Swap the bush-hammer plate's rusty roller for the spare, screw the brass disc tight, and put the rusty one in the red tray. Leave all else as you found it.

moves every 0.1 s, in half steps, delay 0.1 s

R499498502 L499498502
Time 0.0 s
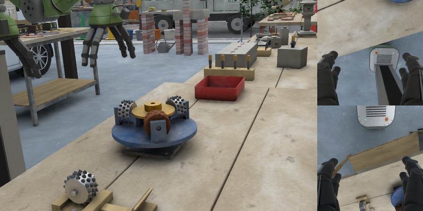C518 R408538449500600500567500575126t518426647i518574647m482574647r482426647e340504474 L461539502500600500433500426126t518574647i518426647m482426647r482574647e404502546

B504498505
B513492516
R498500499 L498500499 B525484532
B537477546
B546472556
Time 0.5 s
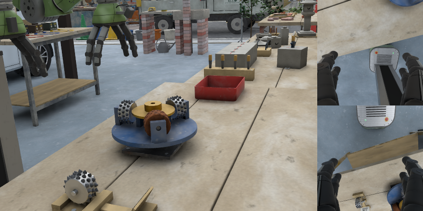C518 R416538446500600499560500580126t518426647i518574647m482574647r482426647e348504463 L465538503500600500439500420126t518574647i518426647m482426647r482574647e405502540

B551469561
B552469562
B548472558
B540477549
B529483536
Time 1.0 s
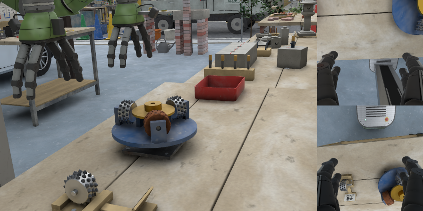C518 R444539431500600501542500591126t518426647i518574647m482574647r482426647e372503436 L480539497499600501458500409126t518574647i518426647m482426647r482574647e411502524

B516490521
hold
hold
hold
hold
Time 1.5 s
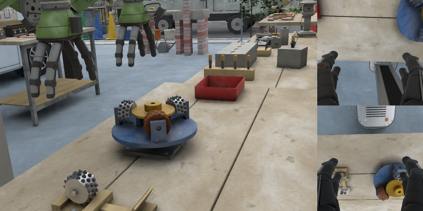C518 R447538432500600500539500592126t518426647i518574647m482574647r482426647e376503433 L481538500500600500461500408126t518574647i518426647m482426647r482574647e412502522

hold
hold
hold
hold
hold
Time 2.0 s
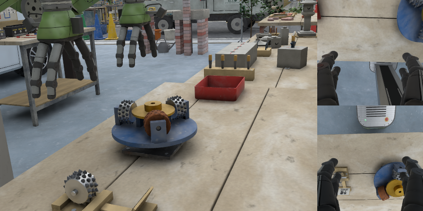C518 R449539431500600500539500592126t518426647i518574647m482574647r482426647e376503432 L482539499500600500461500408126t518574647i518426647m482426647r482574647e413502521

R514498508500516500500t500502500i500498500m500498500r500502500 L520498497498512499500t500498500i500502500m500502500r500498500
R539500514498536499500t500508500i500492500m500492500r500508500 L547498490498526499500t500492500i500508500m500508500r500492500
R567502520498556499500t500512500i500488500m500488500r500512500 L579500484500542500500t500488500i500512500m500512500r500488500
R585504526501570498500t500511500i500489500m500489500r500511500 L601502480500552500500t500489500i500511500m500511500r500489500
R598502529501582498500t500508499i500490499m500490499r500511499e593496509 L615500475501560498500t500492500i500511500m500511500r500489500e606490471
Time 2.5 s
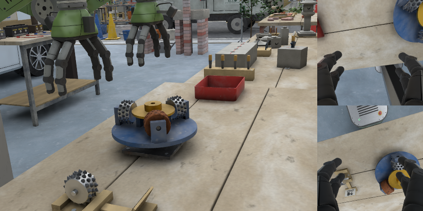C518 R461539435500600499569501572108t518438647i518562647m482562647r482438647e389504433 L496539496499600500438499422108t518562647i518438647m482438647r482562647e428502517

R601500532501588498500t500506500i500489500m500489500r500511500e596486511 L618500478500566497500t500494500i500511500m500511500r500489500e605474472
R601500535501590498500t500505500i500489500m500489500r500511500e554488507 L617498482500572497500t500495500i500511500m500511500r500489500e604470477
R598500532500590497500t500506500i500488500m500488500r500512500 L616496494498578496500t500495500i500511500m500511500r500489500
R592498530500582497500t500507500i500489500m500489500r500511500 L607498509498584496500t500493500i500504500m500504500r500496500
R583498526500572497500t500508500i500489500m500489500r500512500 L595502530500590497500t500492500i500504500m500504500r500496500
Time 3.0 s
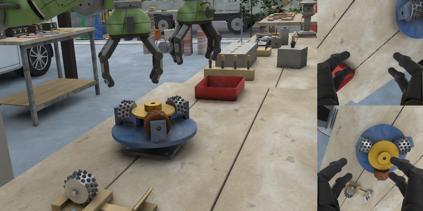C518 R485540442499600499600501508084t518447647i518547647m482547647r482454647e409500436 L525539492499600500405499470085t518554647i518452647m482452647r482548647e451496512

R559500521502554497500t500509500i500488500m500488500r500512500e553484509 L563504556500588497500t500499500
R537498514502536497500t500509500i500489500m500489500r500510500 L530504571498578496500t500495500i500516499m500516499r500484499
R512496507501518496500t500509500i500495500m500495500r500505500 L500502564498556496500t500500499i500501500m500501500r500499500
R499496502t500510500i500496500m500496500r500503500 L486500547501534496500t500497500i500501500m500501500r500499500
Rt500502500i500495499m500495499r500505499 L488498523501516498500t500498500i500493500m500493500r500507500
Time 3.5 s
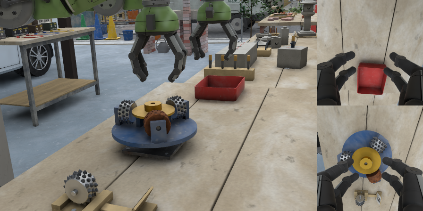C518 R497540447500600500596500472054t518463647i518533647m482533647r482467647e422497439 L536540508500600499407501537073t518547647i518459647m482459647r482541647e462498517

R498500496t500512498i500479495m500479495r500521495 Li500496500m500496500r500504500
Rt500504500i500499500m500499500r500501500
Rt500510498i500492498m500492498r500508498
Rt500499501i500510502m500510502r500490502
hold
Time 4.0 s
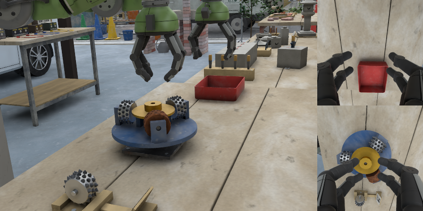C518 R498540446500600500596500472035t518472646i518523645m482523645r482477645e423497439 L536541509500600500408500539074t518545647i518455647m482455647r482545647e462498517

R493496500 L493494500
R491496498 L491494498
hold
hold
hold
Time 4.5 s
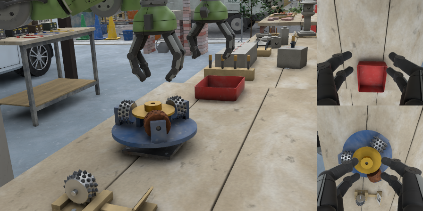C518 R497539446500600500596500472045t518469647i518531647m482531647r482469647e422497438 L535540509500600500408500539074t518545647i518455647m482455647r482545647e461498517

hold
R489518495t500501500i500499500m500499500r500501500
R481538489502502501500
R479554485t500505499i500494499m500494499r500506499
R481558486500500500500t500501500i500499500m500499500r500501500
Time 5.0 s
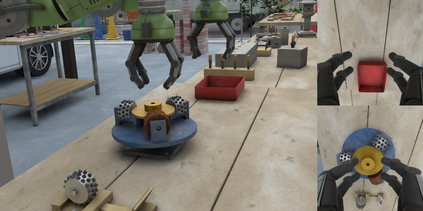C518 R494546445500600500596500471042t518471647i518529646m482529646r482471646e419502437 L535540509500600500408500539074t518545647i518455647m482455647r482545647e461498517

R485552489
R494540495t500502500i500498500m500498500r500502500
R497522498t500508500i500492500m500492500r500508500
R497508500t500512500i500488500m500488500r500512500
Rt500508500i500492500m500492500r500508500
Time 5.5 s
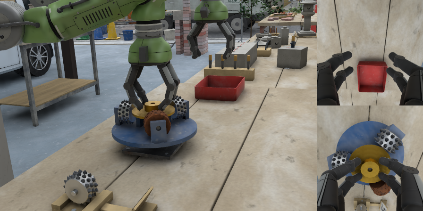C518 R493556443500600500596500471031t518477647i518524646m482524646r482476646e417507437 L535540509500600500408500539074t518545647i518455647m482455647r482545647e461498517

Rt500508497i500488496m500488496r500512496
Rt500516493i500476489m500475489r500525489
Rt500519491i500472486m500470485r500529486
Rt500519491i500471485m500469485r500530485
Rt499521489i500468482m500467482r500534481
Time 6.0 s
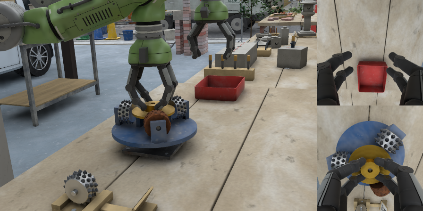C518 R493556443500600500596500471013t519486645i518515645m482516645r482483645e417508437 L536540509500600500408500539074t518545647i518455647m482455647r482545647e461498517

Rt499523487i500465479m500464479r500537478
Rm500464478
R497496500500496500500t499522488m500464479
R498494499500492500500
R496494499500478500500
R496494499501460498500
R497494500503436500500
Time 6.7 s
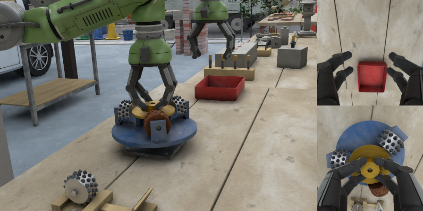C518 R493556443500600500599500486013t520487644i518515645m482516645r482483645e417507437 L536540509500600500408500539074t518545647i518455647m482455647r482545647e461498517

R497494500502410501500
R497494500500394500500t498521489i500466480m500466480
R497494500500388500500
R497494500500388500500t498518491i501470483m501469483r501532482
R498496499503390500500t498520489i501466480m501466480r501535479
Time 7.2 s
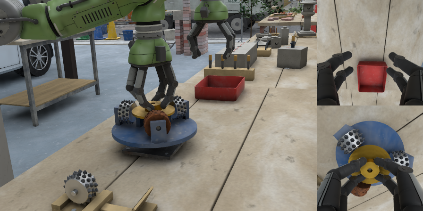C518 R493556443500600500572500570013t520486644i518515645m482516645r482483645e416504437 L535540509500600500408500539074t518545647i518455647m482455647r482545647e461498517

R498496499501388498500i501467480m501466480r501536479e501476498 Le503502500
R498494499500388500500i501467480m501466480r501536479
R498494499500388500500t498521489i501466480m501466480r501536479
R498494499500390500500
R498494499500390500500
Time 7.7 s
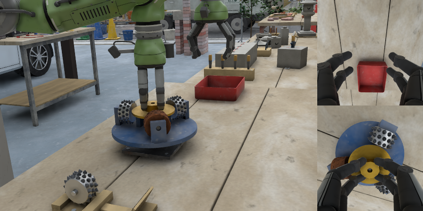C518 R493556443500600500488500599013t520486644i518515645m482516645r482483645e416500437 L535540509500600500408500539074t518545647i518455647m482455647r482545647e461499517

R498494499500390500500
R498494499501388498500
R499494502501388498500
R499494502500388500500
R499494502500390500500
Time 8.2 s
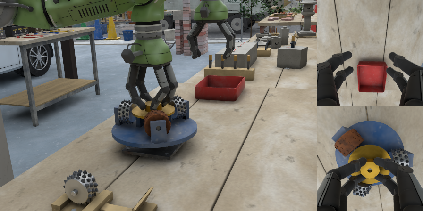C518 R493556443499600500406499534013t519486644i518515645m482516645r482483645e416496437 L535540508500600500408500539074t518545647i518455647m482455647r482545647e461499517

R499494502500390500500i501466480m501466480r501536479
R499494502501390498500t498520490i501466480m501466480r501536479
R499494502501388498500i501466480m501466480r501536479
R497494500501388498500i501467481m501466480r501535479e503496500
R497494500500388500500i501467480m501466480r501535479
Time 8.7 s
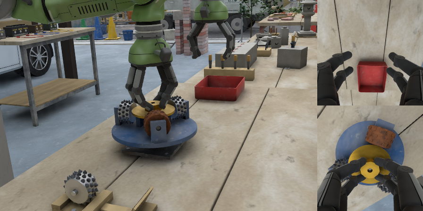C518 R493556443500600500422500438013t519486645i518515645m482516645r482483645e416493437 L535540508500600500408500539074t518545647i518455647m482455647r482545647e461499517

R497494500500390500500i501467480m501466480r501535479e504500501
R496494502501390498500i501467480m501466480r501536479
R496494502501390498500i502467480m502466480r501535479e503500500
R497494500500402500500t499511496i501482492m501481492r501519492
R497494500500422500500t500501500i500499500m500499500r500501500
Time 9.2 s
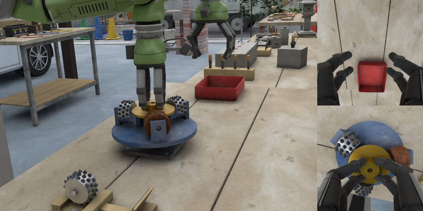C518 R493556443500600500507500400014t519486645i518515645m482516645r482483645e416492437 L536540508500600500408500539074t518545647i518455647m482455647r482545647e461499517

R497494500500450500500t500499500i500501500m500501500r500499500
R497494500t500499500i500501500m500501500r500499500
Rt500498499i500501499m500501499r500499499
R496496499501500498500t500498499i500501499m500501499r500498499
Rt499491500i500507500m500506499r500493500
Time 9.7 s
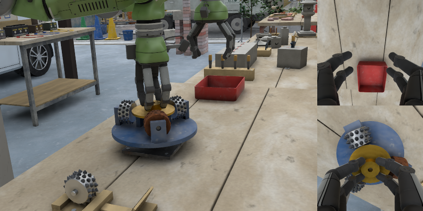C518 R493555443500600500529500404021t520483645i518519645m482520646r482480645e416491437 L535540509500600500408500539074t518545647i518455647m482455647r482545647e462499517

Rt499491501i500509501m500508500r500492501e506510499
Rt499493502i500507501m500508501r500495501
Ri500503501m500503501
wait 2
Rm500499500
R500500497
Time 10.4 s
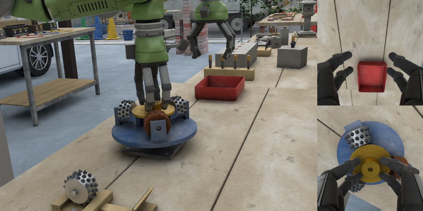C518 R493555443500600500529500404038t519474647i518527647m482528646r482474646e415492437 L535540509500600500408500539074t518545647i518455647m482455647r482545647e462499517

hold
hold
hold
R496498499500522500500
R496496499500548500500
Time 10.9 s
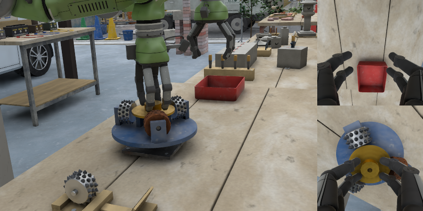C518 R493555443500600500524500403038t519474647i518527647m482527646r482474646e416492437 L535540509500600500408500539074t518545647i518455647m482455647r482545647e462499517

R496498499500576500500
R497498498500598500500
R497498498500610500500
R498498499500612500500
R497500500500612500500t500499500
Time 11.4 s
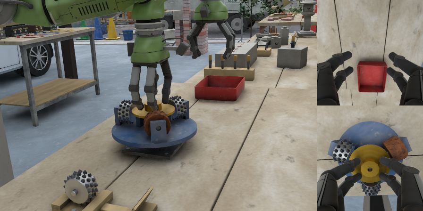C518 R493555443500600500450500414038t519474647i518527647m482527646r482474646e416495437 L535540509500600500408500539074t518545647i518455647m482455647r482545647e462499517

R497498500500610500500
R496498499500612500500
R498498499500612500500
R497500498500612500500
R497498498500612500500
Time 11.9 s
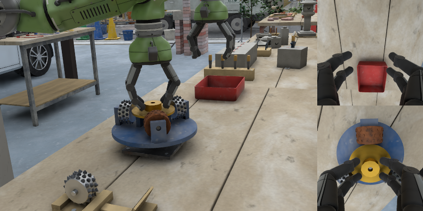C518 R493555443500600500400500508039t519473647i518527647m482527646r482474646e416501437 L535540509500600500408500539074t518545647i518455647m482455647r482545647e462499517

R496498499500612500500
R497498500500610500500
R497498500500610500500
R498498499500612500500
R498500499500612500500
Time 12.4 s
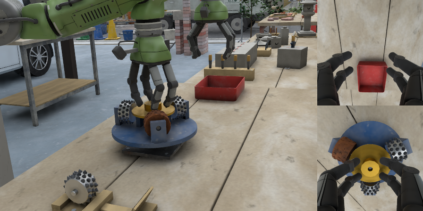C518 R493555443500600500454500589039t519473647i518527647m482527646r482474646e417506437 L535540509500600500408500539074t518545647i518455647m482455647r482545647e462499517

R497500498500612500500
R497498498500612500500e504502498
R496498499500612500500
R497498500500612500500
R497500500500612500500
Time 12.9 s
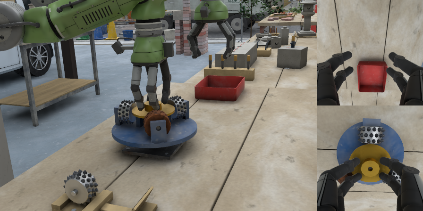C518 R493555443500600500552500585039t519473647i518527647m482527646r482474646e417508437 L535540509500600500408500539074t518545647i518455647m482455647r482545647e461499517

R498498499500612500500
R497500498500610500500
R497500498501610498500
R496502499501608498500t500503500i500497500m500498500r500502500
R498500499500588500500t500509500i500492500m500492500r500508500
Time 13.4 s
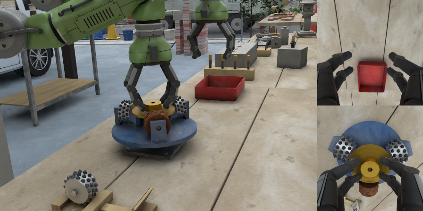C518 R493555443500600500599500511039t519473647i518527647m482527646r482474646e418511437 L536540509500600500408500539074t518545647i518455647m482455647r482545647e461499517

R498498499500562500500t500504500i500497500m500497500r500502500
R498498499t500509497i500486496m500487496r500513496
R496498499500496500500t500502500i500498500m500498500r500501500
R496498499500464500500i500497501m500497501r500498501
R497498498500440500500t500506498i500490497m500491497r500509497
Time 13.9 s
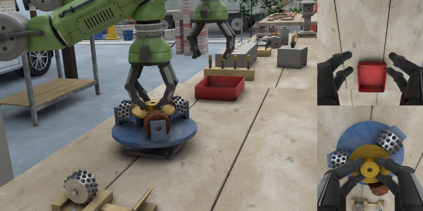C518 R493555443500600500598500480022t519481646i518519646m482519646r482480646e418513437 L535540509500600500408500539074t518545647i518455647m482455647r482545647e461499517

R497500498500416500500t500518492i500472487m500473488r500528488
R497498498500400500500t500521490i500469483m500470484r500531485
R496496499500392500500t499519491i500472485m500473486r500526487
R496496499500390500500t498521490i500468482m500470483r500529485
R497496498500390500500t498523488i500465479m500467480r500532482
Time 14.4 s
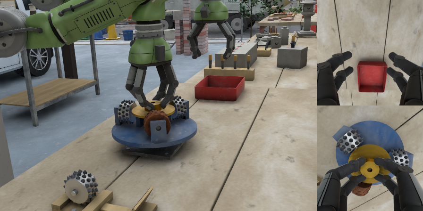C518 R493556443500600500575500567015t520484645i518516645m482515645r482484645e418510437 L536540509500600500408500539074t518545647i518455647m482455647r482545647e461499517

R497496498501390498500t498525486i500462476m500464477r500536479
R497496498501390498500
R497496498500392500500t498524487m500464478r500535480
R498496499500392500500
R498496499500390500500e503476500 Le503502500
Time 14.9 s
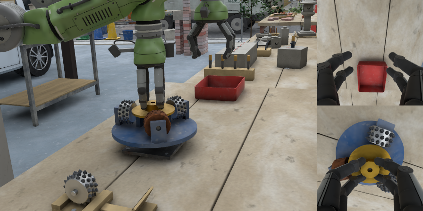C518 R493556443500600500495500600015t520485644i518516645m482515645r482484644e417508437 L535540509500600500408500539074t518545647i518455647m482455647r482545647e461499517

R498496499500390500500
R498496499500392500500
R498496499500392500500
R498496499500390500500
R498496499500390500500
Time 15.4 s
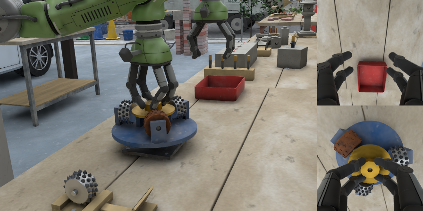C518 R493555443500600500409500541015t520485644i518516645m482515645r482484644e416503437 L535540509500600500408500539074t518545647i518455647m482455647r482545647e462499517

R498496499500390500500
R498496499500390500500
R498496499500390500500
R498496499501392498500
R498496499501392498500i501462475m501464477r501534480
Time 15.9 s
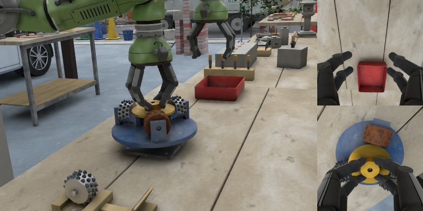C518 R493555443500600500416500445015t520485644i518516645m482515645r482484644e416499437 L535540509500600500408500539074t518545647i518455647m482455647r482545647e462499517

R498496499500390500500
R498496499500390500500i501462476m501464477r501534481
R498496499501390498500
R498496499501396498500t499518491i501470483m501471484r501527487
R498494499500414500500t499507498i500489496m500489496r500510497
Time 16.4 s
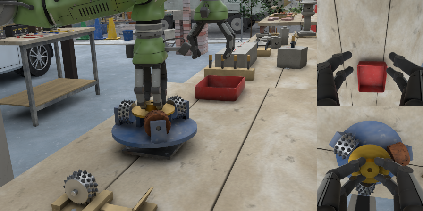C518 R493555443500600500500500400015t520485644i518515645m482515645r482484645e416495437 L535540509500600500408500539074t518545647i518455647m482455647r482545647e462499517

R498494499500436500500t500499500i500501500m500501500r500499500
R497494500501466498500i500501500m500501500
R497496500501488498500t500499500i500501500m500501500r500499500
Rt500498500i500501500m500501500r500499500
Rt499494500i500506500m500506500r500495500
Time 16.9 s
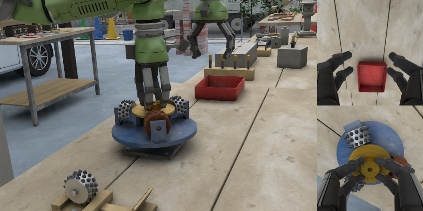C518 R493555443500600500530500404021t520482645i518519646m482518645r482481645e416494437 L535540509500600500408500539074t518545647i518455647m482455647r482545647e462499517

Rt499491500i500508500m500508500r500492500
R498498499500508500500t499494501i500508501m500508501r500492501
R498498499500528500500t499497501i500504501m500505501r500496501
R498496499500556500500t499499501m500502501e504496501 Le503502500
R496498499500584500500
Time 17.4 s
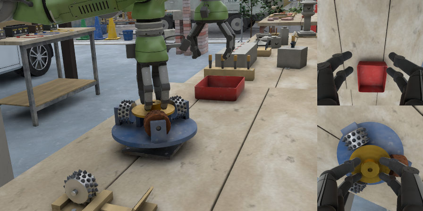C518 R493554443500600500509500400037t519474646i518527647m482527646r482473646e416494437 L535540509500600500408500539074t518545647i518455647m482455647r482545647e462499517

R496498499500602500500
R496500499499610502500
R498498499499612502500
R497498500500612500500
R496500499500612500500
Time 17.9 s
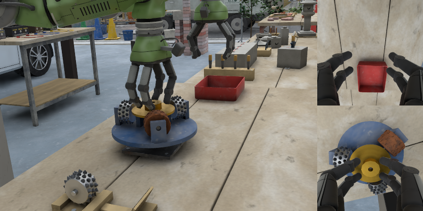C518 R493554443500600500422500437038t518473646i518527647m482527647r482473646e416498437 L535540509500600500408500539074t518545647i518455647m482455647r482545647e462499517

R496500499500612500500
R497498498498612499500
R497498498500612500500
R498498499500612500500
R498498499500612500500
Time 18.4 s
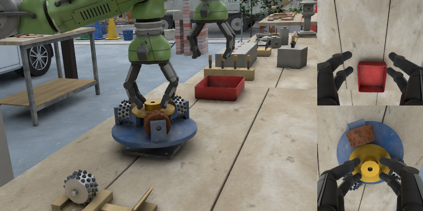C518 R493554443500600500406500534038t518473646i518527647m482527647r482473646e416502437 L535540509500600500408500539074t518545647i518455647m482455647r482545647e462499517

R497498500500610500500
R497500498500610500500
R498498499500612500500
R498498499500612500500
R496498499500612500500
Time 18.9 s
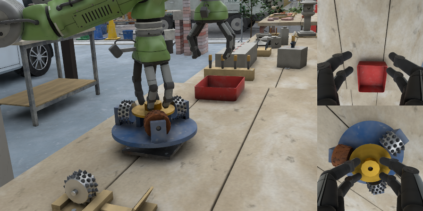C518 R493554443500600500479500598038t518473646i518527647m482527647r482473646e417507437 L535540509500600500408500539074t518545647i518455647m482455647r482545647e462499517

R496498499500612500500 Le501492498
R498498499500612500500
R497500500500612500500
R497500498500610500500
R497500498500610500500
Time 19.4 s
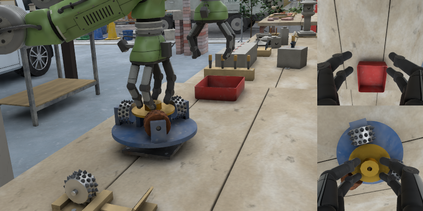C518 R493555443500600500565500576038t518473646i518527647m482527647r482473646e418509437 L535540509500600500408500539074t518545647i518455647m482455647r482545647e461499517

R498500499500612500500
R497500500500612500500
R496500499500602500500t500504500i500495500m500495500r500504500
R496500499501582498500t500510500i500490500m500490500r500510500
R497498498501554498500t500503499i500495499m500496499r500504499
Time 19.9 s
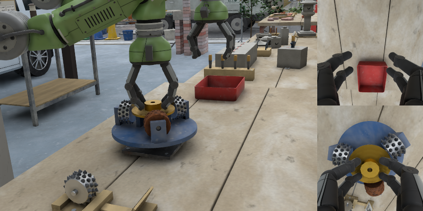C518 R493555443500600500599500483029t518478647i518523647m482523647r482477646e419513437 L535540509500600500408500539074t518545647i518455647m482455647r482545647e461499517

R497498498500518500500t500512496i500482494m500482494r500518494
R498498499500486500500t500503500i500497500m500497500r500503500
R498498499500456500500t500500501i500499500
R497498500500432500500t500511496i500482493m500483493r500518493
R496500499500410500500t500523488i500466481m500467481r500535481
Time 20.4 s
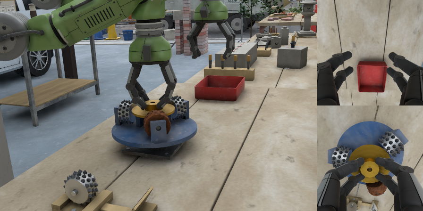C518 R493555443500600500600500501018t519483646i518517646m482517646r482482646e419512437 L535540509500600500408500539074t518545647i518455647m482455647r482545647e461499517

R498498499500396500500t500527485i500461476m500463476r500539475
R498496499501392498500t499524487i500464478m500465479r500537478
R496496499501390498500i500464478r500537478
R497496498500390500500m500465479
R497496498500390500500i500463477r500538477
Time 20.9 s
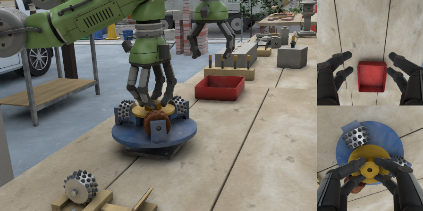C518 R493555443500600500555500584014t520485644i518515645m482515644r482484645e418510437 L535540509500600500408500539074t518545647i518455647m482455647r482545647e461499517

R498496499500392500500
R498496499500392500500
R498496499500390500500
R498496499500390500500
R498496499501390498500
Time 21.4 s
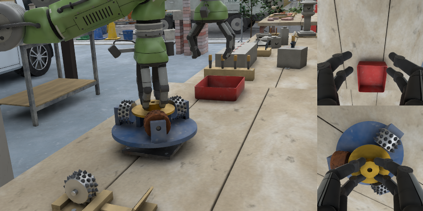C518 R493555443499600500459499591014t520485644i518515645m482515644r482484645e417507437 L535540509500600500408500539074t518545647i518455647m482455647r482545647e461499517

R498496499501392498500
R498496499500392500500
R498496499498390499500
R498496499501390498500
R498496499501390498500
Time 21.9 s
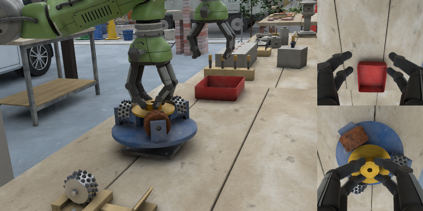C518 R493555443499600500401499515014t520485644i518515645m482515645r482484645e417504437 L535540509500600500408500539074t518545647i518455647m482455647r482545647e461499517

R500496500500392500500
R500496500498392499500
R500496500501390498500
R498496499501390498500
R500496500501390498500
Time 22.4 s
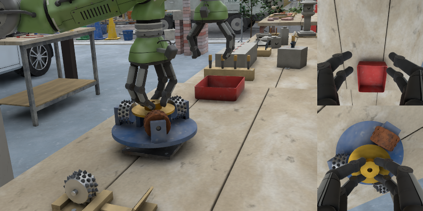C518 R493555443499600500426500432014t519485644i518515645m482515645r482484645e416501437 L535540509500600500408500539074t518545647i518455647m482455647r482545647e461499517

R500496500501392498500
R498496499501392498500i501463478m501464478r501537477
R500496500500398500500t499514494i501476489m501477489r501524488
R499494502500418500500t500503499i500496499m500496499r500505499
R497494500501446498500t500499500i500501500m500501500r500499500
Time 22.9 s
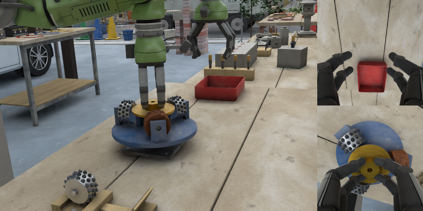C518 R493555443500600499518500402016t520485645i518516645m482516645r482483645e416496437 L535540509500600500408500539074t518545647i518455647m482455647r482545647e461499517

R497494500501474498500t500499500i500501500m500501500r500499500
R498496499t500498499i500501499m500501499r500499499
Ri500501499m500501499r500499499
Rt499493501i500507500m500507500r500494500
R497498500t499490502i500509501m500509501r500492501
R497498500502514501500t499493502i500507501m500509501
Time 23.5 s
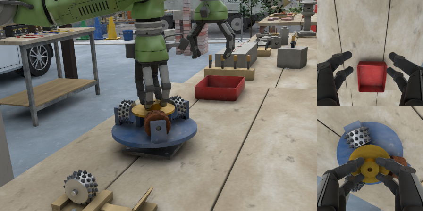C518 R493554443500600500529500404027t519478645i518522645m482522645r482478645e416496437 L535540509500600500408500539074t518545647i518455647m482455647r482545647e461499517

R496498499502534501500m500504501r500497501
R497498498500564500500m500501501
R497498498500592500500
R497498500500608500500
R497498500500610500500
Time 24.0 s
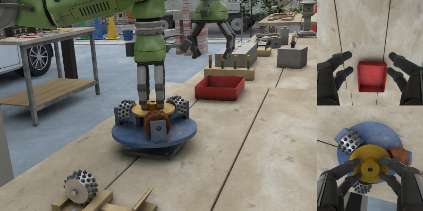C518 R493554443500600501476501403037t519473646i518527646m482528647r482473647e416498437 L535540509500600500408500539074t518545647i518455647m482455647r482545647e461499517

R497500500499610502500
R497500498499612502500
R497498498500612500500
R497498498500612500500
R497498500500612500500
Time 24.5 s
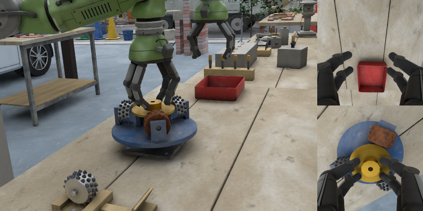C518 R493554443500600500405500469037t519473646i518527646m482527647r482473647e417503437 L535540509500600500408500539074t518545647i518455647m482455647r482545647e461499517

R497500500500612500500
R497498500500612500500
R497498498499612502500
R497498498499612502500
R498500499500610500500
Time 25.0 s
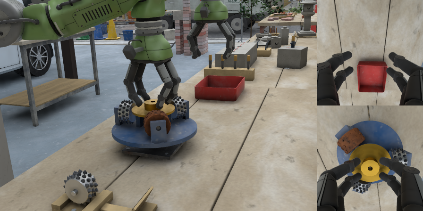C518 R493554443500600500418500557037t519473646i518527646m482527647r482473647e417506437 L535540509500600500408500539074t518545647i518455647m482455647r482545647e461499517

R498498499500610500500
R496498499500612500500
R497498498498612499500
R496500499500612500500
R497498500500612500500
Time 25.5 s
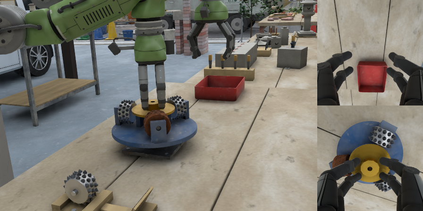C518 R493554443500600500516500599037t519473646i518527646m482527647r482473647e418510437 L535540509500600500408500539074t518545647i518455647m482455647r482545647e461499517

R498498499500612500500
R498500499500610500500
R497500498500610500500
R496500499500612500500
R497500498500612500500m500499500
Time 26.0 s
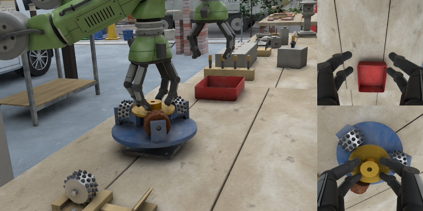C518 R493554443500600500592500538037t519473646i518527646m482527647r482473647e419513437 L535540509500600500408500539074t518545647i518455647m482455647r482545647e461499517

R497500500500598500500t500506500i500495501m500493500r500506500
R498498499500574500500t500511500i500489501m500488500r500512500
R496498499500540500500t500503500i500498500m500498500r500502500
R497498498500508500500t500509497i500486495m500485495r500515495
R497498498501476498500t500518492i500474487m500473487r500527487
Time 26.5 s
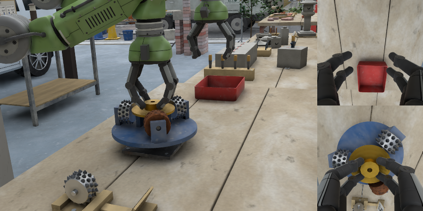C518 R493555443499600500597501474024t519480646i518520647m482520647r482479647e419514437 L535540509500600500408500539074t518545647i518455647m482455647r482545647e461499517

R498498499501450498500i500476490m500474489r500526489
R497496500500426500500t499518492i500474488m500473487r500528487
R497496500500406500500t499519491i500472487m500472486r500530485
R497496500501394498500
R497496500501390498500t499521490i500470484m500469483r500533483
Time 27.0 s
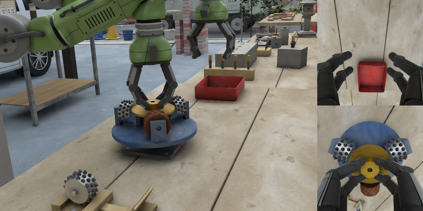C518 R493555443499600500597501524015t519484645i518516645m482515645r482483645e419513437 L535540509500600500408500539074t518545647i518455647m482455647r482545647e461499517

R497496500500390500500t499524488i500467481m500466481r500536480
R498496499500390500500t499525487i500464479m500464478r500538478
R498496499501390498500i500465480m500464479r500537479
R498496499501390498500t499523488i500466481m500465480r500536480
R498496499500392500500i500467482m500466481r500535481
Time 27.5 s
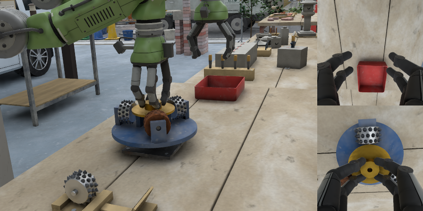C518 R493555443500600501532500595014t519485645i518515645m482515645r482484645e418511437 L535540509500600500408500539074t518545647i518455647m482455647r482545647e461499517

R498496499498392499500
R498496499500390497500t499521489i500468483m500468482r500533482
R498496499501390498500
R498496499500390500500i500469483
R498496499500392500500t498520490
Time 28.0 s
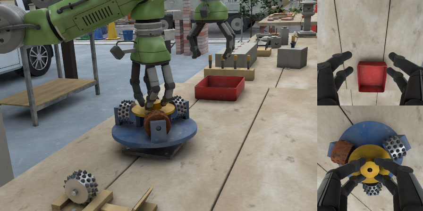C518 R493555443500600500437500578014t520485645i518516645m482515645r482484645e417509437 L535540509500600500408500539074t518545647i518455647m482455647r482545647e461499517

R498496499500392500500
R498496499501390498500
R498496499501390498500
R500496500501390498500
R500496500500390500500
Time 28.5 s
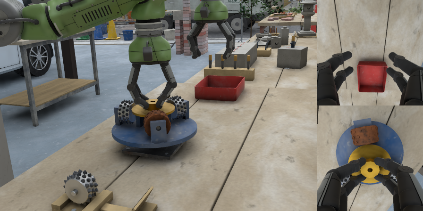C518 R493555443499600500402500480014t519485645i518516645m482515645r482484645e417504437 L535540509500600500408500539074t518545647i518455647m482455647r482545647e461499517

R500496500500390500500
R499496502501390498500
R497496500501390498500
R497496500501390498500
R497496500501392498500i501470484m501469483r501531483
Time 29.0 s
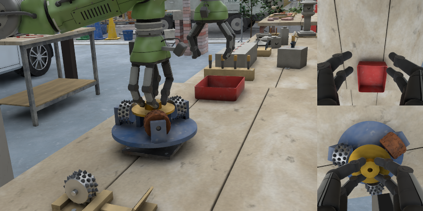C518 R493555443499600500455500411014t519485645i518516645m482515645r482484645e416501437 L535540508500600500408500539074t518545647i518455647m482455647r482545647e461499517

R497496500501404498500t499510496i500485494m500484494r500516494
R497494500500426500500t500499500i500499500m500499500r500501500
R497494500500454500500i500501500m500501500r500499500
Rt500499500i500501500m500501500r500499500e506476499
Rt500498499i500501499m500501499r500499499e504482498
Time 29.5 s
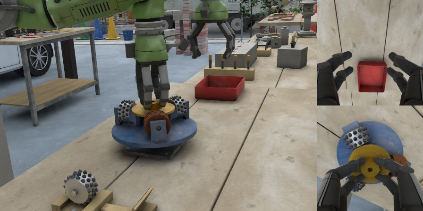C518 R493554443500600500529500404019t519483645i518518646m482518646r482482646e416497437 L535540509500600500408500539074t518545647i518455647m482455647r482545647e461499517

R498496499500500500500t500497499i500502499m500502499r500498499
R498498499t499491501i500507500m500508500r500492500
Ri500508501m500509500r500491501
R498500499500506500500i500506501r500494501
R497498498500524500500t500498501m500502501r500498501
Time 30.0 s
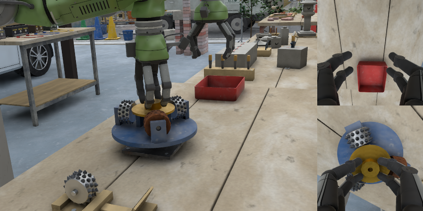C518 R493554443500600500529500404035t519475646i518525646m482526646r482474646e416496437 L535540509500600500408500539074t518545647i518455647m482455647r482545647e461498517

R497498498500548500500
R496500499500578500500m500499500
R496498499500600500500
R496498499500608500500
R498498499500610500500
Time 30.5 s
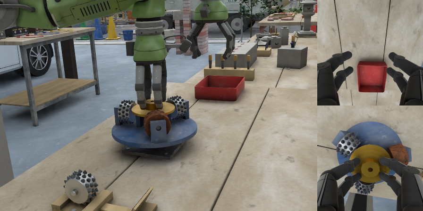C518 R493554443499600500477500403038t519473647i518527646m482527647r482473647e416498437 L535540509500600500408500539074t518545647i518455647m482455647r482545647e461498517

R498500499500612500500
R498498499500610500500
R496498499500610500500
R496498499498610499500
R497500498498610499500
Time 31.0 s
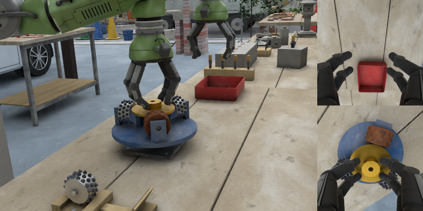C518 R493554443500600500403500477038t519473647i518527646m482527646r482473647e417503437 L535540509500600500408500539074t518545647i518455647m482455647r482545647e461498517

R498498499500610500500
R498498499500610500500
R497498500500610500500
R497498500500610500500
R498498499500612500500
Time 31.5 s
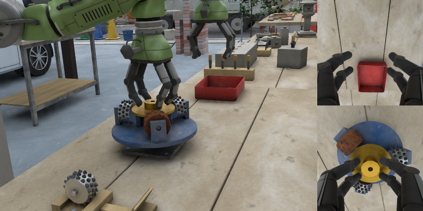C518 R493554443500600500429500570038t519473647i518527646m482527646r482473647e417507437 L535540509500600500408500539074t518545647i518455647m482455647r482545647e461498517

R497500498500610500500
R497498498500610500500
R496498499500610500500
R498498499500610500500
R497498500500610500500
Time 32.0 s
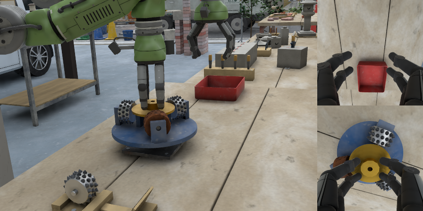C518 R493554443500600500522500598038t519473647i518527646m482527646r482473647e418510437 L535540509500600500408500539074t518545647i518455647m482455647r482545647e461498517

R496498499500610500500
R497500498500610500500
R497502498500610500500
R498500499500610500500
R497500500500606500500t500503500i500498500m500497500r500503500
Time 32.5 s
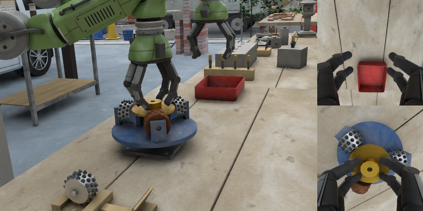C518 R493554443499600500590501543038t519473647i518527646m482527646r482473647e419512437 L535540509500600500408500539074t518545647i518455647m482455647r482545647e461498517

R497498500500586500500t500509500i500492500m500492500r500509500
R496500499500560500500m500492500r500508500
R497498498501524498500t500509497i500487497m500487496r500513496
R497498498501492498500t500519492i500473488m500473488r500528487
R498496499498462499500t500521490i500471486m500470485r500531484
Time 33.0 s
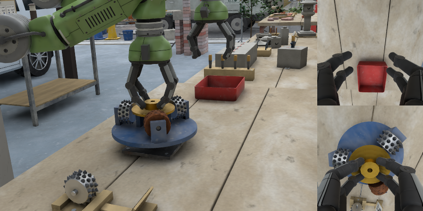C518 R493555443500600501598501481019t519483646i518517645m482518645r482482646e419514437 L535540509500600500408500539074t518545647i518455647m482455647r482545647e461498517

R498496499498438499500t499520490i500471485m500471485r500531484
R498496499500414500500t499517492i500474487m500474488r500529486
R498494499500398500500i500475488m500475488r500528486
R498494499501394498500t499519490i500472485m500472485r500532483
R498496499501392498500t499522488i500468482m500468482r500535480
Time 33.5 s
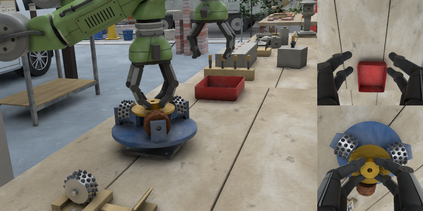C518 R493555443499600500592501539015t519485645i518516645m482516645r482483645e419513437 L535540509500600500408500539074t518545647i518455647m482455647r482545647e461498517

R498496499500392500500t499524487i500465480m500465480r500538478
R498494499500392500500i500465479
R498494499500390500500
R498494499500392500500m500466480r500537478
R498494499500392500500
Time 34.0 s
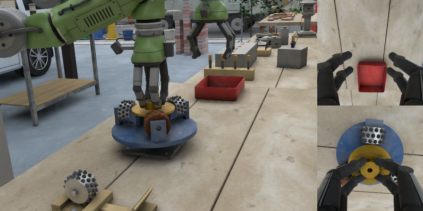C518 R493555443499600500508500600014t520486644i518515644m482515645r482483645e418510437 L535540509500600500408500539074t518545647i518455647m482455647r482545647e461498517

R498494499501392498500t498522488i500466480r500536479
R498494499501392498500
R498494499500392500500
R500494500500392500500
R500494500500392500500
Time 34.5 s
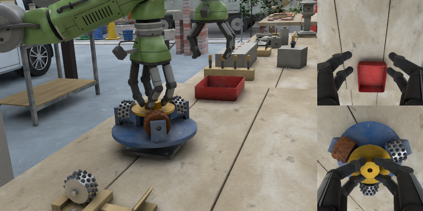C518 R493555443499600500428499570014t520486644i518515645m482516645r482484645e417508437 L535540509500600500408500539074t518545647i518455647m482455647r482545647e461498517

R500494500501392498500
R500494500501392498500
R500494500501392498500
R500494500500392497500
R499494502500392497500
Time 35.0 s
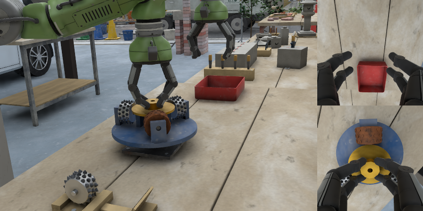C518 R493555443499600500402499479014t519486644i518516645m482516645r482484645e417504437 L535540508500600500408500539074t518545647i518455647m482455647r482545647e461498517

R499494502501392498500
R499494502500392500500
R497494500500392500500
R497494500501392498500
R497494500501396498500
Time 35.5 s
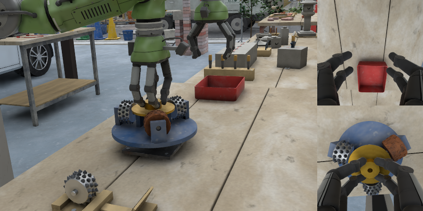C518 R493555443499600500473499404013t519486644i518515644m482516645r482484645e416500437 L536540509500600500408500539074t518545647i518455647m482455647r482545647e461498517

R497496500501416498500
R497496500500438500500
R498492499500460500500
R498490499500478500500
R497490500502488501500t498518491i501470483m501470484r501532483
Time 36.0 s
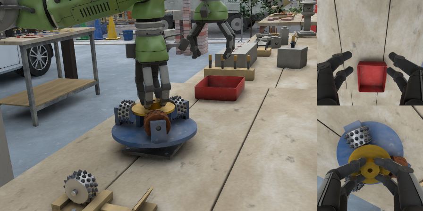C518 R493554443500600500533500406013t519486644i518515644m482516645r482484645e416498437 L535540509500600500408500539074t518545647i518455647m482455647r482545647e461498517

R497490500t498515493i501473486m501473487r501528486
R497490500501498498500i501474487m501474488r501527487
Rt499518492i501471484m501470484r501531484
Rt499521489i501468481m501467481r501534480
Rt499522489i501466480m501466480r501536479
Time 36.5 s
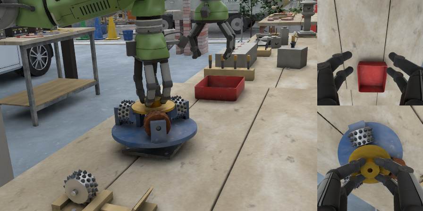C518 R493553443500600500537500407014t519486645i518515645m482516645r482483645e416497437 L535540509500600500408500539074t518545647i518455647m482455647r482545647e461498517

R497492500500502500500t499521489i501467481m501467481r501535480
R497478500500510500500i501467481m501467481r501534481
R495464496500522500500t498520490i501468481m501467481r501534481
R482458487500546500500i501468481m501468482r501533481
R466462475500568500500i501468482m501468482r501533481
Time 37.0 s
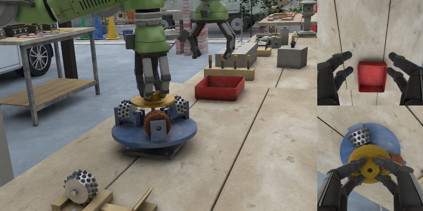C518 R493549443500600500526500403014t519486645i518515644m482516645r482484645e416496437 L536540509500600500408500539074t518545647i518455647m482455647r482545647e461498517

R447474461500584500500i501468482m501468482r501533482
R431488449500594500500t499519490i501469482m501468482r501533482
R424498444499598502500i501469482m501468482r501533482
R424498444499596502500i501469482m501468482r501533481
R425500443499596502500i501468482m502468482r502534481
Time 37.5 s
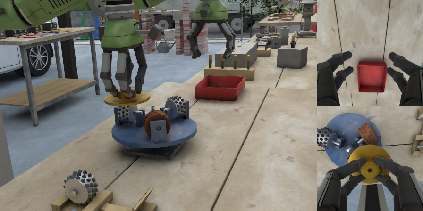C518 R476545430500600500442500419014t519486645i518515644m482516645r482484645e401502432 L535540508500600500408500539074t518545647i518455647m482455647r482545647e461498517

R429502445499598502500i502468481m502468482r502534481
R434512451500598503500i502468481m502468482r502534481
R442522457502598501500i502468482m502468482r502534481e453516493 Le503502500
R452536465499598502500i502468482m502468482r502534481
R463546473499596502500i502468482m502468482r502534481
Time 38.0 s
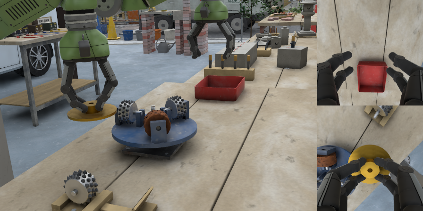C518 R461548419501600501401501485014t519486645i518515645m482516645r482484645e389507430 L535540508500600500408500539074t518545647i518455647m482455647r482545647e461498517

R473560483499596502500i502468482m502468482r502534481
R481568489499596502500i502468481m502468482r502534481
R489576495499594502500i502468481m502468481r502534481
R496576499500584500500i502468481m502468481r502533481
R497566500498556499500i502468481m502468481r502534481
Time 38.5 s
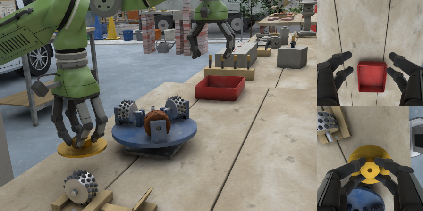C518 R456566416499600500424499565014t519486645i518515644m482516645r482484645e383520430 L535540508500600500408500539074t518545647i518455647m482455647r482545647e461499517

R497552500498528499500t498520490i502468481m502468482r502534481
R497534500i502468481m502468482r502534481
R497520500501502498500t499514494i501476488m501476489r501525488
R497506500t500504498i500492497m500492497r500508497
Rt500499500i500501500m500501500r500499500
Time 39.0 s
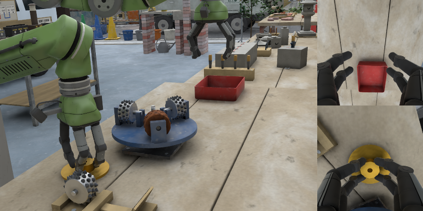C518 R456578416500600500439500579015t520485645i518516645m482516645r482483645e381525430 L535540509500600500408500539074t518545647i518455647m482455647r482545647e461499517

Rt500499500i500501500m500501500r500499500
R498500499t500499500i500501500m500501500r500499500
Rt500498500i500502500m500502500r500499500
Rt499493500i500506500m500506500r500494500
Rt499488501i500511501m500511501r500490501
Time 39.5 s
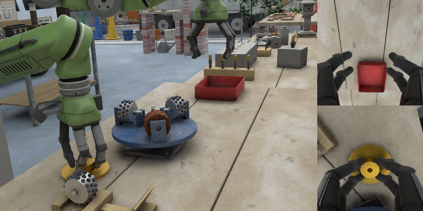C518 R456578416500600500439500579023t520481645i518520645m482520645r482479646e381525430 L535540509500600500408500539074t518545647i518455647m482455647r482545647e461499517

Rt499490501m500510501
Rt499495501i500506501m500506501
R497498500m500502500r500499500
hold
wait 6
R499476502500506500500t500496500i500504500m500504500r500496500 L488498479501518498500
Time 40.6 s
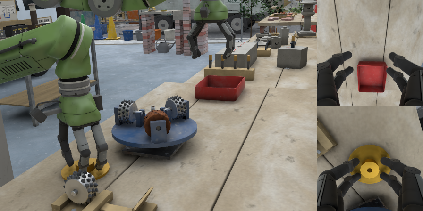C518 R456578416500600500439500579042t518471646i518529646m482529646r482471647e381525430 L535540509500600500408500539074t518545647i518455647m482455647r482545647e461499517

R499454502500516500500t500491500i500509500m500509500r500491500 L476500455501538498500
R498436499500544500500t500486500i500514500m500514500r500486500 L463502428501560498500
R498428493500574500500t500488500i500513500m500513500r500487500 L456504408500578500500
R502432484500592500500m500508500 L451506397502590501500
R507444470500598500500 L449506393502592501500
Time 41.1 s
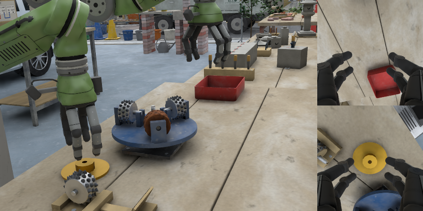C518 R456564415501600500474500596070t518457647i518543646m482543646r482457647e384522429 L528541492501600500437500578074t518545647i518455647m482455647r482545647e455503509

R513462452500598500500 L450506392500594500500
R516480437502598501500 L450506392499594502500
R517492426502598501500 L449506391500596503500
R518496421500598500500 L449506393500594500500
R515498422498600499500 L448506392500594500500
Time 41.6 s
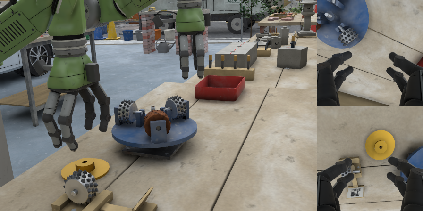C518 R461557400500600501560500580074t518456646i518545646m482545646r482455647e393521423 L515543463500600501519499598074t518545647i518455647m482455647r482545647e450506497

R510498425497598500500 L449504393499594502500
R506498430499598502500 L449506393499594502500
R502498437500598500500 L448506395500594500500
R495498449498592499500 L451504402500588500500
R487496463498582499500 L458504412499578502500
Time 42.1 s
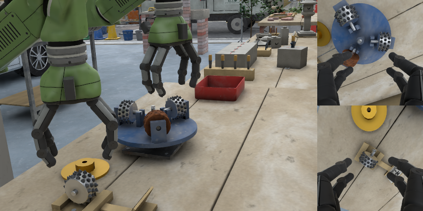C518 R463557382499600501599501511074t518456646i518545646m482545646r482455647e399521416 L503545438500600501583499556074t518545647i518455647m482455647r482545647e447506486

R481496481498562499500 L467502436497558500500
R481498496498542499500 L478500459498540499500
R486498505500522500500 L489498482498520499500
hold
hold
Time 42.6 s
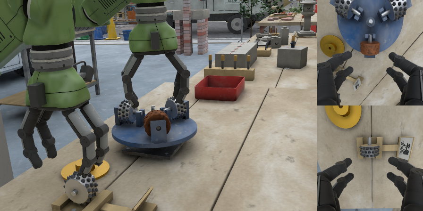C518 R459557377500600500592500461074t518456646i518545646m482545646r482455647e398522414 L495546422501600501599499512074t518545647i518455647m482455647r482545647e446504478

L499500504499500502500
R499498502
hold
hold
hold
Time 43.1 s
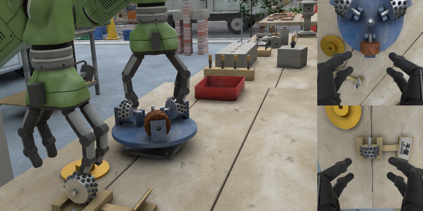C518 R459557377500600500592500461074t518456646i518545646m482545646r482455647e398522414 L495546422500600500599500512074t518545647i518455647m482455647r482545647e446504478

R499496504 L499498504
R498496506 L501498506
L501500506
hold
hold
hold
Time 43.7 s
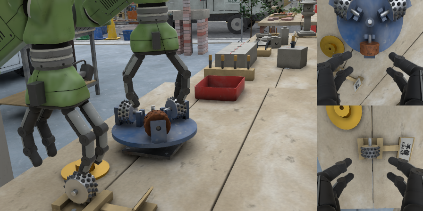C518 R459557378500600500592500461074t518456646i518545646m482545646r482455647e397522415 L496546422500600500599500512074t518545647i518455647m482455647r482545647e446504478

R500516500 L498516496
R500538500497500500500t500503500i500497500m500497500r500503500e495512504 L497534490t500497500i500502500m500502500r500498500
R498554499t500505500i500492500m500493500r500507500 L499550492t500496500i500506500m500506500r500494500
R500558500t500502500i500498500m500498500r500502500 L499554494498498499500t500487499i500518498m500518498r500482498
R499550502 L498550499t500497500i500504500m500504500r500496500
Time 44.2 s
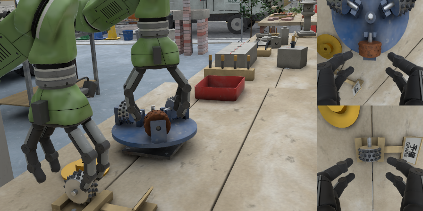C518 R459566377499600499592500461066t518459646i518541646m482541646r482459647e396524415 L496554420500600501599500512067t518542647i518459647m482459647r482541647e446505477

R498534503i500502500 L499536502498500499500t500503500i500496500m500496500r500504500
R498516503 L498516503
L498504503t500503500i500495500
R499498502 Li500498500
Rt500503500i500497500m500497500r500503500 Lt500497500i500503500m500503500r500497500
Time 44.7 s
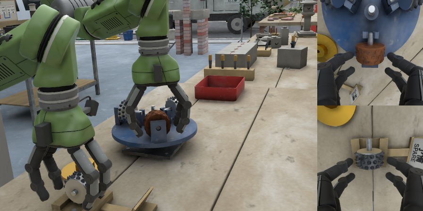C518 R460572377500600499592500461068t518458646i518542646m482542646r482458647e395526416 L495561420500600500599500512068t518542647i518458647m482458647r482541647e445508478

Rt500508500i500492500m500491500r500508500 Lt500491500i500509500m500509500r500491500
Rt500512500i500488500m500488500r500512500 Lt500488500i500512500m500512500r500488500
Rt500512500i500488500m500488500r500512500 Lt500488500i500512500m500512500r500488500
Rt500498500i500500501m500489500r500512500 Lt500499500i500501500m500504500r500496500
Rt500512497i500483496m500486496r500514496 Lt500487497i500520496m500515496r500485496
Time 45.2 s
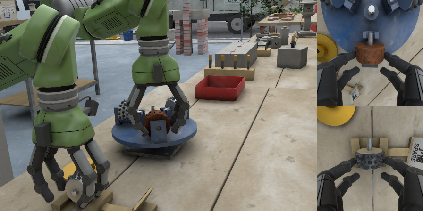C518 R459572377500600499592500461054t518466647i518536647m482530646r482470647e395526416 L496561420500600500599500512054t518534647i518464647m482471647r482529647e445508478

Rt500525492i500464488m500472489r500528489 Lt500475492i500537487m500530488r500470488
Rt500535486i500452478m500463480r500537480 Lt500466486i500549478m500539480r500461480
Ri500453479m500473486r500527486 Li500548478m500527486r500473486
Rt500538485i500450476m500482491r500518491 Lt500462485i500552475m500518491r500482491
hold
L498498503i500552476
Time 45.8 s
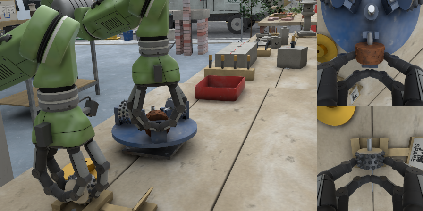C518 R459572377500600499592500461051t518468646i518534646m482505639r482495639e395527416 L496561420500600500599500512051t518532646i518465647m482495639r482505639e445508478

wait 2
L498498506
L497498510
L496498512
L497498515
L497498515
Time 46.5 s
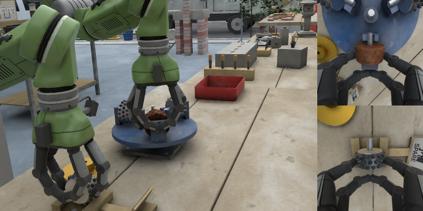C518 R459572377500600499592500461051t518468646i518534646m482505639r482495639e395527416 L495561422500600500599500512051t518532646i518465647m482495639r482505639e444509480

hold
L497496508
R499494502 L498494506
R499474502501502498500 L498484506
R499446504501500498500 L498470506
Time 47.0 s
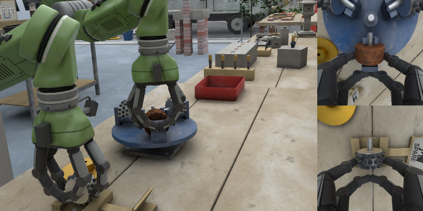C518 R459571377500600500592500461051t518468646i518534646m482505639r482495639e395526416 L495561423500600500599500512051t518532646i518465647m482495639r482505639e444509480

R499412504501492498500 L498450506500498500500
R500390510500484500500 L498434509500494500500
R517388527500478500500 L507422528500476500500
R537402552502474501500 L515420553500458500500
R558434577502474501500 L530446584500450500500
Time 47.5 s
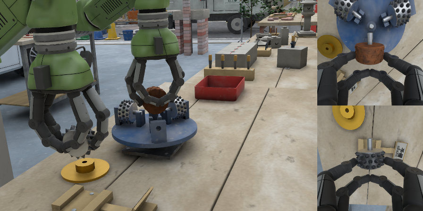C518 R463547382500600500597500475051t518468646i518534646m482505639r482495639e399512416 L497545428500600499596500528051t518532646i518465647m482495639r482505639e445506482

R570466594500476500500 L541480610502452501500
R577486601501478498500 L544500622502454501500
R575492600501478498500 L544502622502454501500
R574494599501480498500 L542502622502454501500
R572496598501480498500 L540500621502454501500
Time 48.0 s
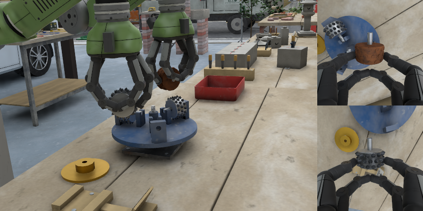C518 R484543407499600500600501495051t518468646i518534646m482505639r482495639e413507423 L509544458500600499576500565051t518531646i518465647m482495639r482505639e447507498

R565504587502480497500 L540500618502454501500
R556516573502480497500 L541502620503454500500
R534528545501484498500 L541502620501454498500
R513532519501490498500 L540500618500454500500
R499520504502494497500 L539498616502454501500
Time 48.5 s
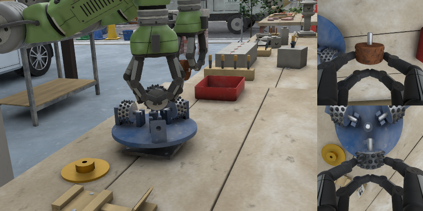C518 R496549423499600500599501511051t518468646i518534646m482505639r482495639e422508429 L521545490500600499542501591051t518531646i518465647m482495639r482505639e450507511

L539498616503456500500
L540500618503456500500
L540500618501454498500
L541500617501454498500
L539500616503456500500
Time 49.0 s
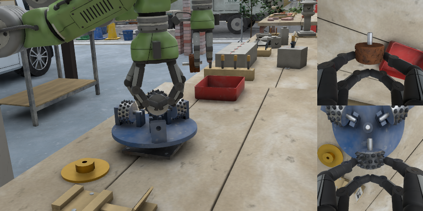C518 R496550423500600500599500512051t518468646i518534646m482505639r482495639e421510428 L532547521500600499501501600051t518531646i518465647m482495639r482505639e457504523

L537498609502458501500
L533498596500462500500
L524496572501472498500
Rt501536486i499449476r500518489 L515494548501480498500
L503494522
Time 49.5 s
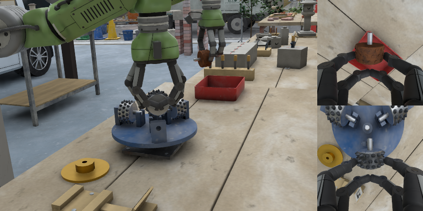C518 R496550423500600500599500512051t518468646i518534646m482505639r482495639e421510428 L541548544500600499471501596051t518531646i518465647m482495639r482505639e465499533

Ri499449476 L499492504
Ri499449476
hold
Re496462499 Le498476499
Re493448500 Le498474499
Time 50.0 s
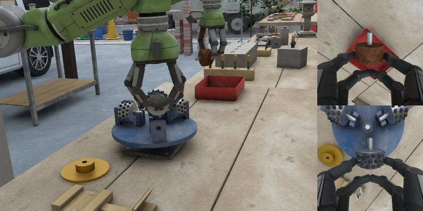C518 R496551423500600500599500512051t519468646i518534646m482505639r482495639e421510428 L541548545500600500470500595051t518531646i518465647m482495639r482505639e465499533

hold
hold
R495496496 L496494499
R494500495
R492504494
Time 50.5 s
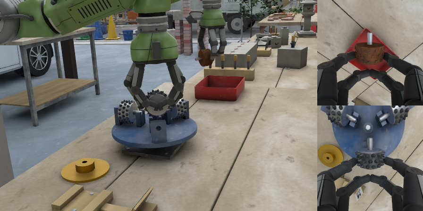C518 R496551423500600500599500512051t519468646i518534646m482505639r482495639e419504428 L541548545500600500470500595051t518531646i518465647m482495639r482505639e465497533

R492506497
R494506498
R496506499
R496506499
R496506499
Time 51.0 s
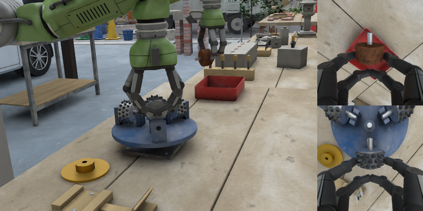C518 R495554422500600500599500512051t519468646i518534646m482505639r482495639e419505428 L541548545500600500470500595051t518531646i518465647m482495639r482505639e465497533

R497506498
R497508498
R496508499
R497506500
R497506500
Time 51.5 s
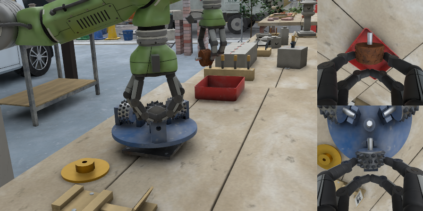C518 R495557422500600500599500512051t519468646i518534646m482505639r482495639e418506428 L541548545500600500470500595051t518531646i518465647m482495639r482505639e465497533

R496506499
R496508499
R497506498
R496506499
R496504499
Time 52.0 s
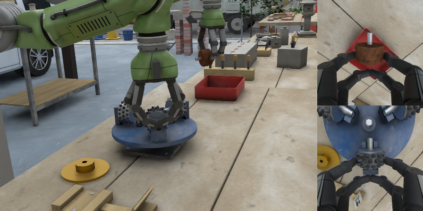C518 R495560422500600500599500512051t519468646i518534646m482505639r482495639e418508428 L541548545500600500470500595051t518531646i518465647m482495639r482505639e465497533

R496502499
R498498496
R498496493
R497496490 Lt500464486i499552475m500519489r500481489
R498496489
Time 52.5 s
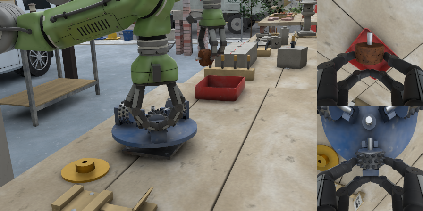C518 R495561421500600500599500512051t519468646i518534646m482505639r482495639e418508428 L541548545500600500470500595051t518532646i518465647m482495639r482505639e465497533

R497494488
R497494488
R497494490
hold
hold
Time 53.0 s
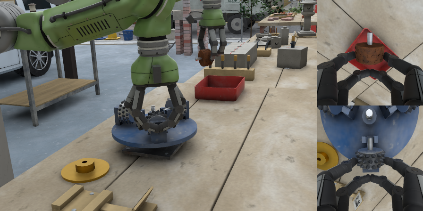C518 R495561420500600501599500512051t519468646i518534646m482505639r482495639e418508427 L541548545500600500470500595051t518532646i518465647m482495639r482505639e465497533

hold
Rt499531489i501455481m500484491r500516491
R498498496498500499500t500514497i500479496m500493497r500507497
Rt500499500i500500501m500500501r500500501
Ri500501500m500501500r500499500
Rt500499500i500501500m500501500r500499500
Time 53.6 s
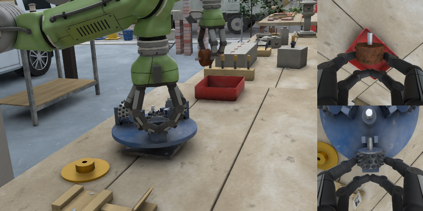C518 R496561419501600500599499512055t519465646i518536647m482507640r482493640e418508427 L541548545500600500470500595051t518532646i518465647m482495639r482505639e465497533

Rt500499500i500501499m500502499r500498499
Rt500496499i500503499m500505500r500495500
R496494499t500489500i500510500m500521505r500479505
R496474499t500488500i500511500m500530506r500470506
R493452500500496500500t500504501i500496500m500517506r500483505
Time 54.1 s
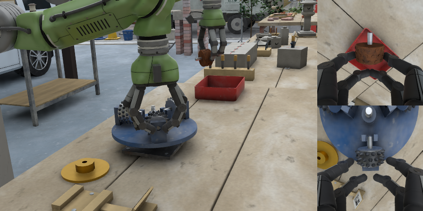C518 R496559419500600500599500512074t519455646i518545647m482525644r482475645e419507427 L541548545500600500470500595051t518532646i518465647m482495639r482505639e465497533

R488440499500468500500t500513500i500488500
R477442498500438500500m500499501
R455460494500418500500t500503499i500495499m500494499r500506499
R429480492499408502500t500511498i500482496m500481495r500520496
R414494492499402502500t499500500i500499500m500499500r500501500
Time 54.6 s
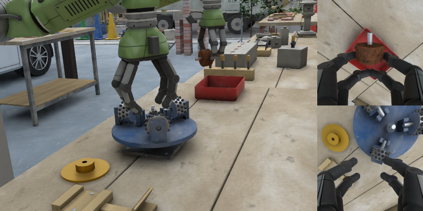C518 R487547418501600500578499563046t519469646i518531646m482525645r482475645e411504427 L541548545500600500470500595051t518532646i518465647m482495639r482505639e465497533

R410500491500402503500t500509499i500488498m500493498r500508498
R413504491500402503500t500497501i500505501m500511502r500489502
R417506491499402502500i500504501
R426514493499402502500
R433526493499402502500
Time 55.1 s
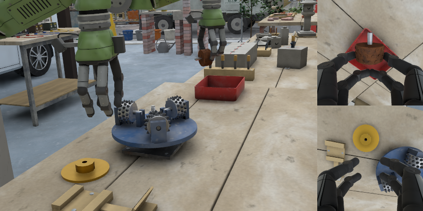C518 R466549417501600500500500600044t519470646i518530646m482530646r482470646e391505429 L541548545500600500470500595051t518532646i518465647m482495639r482505639e465497533

R448538494499402502500m500501500r500499500
R459546495499404502500e462500504 Le504498501
R472552497499410502500e475510504 Le503494500
R481556499500418500500e483516503
R490548497500438500500
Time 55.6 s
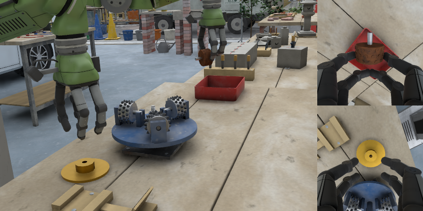C518 R457561416500600500426500567045t519469646i518531646m482531646r482469646e381507430 L541548545500600500470500596051t518532646i518465647m482495639r482505639e465497533

R494532498500458500500
R497514498500480500500
hold
R496500499
hold
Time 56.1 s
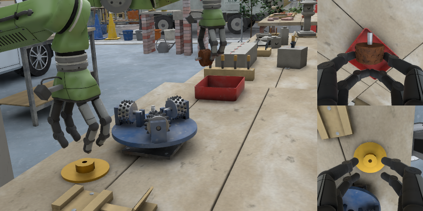C518 R456565416500600500414500551045t519469646i518531646m482531646r482469646e380508430 L541548545500600500470500595051t518532646i518465647m482495639r482505639e465497533

hold
R498498499
R498506499t500501500i500497500m500497500r500503500
R498520499t500507499i500489498m500489498r500511498 Li499552474
R497534498t500502500i500497500m500497500r500503500
R497542498501498498500i500502501m500501501r500498501
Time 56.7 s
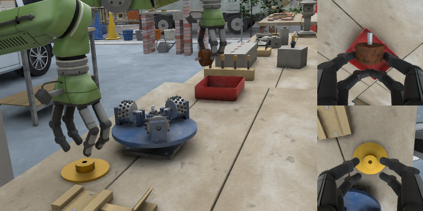C518 R456570416500600500414500552035t519474646i518524646m482525646r482475646e380509430 L541548545500600500470500595051t518532646i518465647m482495639r482505639e465497533

R498540499t500497501i500505501
R498530499500500497500
R497520498t500505500i500493500m500494500r500507500
R497510498t500512500i500488500m500488500r500513500
R498502499t500512500i500488500m500488500r500513500
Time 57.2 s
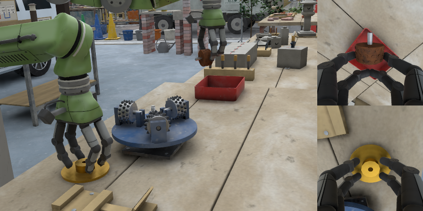C518 R457577415501600500414501551030t519477647i518523647m482523647r482477647e380512430 L541548545500600500470500595051t518532646i518465647m482495639r482505639e465497533

Rt500504499i500494498m500493498r500507498
Rt500511495i500482492m500481492r500518492
Rt500517491i500473486m500472485r500526486 Li499552474
Rt500519491i500472486m500471485r500528485 Li499552474
Rt499522489i500468483m500468482r500533482 Li499552474
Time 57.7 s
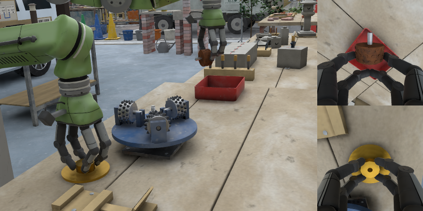C518 R457578415501600500414501551016t519484645i518516645m482516645r482484645e380512430 L541548545500600500470500595051t518532646i518465647m482495639r482505639e465497533

Ri500467481m500467481r500534480 Li499552474
Rt499523488i500466480m500466480r500535479 Li499552474
Ri500465480m500465480 Li499552474
R495494496t499524487i500464479m500465479r500536478 Li499552474
Ri500464478m500464478r500537477 Li499552474
Rt499525487i500463478r500538477 Li499552474
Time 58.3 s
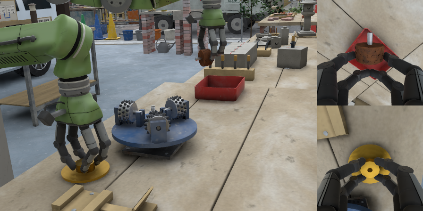C518 R457577415501600500414501551015t519485645i518516645m482515645r482484645e380512430 L541548545500600500470500595051t518532646i518465647m482495639r482505639e465497533

Rt499525486i500462477m500463477r500538476 Li499552474
Li499552474
R498492499 Li499552474
R498474499500492500500 Li499552474
R498452499500480503500 Li499552474
R497426500500454503500 Li499552474
R497412500500428500500 Li499552474
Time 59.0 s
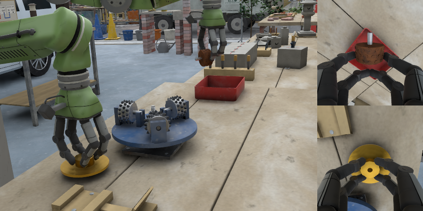C518 R457573415500600500411500545015t520485644i518516645m482515645r482485645e380510430 L541548545500600500470500595051t518532646i518465647m482495639r482505639e465497533

R503406502501414498500e511466498 Li499552474
R508412509500408500500e524480498 Li498552474
R521424518500406500500e536484499 Li498552474
R534440528500406500500e544482500 Li498552474
R549456538500406500500e555482503 Li498552474
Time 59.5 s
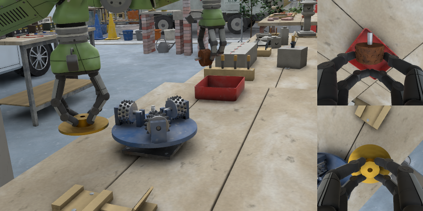C518 R460550418500600500407500464015t520485644i518516645m482515645r482485645e386502430 L541548545500600500470500595051t518532646i518465647m482495639r482505639e465496533

R557468547500406500500 Li498552474
R567482554500406500500 Li498552474
R573490559501406498500 Li498552474
R575494563501406498500 Li498552474
R575494563501408498500 Li498552474
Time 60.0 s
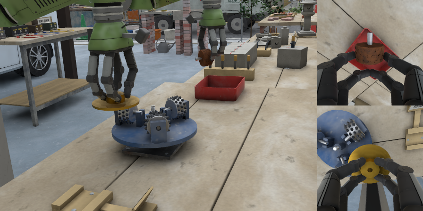C518 R476545430499600499458499409015t520485644i518516645m482515645r482485645e400497432 L541548545500600500470500595051t518532646i518465647m482495639r482505639e465497533

R569498555501412498500 Li498552474
R556502546502422497500 Li498552474
R531512528502442497500 Li498552474
R512518511501462498500 Li498552474
R500512500501482498500 Li498552474
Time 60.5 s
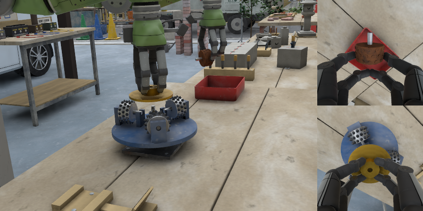C518 R493547443499600500532500405015t520485644i518516645m482515645r482485645e416491437 L542548545500600500470500595051t518532646i518465647m482495639r482505639e465497533

R497500498501494498500 Li498552474
Lt500464487i498552474
Li498552474
Li498552474
Ri501462476m501463477r501538475 Li498552474m500518489r500482489
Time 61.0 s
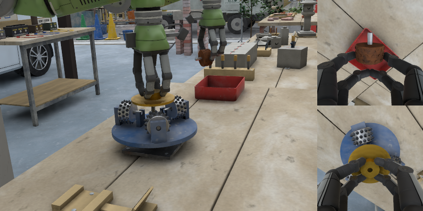C518 R493549443499600500537500407015t520485644i518516645m482515645r482485645e416491437 L541548545500600500470500595051t518532647i518465647m482495639r482505639e465497533

R496496499i501462476m501463477r501538475 Lt500465487i498551475m500518490r500482490
R495498496i501462476m501463477r501538475 Li498551476m500517491r500483491
Ri501462476m501463477r501538476 Li498550476
Ri501462476m501463477r501538476 Lt501466487i498550476
Ri501462476m501463477r501538476 Li498550476m500516490r500484490
Ri501462476m501463477r501538476 Li498550477
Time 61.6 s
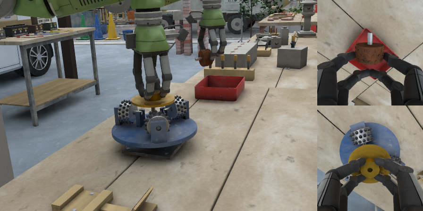C518 R493549443499600500537500407015t520485644i518516645m482515645r482485645e416492437 L541548545500600500470500595051t519532647i518465647m482495640r482505640e465497533

R496498502t498524487i501463477m501464478r501537477 Lt500466488i498550477
R496502502500500497500i501463477m501464478r501537477 Li498550477m500516491r500484491
R494504501t498523488i502464478m502465479r502537478 Li498550477
R494506498i502464478m502465479r502536478 Li498549477
R496506499i502464478m502465479r502536478 Li498549477
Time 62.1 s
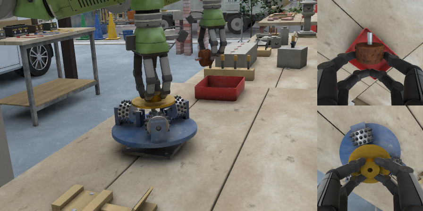C518 R493551443500600500537500407015t519485644i518516645m482515645r482485645e415493437 L541548545500600500470500595051t519532647i518465647m482495639r482505639e465497533

R496506499i502464479m502465480r502536478 Li498549477
R496506499i502464479m502465480r502536479 Li498549477
R496506499i502464479m502465480r502536479 Li498549477
R496506499i502464479m502465480r502536479 Li498549477
R497506500i502464479m502465480r502535479 Lt499467488i498549477
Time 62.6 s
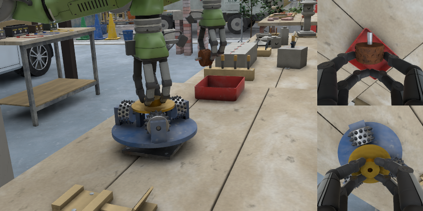C518 R493553443500600500537500407015t519485644i518516645m482515645r482485645e415494437 L541548545500600500470500595051t519532647i518465647m482495639r482505639e465497533

R496504499i502465479m502466480r502535479 Li499549477
Rt499522488i502465479m502466480r502535479 Li499549477
R496494499i502465479m502466480r502535479 Lt500466488i499549477
Ri502465479m502466480r502535479 Li499549477
Ri502465479m502466480r502535479 Li499549477
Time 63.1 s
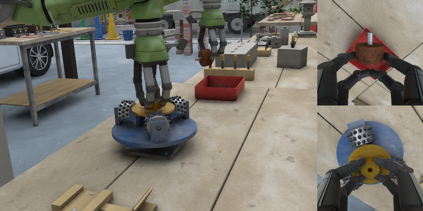C518 R493555443500600500537500407015t519485644i518516645m482515645r482485645e415495437 L541548545500600500470500595051t518532647i518465647m482495639r482505639e465497533

Ri502465479m502466480r502535479 Li498549477
Ri502465479m502466480r502535479 Li498549477
Ri502465479m502466480r502535479 Li498549477
R497496500501510498500i502464479m502465480r502535479 Li498549477
R497496500501536498500i502464479m502465480r502535479 Li498549477
R497496500501564498500i502464479m502465480r502535479 Li498549477
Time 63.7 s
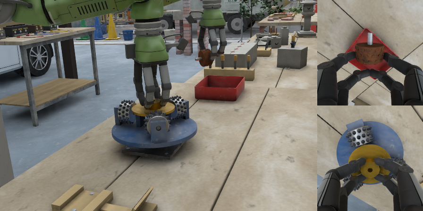C518 R493555443501600500532500405015t519485644i518516645m482515645r482485645e415495437 L541548545500600500470500595051t518532647i518465647m482495639r482505639e465497533

R497496500500588500500i502464479m502465480r502535479 Li498549477
R497494500502602501500i502464479m502465480r502535479 Li498549477
R497494500501608498500i502464479m502465480r502535479 Lt501467488i498549477
R499494502501610498500i502464479m502465480r502535479 Li498549477
R499494502501610498500i502464479m502465480r502535479 Li498549477
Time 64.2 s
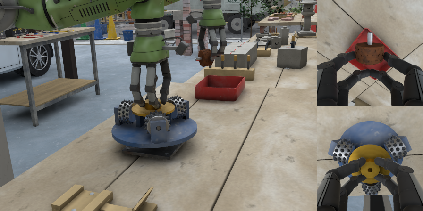C518 R493555443500600500441500419015t519485644i518516645m482515645r482485645e415499437 L541548545500600500470500595051t519532647i518465647m482495639r482505639e465497533

R499494502501610498500i502464479m502465480r502535479 Lt500466488i498549477
R499494502501608498500i502464479m502465480r502535479 Li498549477
R499494502500608500500i502464479m502465480r502535479 Li498549477
R499494502500608500500i502464479m502465480r502535479 Li498549477
R499494502501608498500i502464479m502465480r502535479 Li498549477
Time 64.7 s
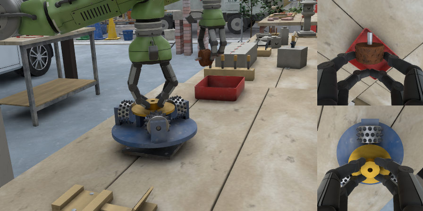C518 R493555443500600500400500505015t519485644i518516645m482515645r482485645e416503437 L541548545500600500470500595051t519532647i518465647m482495639r482505639e465497533

R499494502501608498500t498522489i502464479m502465480r502535479 Li498549477
R499494502501610498500i502464479m502465480r502535479 Li498549477
R499494502501610498500i502464479m502466480r502535479 Li498549477
R500494500500608500500i502465479m502466480r502535479 Lt500467488i498549477
R500494500500608500500i502465479m502466480r502535479 Li498549477
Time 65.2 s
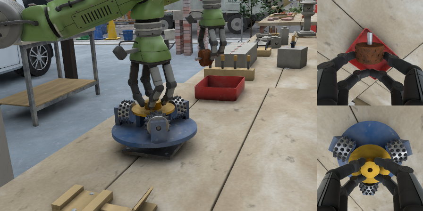C518 R493555443500600500449500586015t519485644i518516645m482515645r482485645e417507437 L541548545500600500470500595051t519532647i518465647m482495639r482505639e465497533

R500492500501608498500i502465479m502466480r502535479 Li498549477
R500492500501608498500i502465479m502466480r502535479 Li499549477
R500492500501610498500i502465480m502466481r502535480 Lt500466488i499549477
R500492500500610500500i502465480m503467481r502535480 Li499549477
R500492500500608500500i502465480m503467481r502534480 Li499549477
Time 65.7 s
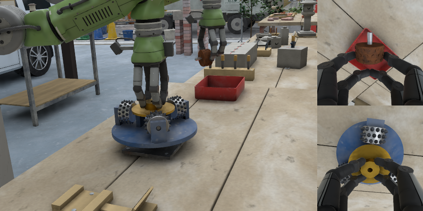C518 R493555443500600500544500590015t519485645i518516645m482515645r482485645e418510437 L541548545500600500470500595051t519532647i518465647m482495639r482505639e465497533

R498492499501608498500i502466480m503467481r502534480
R498492499501608498500t498522489i503466480m503467481r503534480
R498492499501608498500i503466480m503467481r503534480
R498496499501600498500t499514494i502478490m502479491r502522490
R498494499501580498500t500502499i500496499m500496499r500504499
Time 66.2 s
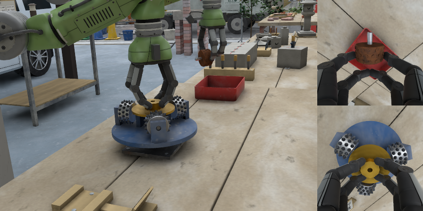C518 R493555443500600500599500515015t519484645i518515645m482515645r482484645e418513437 L541548545500600500470500595051t519532647i518465647m482495639r482505639e465497533

R497494500500554500500t500499500i500501500m500501500r500499500
R497494500500528500500t500499500i500501500m500501500r500499500
Rt500499499i500502499m500501499r500499499
Rt500499499m500502499r500499499
Rt500494500i500508500m500508500r500494500
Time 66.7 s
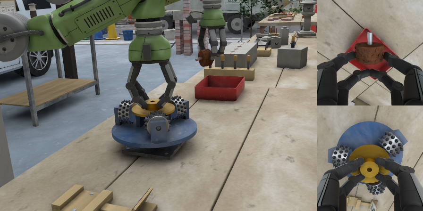C518 R493554443500600500599500489022t519481645i518518645m482518645r482480646e418513437 L541548545500600500470500595051t519532647i518465647m482495639r482505639e465497533

Rt499491501i500508501m500510500r500492500
Rt499494502m500507501r500492501
R497500498500496500500i500503501r500496501
R497498498500478500500r500499501
R497496498500454500500r500501500
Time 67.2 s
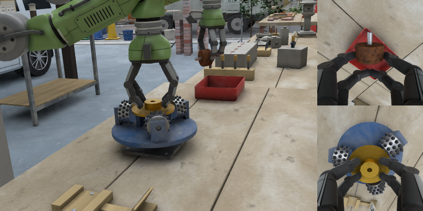C518 R493554444500600500600500492037t518473647i518526646m482527646r482472647e418513437 L541548545500600500470500595051t519532647i518465647m482495639r482505639e465497533

R496496499500424500500i500501500
R496498499500402500500
R496498499500394500500
R496498499500392500500
R497498498500390500500
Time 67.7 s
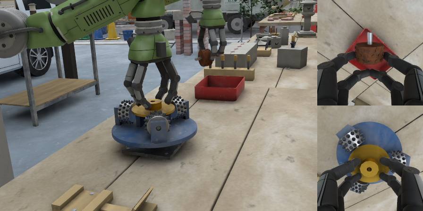C518 R493554444500600500570500572038t518473647i518527646m482527646r482473646e418511437 L541548545500600500470500595051t519532647i518465647m482495639r482505639e465497533

R497498498500390500500
R496498499498390499500
R496498499498390499500
R496498499500392500500
R496498499500392500500
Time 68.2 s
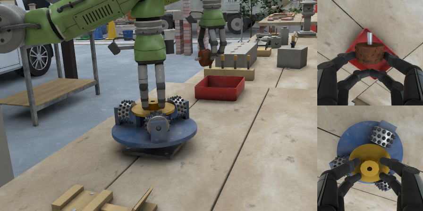C518 R493554444500600500477500597038t518473647i518527646m482527646r482473646e417508437 L541548545500600500470500595051t519532647i518465647m482495639r482505639e465497533

R497498498500390500500
R498496499500390500500
R496498499500390500500
R496498499500392497500
R496498499501390498500
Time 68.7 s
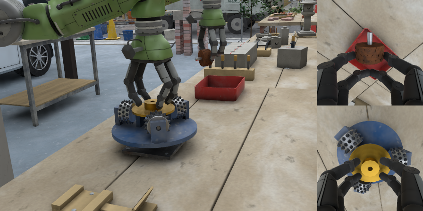C518 R493554444500600500406500533038t518473647i518527646m482527646r482473646e417505437 L541548545500600500470500595051t519532647i518465647m482495639r482505639e465497533

R497498498500390500500
R497498498498390499500
R497498498498390499500
R496498499500392500500
R496498499500392500500
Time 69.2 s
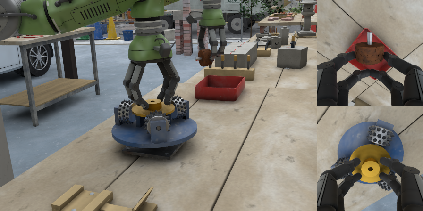C518 R493554443500600500421500439038t518473647i518527646m482527646r482473646e416502437 L541548545500600500470500595051t519532647i518465647m482495639r482505639e465497533

R497498498500390500500
R497498498500390500500
R498500499501390498500
R496502499501394498500t500503500i500498500m500498500r500502500
R496500499500414500500t500509500i500492500m500492500r500508500
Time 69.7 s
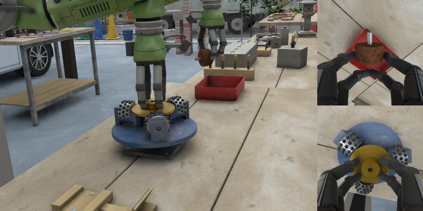C518 R493554443500600500499500400038t518473647i518527646m482527646r482473646e416498437 L541548545500600500470500595051t519532647i518465647m482495639r482505639e465497533

R496498499498438499500i500492500m500492500r500508500
R498496499498466499500t500508497i500488497m500488497r500512497
R497498498500488500500t500502500i500499500m500499500r500501500
Rt500502500i500498500m500498500r500502500
Rt500514495i500482493m500480492r500520492 Lt499467488i501549477
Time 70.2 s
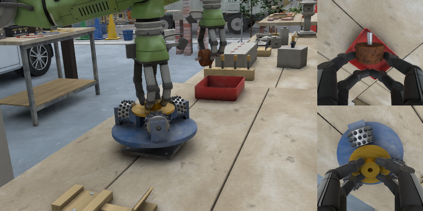C518 R493554443500600500537500407021t518482646i518519646m482520646r482480646e415497437 L541548545500600500470500595051t519532647i518465647m482495639r482505639e465497533

R496498499500504500500t500525488i500467483m500465482r500535482 Li501549477
R496498499501528498500t500520490i500473486m500471485r500529485e503484500 Li501549477e504498501
R498498499501556498500t500520490i500472486m500470485r500529485 Lt500466488i501549477
R498496499500582500500t499517492i500475488m500473487r500526488 Li501549477
R497496500500600500500t499516493i500477490m500475489r500523489 Li501549477
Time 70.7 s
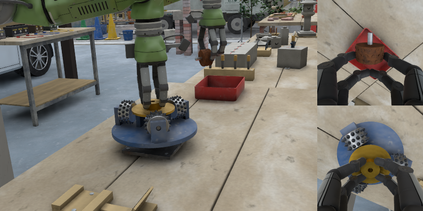C518 R493555443500600500511500401014t519485645i518516645m482517645r482484645e415495437 L541548545500600500470500595051t518532647i518465647m482495639r482505639e465497533

R497496500501606498500t499518492i500475488m500473487r500526487
R496496499501608498500t499519491i500472486m500470485r500528486
R496496499500608500500t499520490i500471485m500470484r500529485
R497498500500610500500i500472486m500471485r500528486
R497496500500610500500t499519490i500473486
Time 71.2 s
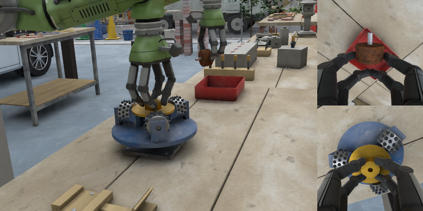C518 R493555443500600500424500435014t519485645i518516645m482517645r482484645e415499437 L541548545500600500470500595051t518532647i518465647m482495639r482505639e465497533

R497496500501608498500t499518491i500473487m500472486r500527487
R497496500501608498500
R497496500501608498500
R497496500502608501500
R497496500502608501500
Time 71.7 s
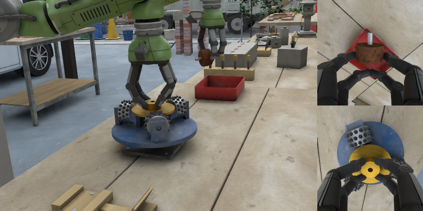C518 R493555443500600500407500537015t519485645i518516645m482517645r482484645e416504437 L541548545500600500470500595051t518532647i518465647m482495639r482505639e465497533

R497496500500608500500
R497496500501610498500
R497496500501608498500
R499496502500608500500
R499496502500608500500
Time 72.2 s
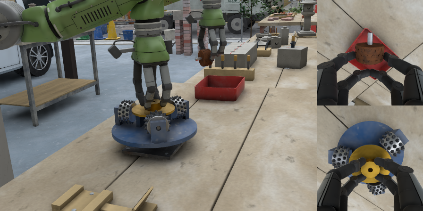C518 R493555443500600500480500598015t519485645i518516645m482517645r482484645e417507437 L541548545500600500470500595051t518532647i518465647m482495639r482505639e465497533

R499496502500610500500
R499496502501608498500
R497498500501608498500i501474487m501473486r501527486
R498496499501608498500
R498496499502608501500
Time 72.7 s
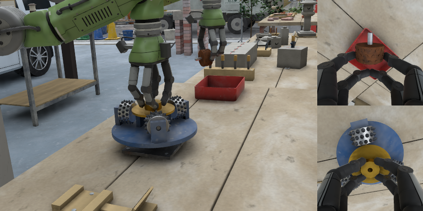C518 R493555443501600500571500570014t519485645i518515645m482516645r482484645e417511437 L541548545500600500470500595051t518532647i518465647m482495639r482505639e465497533

R498496499500608500500
R498496499500606500500t499514494i501480492m501479491r501521491
R497496500501588498500t500505499i500493498m500493498r500508498
R498494499501564498500t500499500i500501500m500501500r500499500
R497496500500534500500i500501500m500501500
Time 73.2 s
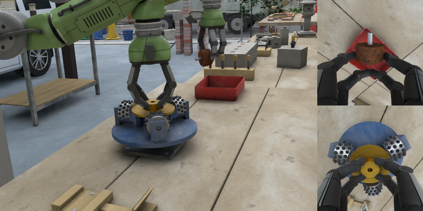C518 R493555443500600500600500494017t519483646i518516646m482518646r482482646e418512437 L541548545500600500470500595051t518532647i518465647m482495639r482505639e465497533

Rt500499499i500501499m500501499r500499499
Rt500499499i500502499m500502499r500499499
Rt500495500i500506500m500506500r500495500
Rt499491500i500510501m500509501r500492500
Rt499492501i500507501m500506501r500492501
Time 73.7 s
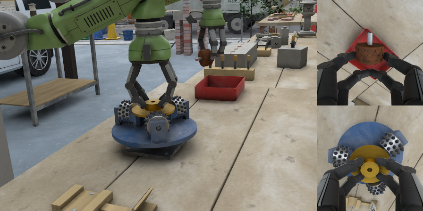C518 R493554444500600500599500489030t519477646i518523645m482524646r482477646e418512437 L541548545500600500470500595051t518532647i518465647m482495639r482505639e465497533

R497498498500498500500t499496501i500504501r500496501
R497498498500480500500
R497496498501456498500
R497496498501428498500r500501500
R497496498498406499500
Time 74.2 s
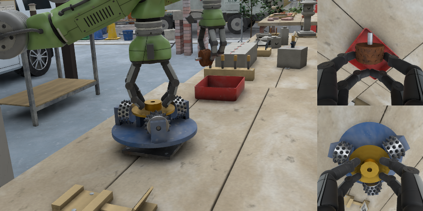C518 R493554444500600501599499511038t518473647i518527646m482526646r482472647e418512437 L541548545500600500470500595051t518532647i518465647m482495639r482505639e465497533

R496498499498394499500
R496498499500390500500
R497498498500390500500
R497498498500390500500
R496498499498390499500
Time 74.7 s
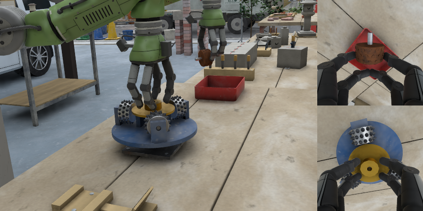C518 R493554443500600500538499593038t518473647i518527646m482526646r482473647e418509437 L541548545500600500470500595051t518532647i518465647m482495639r482505639e465497533

R496498499498392499500
R496498499500392500500
R497498498500390500500
R497498498500390500500
R497498498498390499500
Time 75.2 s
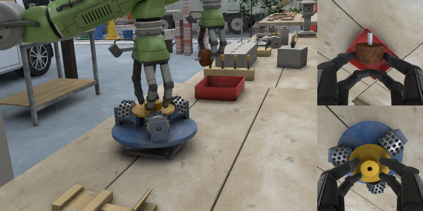C518 R493554443500600500443500582038t518473647i518527646m482526646r482473647e417507437 L541548545500600500470500595051t518532647i518465647m482495639r482505639e465497533

R496498499498390499500
R497498500500392500500
R497498500500390500500
R497498498500390500500
R496498499501390498500
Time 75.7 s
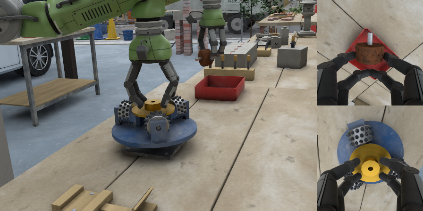C518 R493554444500600500400500496038t518473647i518527646m482526646r482473647e416503437 L541548545500600500470500595051t518532647i518465647m482495639r482505639e465497533

R497498498500392497500
R497498498498392499500
R496498499500390500500
R496498499500390500500
R497500498500390500500
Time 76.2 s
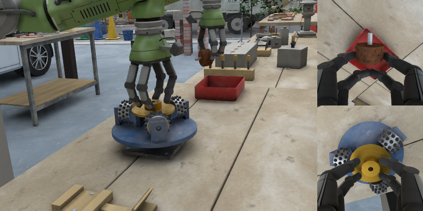C518 R493554443500600500450500414038t518473647i518527646m482526646r482473647e416500437 L541548545500600500470500595051t518532647i518465647m482495639r482505639e465497533

R496500499500392500500
R497500498500394497500t500503500i500498500m500499500r500503500
R496500499501410498500t500508500i500493500m500493500r500508500
R496498499500434500500t500506500i500495500m500495500r500505500
R497498498500462500500t500508497i500488497m500488497r500512496
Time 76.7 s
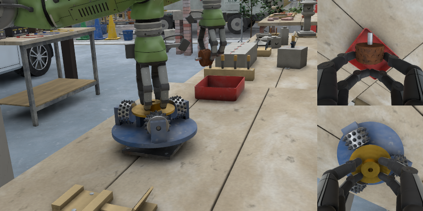C518 R493555443500600500531500405027t518479647i518522646m482522646r482478647e415497437 L541548545500600500470500595051t518532647i518465647m482495639r482505639e465497533

Rt500502500i500499500m500499500r500502500
Rt500504501i500500501m500502501
Rt500511497i500485495m500485495r500516495 Lt501467488i499549477
R497498500500504500500t500522489i500468484m500468484r500533483 Li499549477
R498498499500526500500t500522488i500468483m500467483r500533482 Li499549477
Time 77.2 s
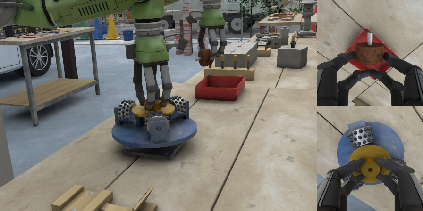C518 R493555443500600500537500407016t518485646i518516645m482518645r482484645e415497437 L541548545500600500470500595051t519532647i518465647m482495639r482505639e465497533

R498496499500554500500t500518491i500474487m500472487r500527486 Lt500466488i499549477
R497496498498580499500t500518491i500472486m500471486r500529485
R498496499500598500500t499520489i500470484m500469484r500531483
R498496499501606498500m500470484
R498496499501608498500t499519490m500470485r500530484
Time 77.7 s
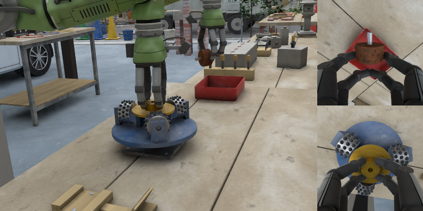C518 R493555443500600500466500406015t519485645i518516645m482517645r482485645e416500437 L541548545500600500470500595051t519532647i518465647m482495639r482505639e465497533

R496496499500610500500
R496496499500610500500
R497496500500608500500t499520490m500470484r500531483
R497496500501608498500
R497496500501608498500
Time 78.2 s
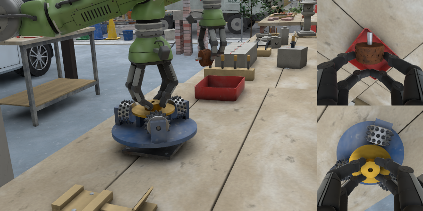C518 R493555443500600500403500477015t519485645i518516645m482517645r482485645e416504437 L541548545500600500470500595051t519532647i518465647m482495639r482505639e465497533

R497496500500610500500
R497496500500608500500
R497496500500608500500
R497496500501608498500
R497496500501608498500
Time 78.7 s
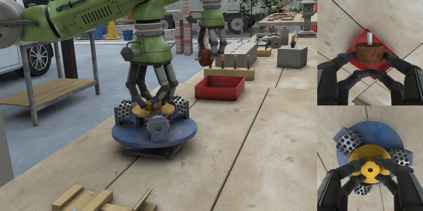C518 R493555443500600500428500569015t519485645i518516645m482517645r482485645e417507437 L541548545500600500470500595051t519532647i518465647m482495639r482505639e465497533

R497496500501608498500
R497496500502610501500
R497496500502608501500
R497496500500608500500
R497496500500608500500
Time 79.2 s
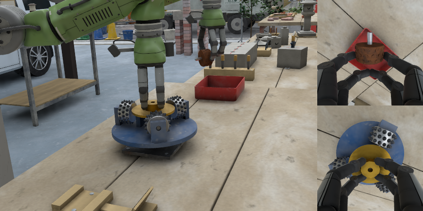C518 R493555443500600500508500600015t519485645i518516645m482516645r482485645e417509437 L541548545500600500470500595051t519532647i518465647m482495639r482505639e465497533

R497496500501608498500
R497496500501608498500
R499496502500610500500
R499496502500608500500
R497496500501606498500t499517492i501476489m501476489r501526487
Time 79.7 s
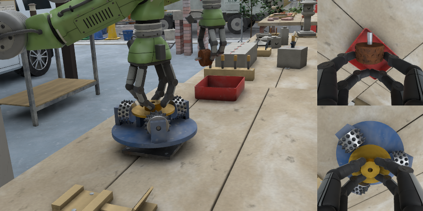C518 R493555443500600500592500539015t519485645i518516645m482516645r482485645e418512437 L541548545500600500470500595051t519532647i518465647m482495639r482505639e465497533

R498494499501588498500t500507497i500490496m500490496r500511496
R498494499503566500500t500499500i500501500m500501500r500499500
R497494500500536500500t500499500
R497494500500514500500t500499500i500502500m500502500r500499500
Rt500499500i500502500m500502500
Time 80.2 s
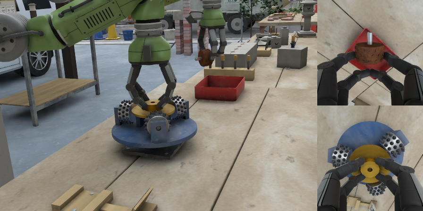C518 R493555443500600500599500489020t519482646i518518645m482519645r482481646e418513437 L541548545500600500470500595051t519532647i518465647m482495639r482505639e465497533

Rt500496500i500505500m500505500r500496500
Rt499492500i500508501m500508501r500493500
Rt499492500m500506501r500492500
Rt499495501
Rr500498500
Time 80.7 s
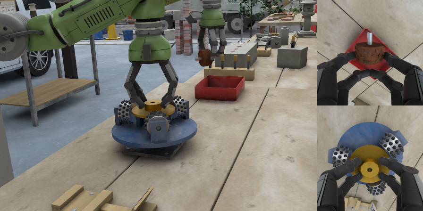C518 R493554444500600500599500489036t519474646i518525646m482526646r482474646e418513437 L541548545500600500470500595051t519532647i518465647m482495639r482505639e465497533

R495498496500484500500
R495498496500462500500m500501500
R497498498500434500500
R496498499500408500500
R496498499500394500500
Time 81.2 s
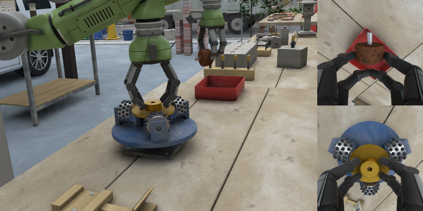C518 R493555443500600500594500534038t518473647i518526646m482527646r482473646e418512437 L541548545500600500470500595051t519532647i518465647m482495639r482505639e465497533

R497498500500390500500
R498498499501392498500
R497496498501392498500
R496498499498392499500
R496498499498390499500
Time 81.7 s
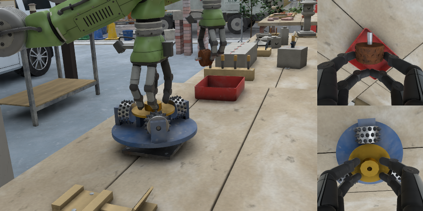C518 R493555443500600500523500597038t518473647i518526646m482527646r482473646e417510437 L541548545500600500470500595051t519532647i518465647m482495639r482505639e465497533

R496498499500390500500
R497498498500390500500
R497498498498390499500
R496498499498392499500
R496498499500392500500
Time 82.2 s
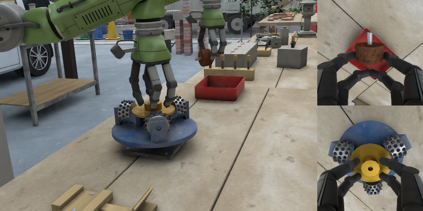C518 R493555443500600500430500572038t518473647i518526646m482527646r482473646e417508437 L541548545500600500470500595051t519532647i518465647m482495639r482505639e465497533

R498496499500390500500
R497498498500390500500
R496498499500390500500 Lt499467488i501549477
R496498499498392499500 Li501549477
R496498499500392497500 Li501549477
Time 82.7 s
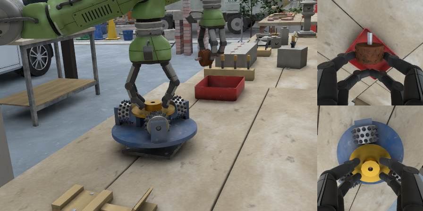C518 R493554443500600500402500480038t518473647i518526646m482527646r482473646e416504437 L541548545500600500470500595051t518532647i518465647m482495639r482505639e465497533

R496498499501390498500 Lt500466488i501549477
R497498498500390500500 Li501549477
R497500498500392500500
R496500499500390500500
R496500499498390499500
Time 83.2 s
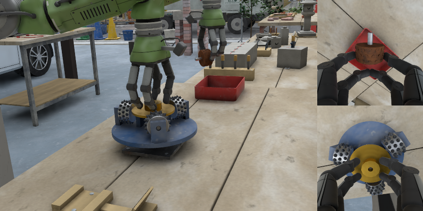C518 R493555443500600500464500407038t518473647i518526646m482527646r482473646e416501437 L541548545500600500470500595051t518532647i518465647m482495639r482505639e465497533

R497500500498392499500t500502500i500499500m500499500
R497500498500406500500t500507500i500494500m500494500r500506500
R497498498500428500500t500511500i500489500m500489500r500511500
R497498498500458500500t500505500i500494500m500490500r500511500
R497498500501482498500t500505500i500495500m500495500r500504500
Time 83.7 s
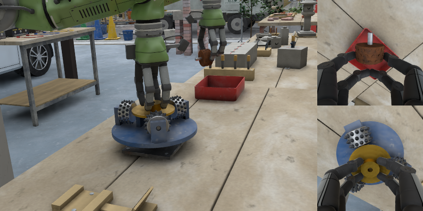C518 R493555443500600500534500406023t518481647i518520647m482520647r482479646e416498437 L541548545500600500470500595051t518532647i518465647m482495639r482505639e465497533

Rt500503499i500497499m500497499r500502499
Rt500514495i500482493m500482493r500518493
R497498498500502500500t500518492i500474489m500474488r500525489
R498498499500522500500t500515493i500479491m500478490r500520491
R498496499500548500500m500478490r500520491
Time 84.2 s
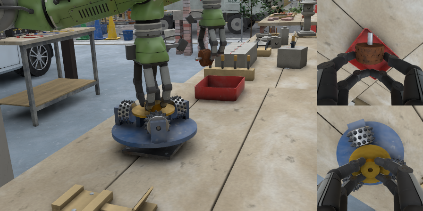C518 R493555443500600500532500405015t519484646i518516646m482517646r482483646e415498437 L541548545500600500470500595051t518532647i518465647m482495639r482505639e465497533

R497496500500576500500t499512495i500483493m500481492r500517493
R497496500501596498500
R497496500501606498500i500482492
R497496500500608500500t500514494i500480491m500478490r500519492
R497496500500608500500t500516493i500477490m500476489r500522491
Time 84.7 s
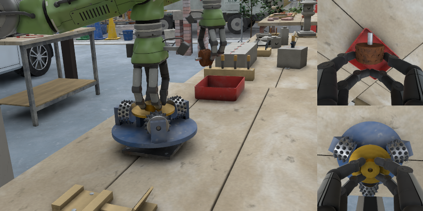C518 R493555443501600500460500408016t519484646i518516646m482517646r482484646e415501437 L541548545500600500470500595051t518532647i518465647m482495639r482505639e465497533

R497496500500608500500
R497496500501608498500i500478490r500521491
R497496500501610498500t499515493m500477490r500520491
R497496500501610498500i500479490m500478490
R497496500502608501500
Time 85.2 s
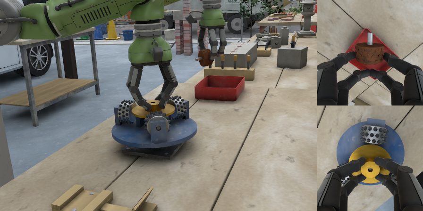C518 R493555443501600500400501493015t519485646i518516646m482517646r482484646e416506437 L541548545500600500470500595051t518532647i518465647m482495639r482505639e465497533

R497496500502608501500t499514494i500479491r500519492
R497496500500608500500
R497496500501610498500
R497496500501610498500
R497496500500608500500
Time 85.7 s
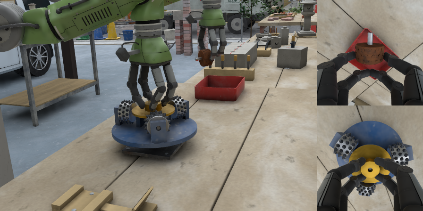C518 R493555443501600500440500580015t519485646i518516646m482517646r482484646e417509437 L541548545500600500470500595051t518532647i518465647m482495639r482505639e465497533

R497496500500608500500m501479491r501519492
R497496500501608498500i501480491m501479491r501519492
R497496500501608498500i501480491m501479491r501519492
R497496500503610500500
R497496500502610501500
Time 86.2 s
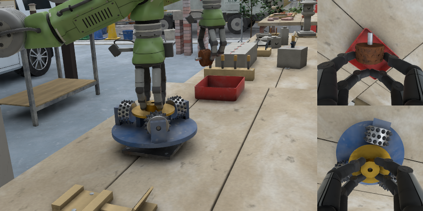C518 R493555443501600500533500594015t519484646i518516646m482517646r482484646e417511437 L541548545500600500470500595051t518532647i518465647m482495639r482505639e465497533

R497496500500608500500
R497496500500608500500
R498496499501608498500
R498496499501608498500t499513495i501482492m501481492r501517493
R497496500501592498500t499506498i500491497m500491497r500508497
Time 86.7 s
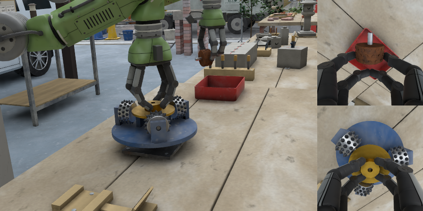C518 R493555443500600500597500524016t519484646i518516646m482517646r482484646e418513437 L541548545500600500470500595051t518532647i518465647m482495639r482505639e465497533

R497494500501572498500t500499500i500500501m500501500r500500501
R498494499500544500500i500501500r500499500
Rt500499500i500502500m500501500r500499500
Rt500499499i500502499m500502499r500499499
Rt500497499i500504499m500504499r500498499
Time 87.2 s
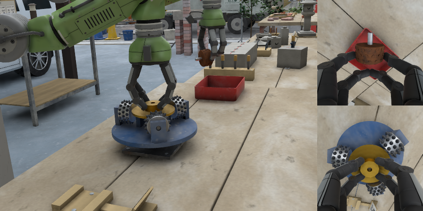C518 R493555443500600500599500489021t519481647i518518646m482519646r482480647e418513437 L541548545500600500470500595051t518532647i518465647m482495639r482505639e465497533

R496498499t499492499i500508500m500508500r500492499 Lt501467488i499549477
Rt499492500r500491500 Li499549477
Li499549477
R496498499500488500500t500499501r500498501 Lt500466488i499549477
R496496499500468500500r500501501 Li499549477
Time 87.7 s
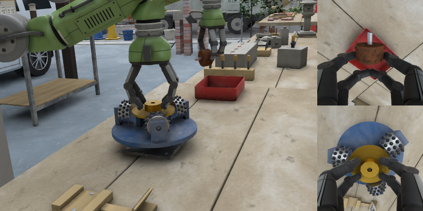C518 R493555444500600500600500490037t518473646i518526646m482526646r482471646e418513437 L541548545500600500470500595051t519532647i518465647m482495639r482505639e465497533

R496496499500440500500r500502500
R497498498500412500500i500501501
R497498498501394498500
R494498498500388500500
R496498499500390500500
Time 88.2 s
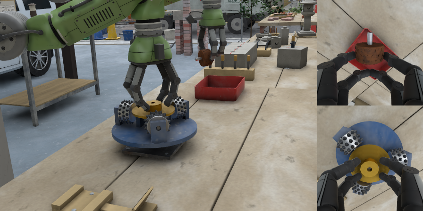C518 R493555443500600500576500565038t518473647i518527647m482527646r482473646e418512437 L541548545500600500470500595051t519532647i518465647m482495639r482505639e465497533

R497498498500390500500
R497498498500388500500
R496498499498388499500
R496498499498388499500
R497498500500390500500
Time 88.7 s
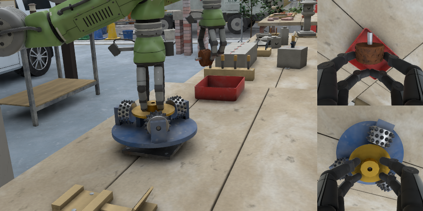C518 R493555443500600500484500599038t518473647i518527647m482527646r482473646e417510437 L541548545500600500470500595051t519532647i518465647m482495639r482505639e465497533

R497498498500390500500
R497498498500388500500
R497498498501388498500
R496498499501390498500
R496498499498390499500
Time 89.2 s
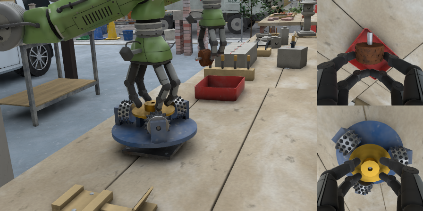C518 R493555443500600501408500538038t518473647i518527647m482527646r482473646e417507437 L541548545500600500470500595051t519532647i518465647m482495639r482505639e465497533

R497498500498390499500
R497498500500388500500
R497496498500388500500
R497498498498390499500
R496500499501388498500
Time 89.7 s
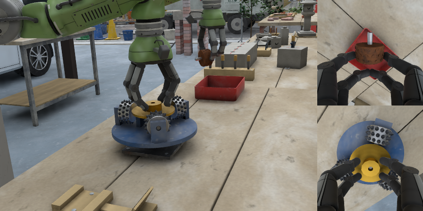C518 R493555443500600500418500442038t518473647i518527647m482527646r482473646e416504437 L541548545500600500470500595051t519532647i518465647m482495639r482505639e465497533

R496500499500388500500
R497500498500388500500
R497500498500402500500t500506500i500494500m500496501r500505501
R497500498501424498500t500511500i500489500m500490501r500511501e500478500 Le504498501
R496498499501450498500t500503499i500495498m500496499r500504499
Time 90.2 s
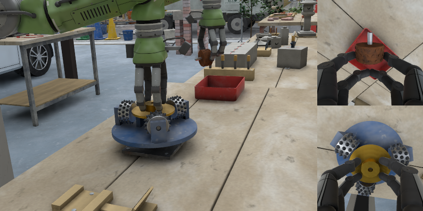C518 R493555443500600500495500400027t518479647i518522647m482523647r482477647e416500437 L541548545500600500470500595051t519532647i518465647m482495639r482505639e465497533

Rt500514495i500479492m500480493r500520492
Rt500503500i500496500m500499500r500504500
R498498499498500499500t500511497i500483495m500485495r500516495
Rt500521490i500469484m500470485r500530485
R497498500500500500500t500526486i500462477m500463479r500537478
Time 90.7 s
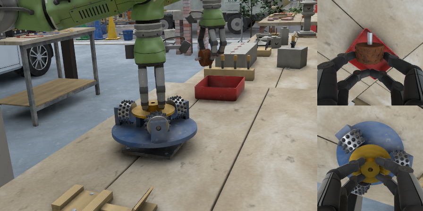C518 R493555443500600500505500400016t519485646i518517646m482516645r482484646e415499437 L541548545500600500470500595051t519532647i518465647m482495639r482505639e465497533

R498498499500516500500t499520490i500468482m500470484r500531483
R498496499501542498500t499513494i500477489m500478490r500522490
R497496500501568498500t499514493i500475488m500477489r500524488
R497498500500590500500t499516493i500473487m500474488r500526487
R497498500500600500500t499517492i500472486m500473487r500528486
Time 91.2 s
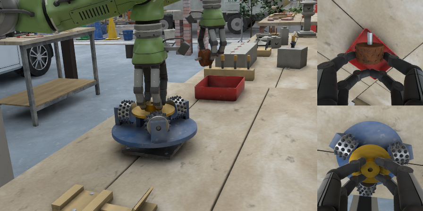C518 R493555443500600500462500408015t519486645i518516646m482516645r482485645e416501437 L541548545500600500470500595051t519532647i518465647m482495639r482505639e465497533

R497496500501604498500r500527486
R497496500501604498500m500474488r500527487
R497498500500604500500t499516493i500473487r500526487
R497498500500606500500
R497496500501606498500
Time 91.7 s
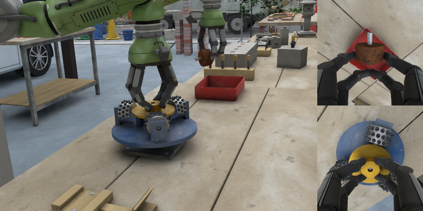C518 R493556443500600500403500477015t519485645i518516646m482516645r482485645e416504437 L541548545500600500470500595051t519532647i518465647m482495639r482505639e465497533

R497496500501604498500
R497498500502604501500i501474487m501475488
R497498500502604501500
R497498500500604500500
R497498500500604500500
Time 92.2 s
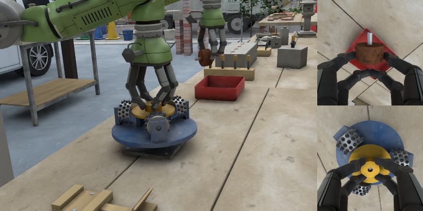C518 R493556443500600500424500565015t519485645i518516645m482516645r482484645e417507437 L541548545500600500470500595051t519532647i518465647m482495639r482505639e465497533

R497498500501606498500
R497498500501606498500
R497498500500604500500
R497498500502604501500i501474487m501476489r501526488
R497498500503604500500
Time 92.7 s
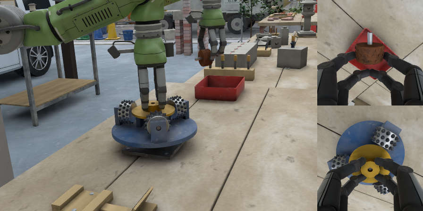C518 R493556443500600500509500600015t519485645i518516645m482516645r482484646e417510437 L541548545500600500470500595051t519532647i518465647m482495639r482505639e465497533

R497498500501604498500
R497498500500604500500
R497498500500596500500
R497498500500584500500t498515493i501475487m501476489r501526487
R497498500501566498500i501475488m501476489r501525488
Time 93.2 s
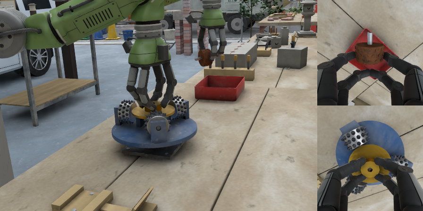C518 R493556443500600499582500557015t519485645i518516645m482516645r482484646e418512437 L541548545500600500470500595051t519532647i518465647m482495639r482505639e465497533

R497498500503548500500i501475488m501476489r501525488
R497496500503538500500t499518492i501474487m501475488r501527487
R497498500500534500500i501473487m501474488r501528486
R497498500500530500500i501473486m501474487r501528485
R497496500501522498500i501474487m501474488r501528486
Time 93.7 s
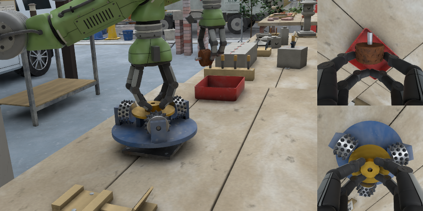C518 R493556443500600500596500527015t518484646i518515645m482516645r482484646e418512437 L541548545500600500470500595051t519532647i518465647m482495639r482505639e465497533

R496498499500496500500i501474487m501474487r501528486
hold
hold
Ri501474487m501474488r501528486
Rt499519491i501474486m501474487r501528485
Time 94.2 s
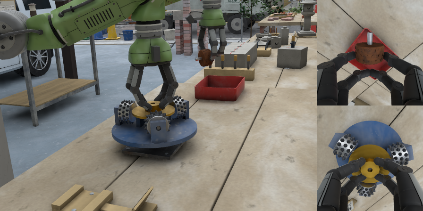C518 R493556443500600500595500530015t519484646i518515645m482516645r482484646e418512437 L541548545500600500470500595051t519532647i518465647m482495639r482505639e465497533

Rt500513494i501481491m501481492r501520491 L498498499
Rt500504499i500494498m500494498r500506498 L506512499
Rt500499500i500501500m500501500r500499500 L514530501
R497496500t500498500i500501500m500501500r500499500 L523554502
R497492500501502498500t499500500m500499500 L525570503
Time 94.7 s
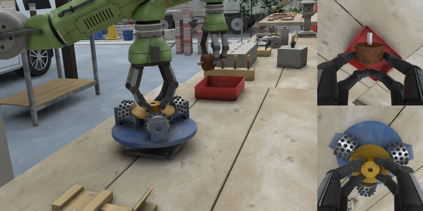C518 R493555443500600500596500530019t519482646i518517646m482518646r482482646e418512437 L545555545500600500470500595051t519532647i518465647m482495639r482505639e468497534

R497472500t499500500m500499500 L514574501
R495446496t500496500i500503500m500503500r500497500 L503566500
R490418483t500489500i500511500m500511500r500489500 L496546499
R484412461t500484500i500517500m500516500r500483500 L496528499t500467488i500549478
R476432428t500482500i500520500m500519500r500481500 L495514496m500515492
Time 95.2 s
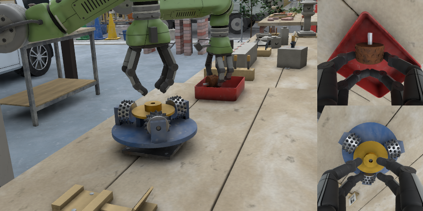C518 R492541440501600500596499529039t518471646i518527646m482527646r482472646e419506436 L547571545500600499470501595051t519532647i518465647m482495639r482505639e471498534

R466458401t500482500i500520500m500519500r500481500 L495510496r500485492
R464478394t500482500i500519500m500519500r500481500 Lm500515491r500485491
R467484404t500483500i500519500m500519500r500481500
R474490427t500488500e473444475 Le504498501
R483494453 L497498500t500476493i500537487m500511494r500489494
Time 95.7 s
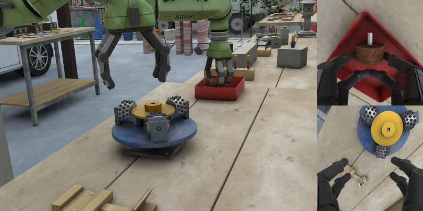C518 R484534416500600501596500529095t518444647i518555646m482555647r482445647e411497426 L547573545500600500470500596051t519532647i518465647m482495640r482505639e471498534

R493496480i500503500 Lt500493499i500512499m500503499r500497499
R495498494 L496496499t500501500i500499500m500499500r500501500
Lt500501500i500499500m500499500r500501500
Lt500502500i500499500m500499500r500501500
Lt500502500i500499500m500498500r500502500
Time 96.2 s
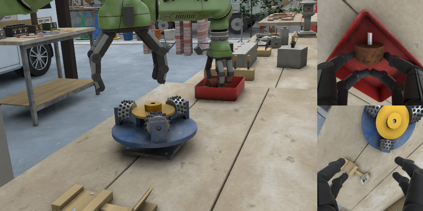C518 R483534414500600500596500529100t518442647i518558646m482557646r482442647e410494425 L547573545500600500470500595056t519534647i518462647m482493640r482507640e471498534

Lt500506499i500495499m500490502r500510502
Lt500510499i500489499m500475505r500525505
Lt500509499m500470505r500530505
Lt500504500i500495500m500476504r500524504
Lt500499500i500501500r500514501
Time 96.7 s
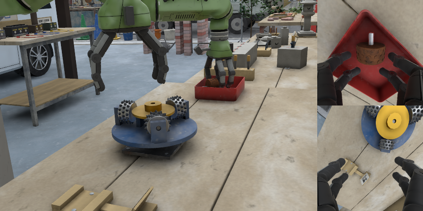C518 R483534414500600500596500529100t518442647i518558646m482557646r482442647e410494425 L547573545500600500470500595076t519545646i518452646m482464646r482536646e471498534

L495498496i500503500m500494500
Li500504500m500497500r500503500
L495496496
hold
Lm500499500
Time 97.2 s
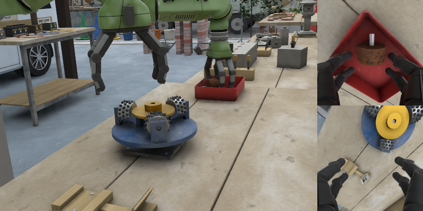C518 R483534414500600500596500529100t518442647i518558646m482557646r482442647e410494425 L547573545500600500470500595071t519543646i518456647m482458646r482542646e471498534

hold
L497486498
L497464498
L497438498t500505500i500496500m500495500r500505500
L496410499t500510500i500490500m500489500r500511500
L496394499t500514500i500486500m500486500r500515500
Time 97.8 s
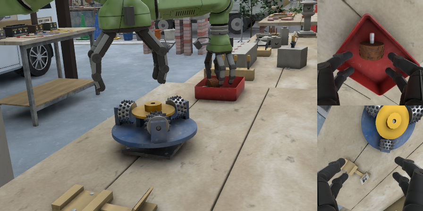C518 R483534414500600500596500529100t518442647i518558646m482557646r482442647e410494425 L547564544500600500470500595075t519546646i518455647m482455647r482545646e470498533

L497392498m500489500
L497406498
L498430499
L497458500
L496480499
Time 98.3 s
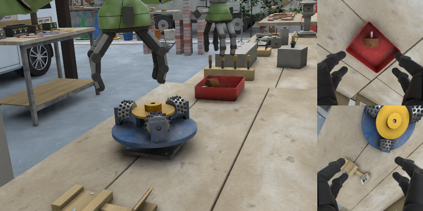C518 R483534414500600500596500529100t518442647i518558646m482557646r482442647e410494425 L547541544501600500470500595099t519558646i518442647m482442647r482558646e471492534

L496494499
hold
hold
hold
hold
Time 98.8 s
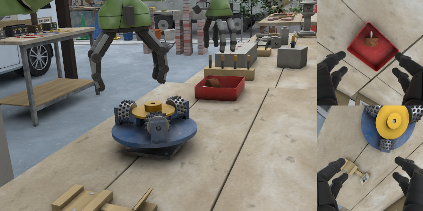C518 R483534414500600500596500529100t518442647i518558646m482557646r482442647e410494425 L547540545500600500470500595100t519558646i518442647m482442647r482558646e471491534

hold
hold
hold
hold
hold
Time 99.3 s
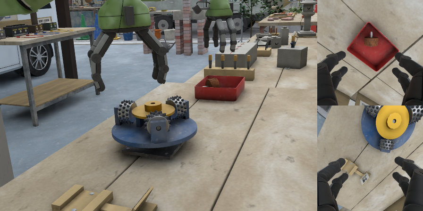C518 R483534414500600500596500529100t518442647i518558646m482557646r482442647e410494425 L547540544500600500470500595100t519558646i518442647m482442647r482558646e471491534

done
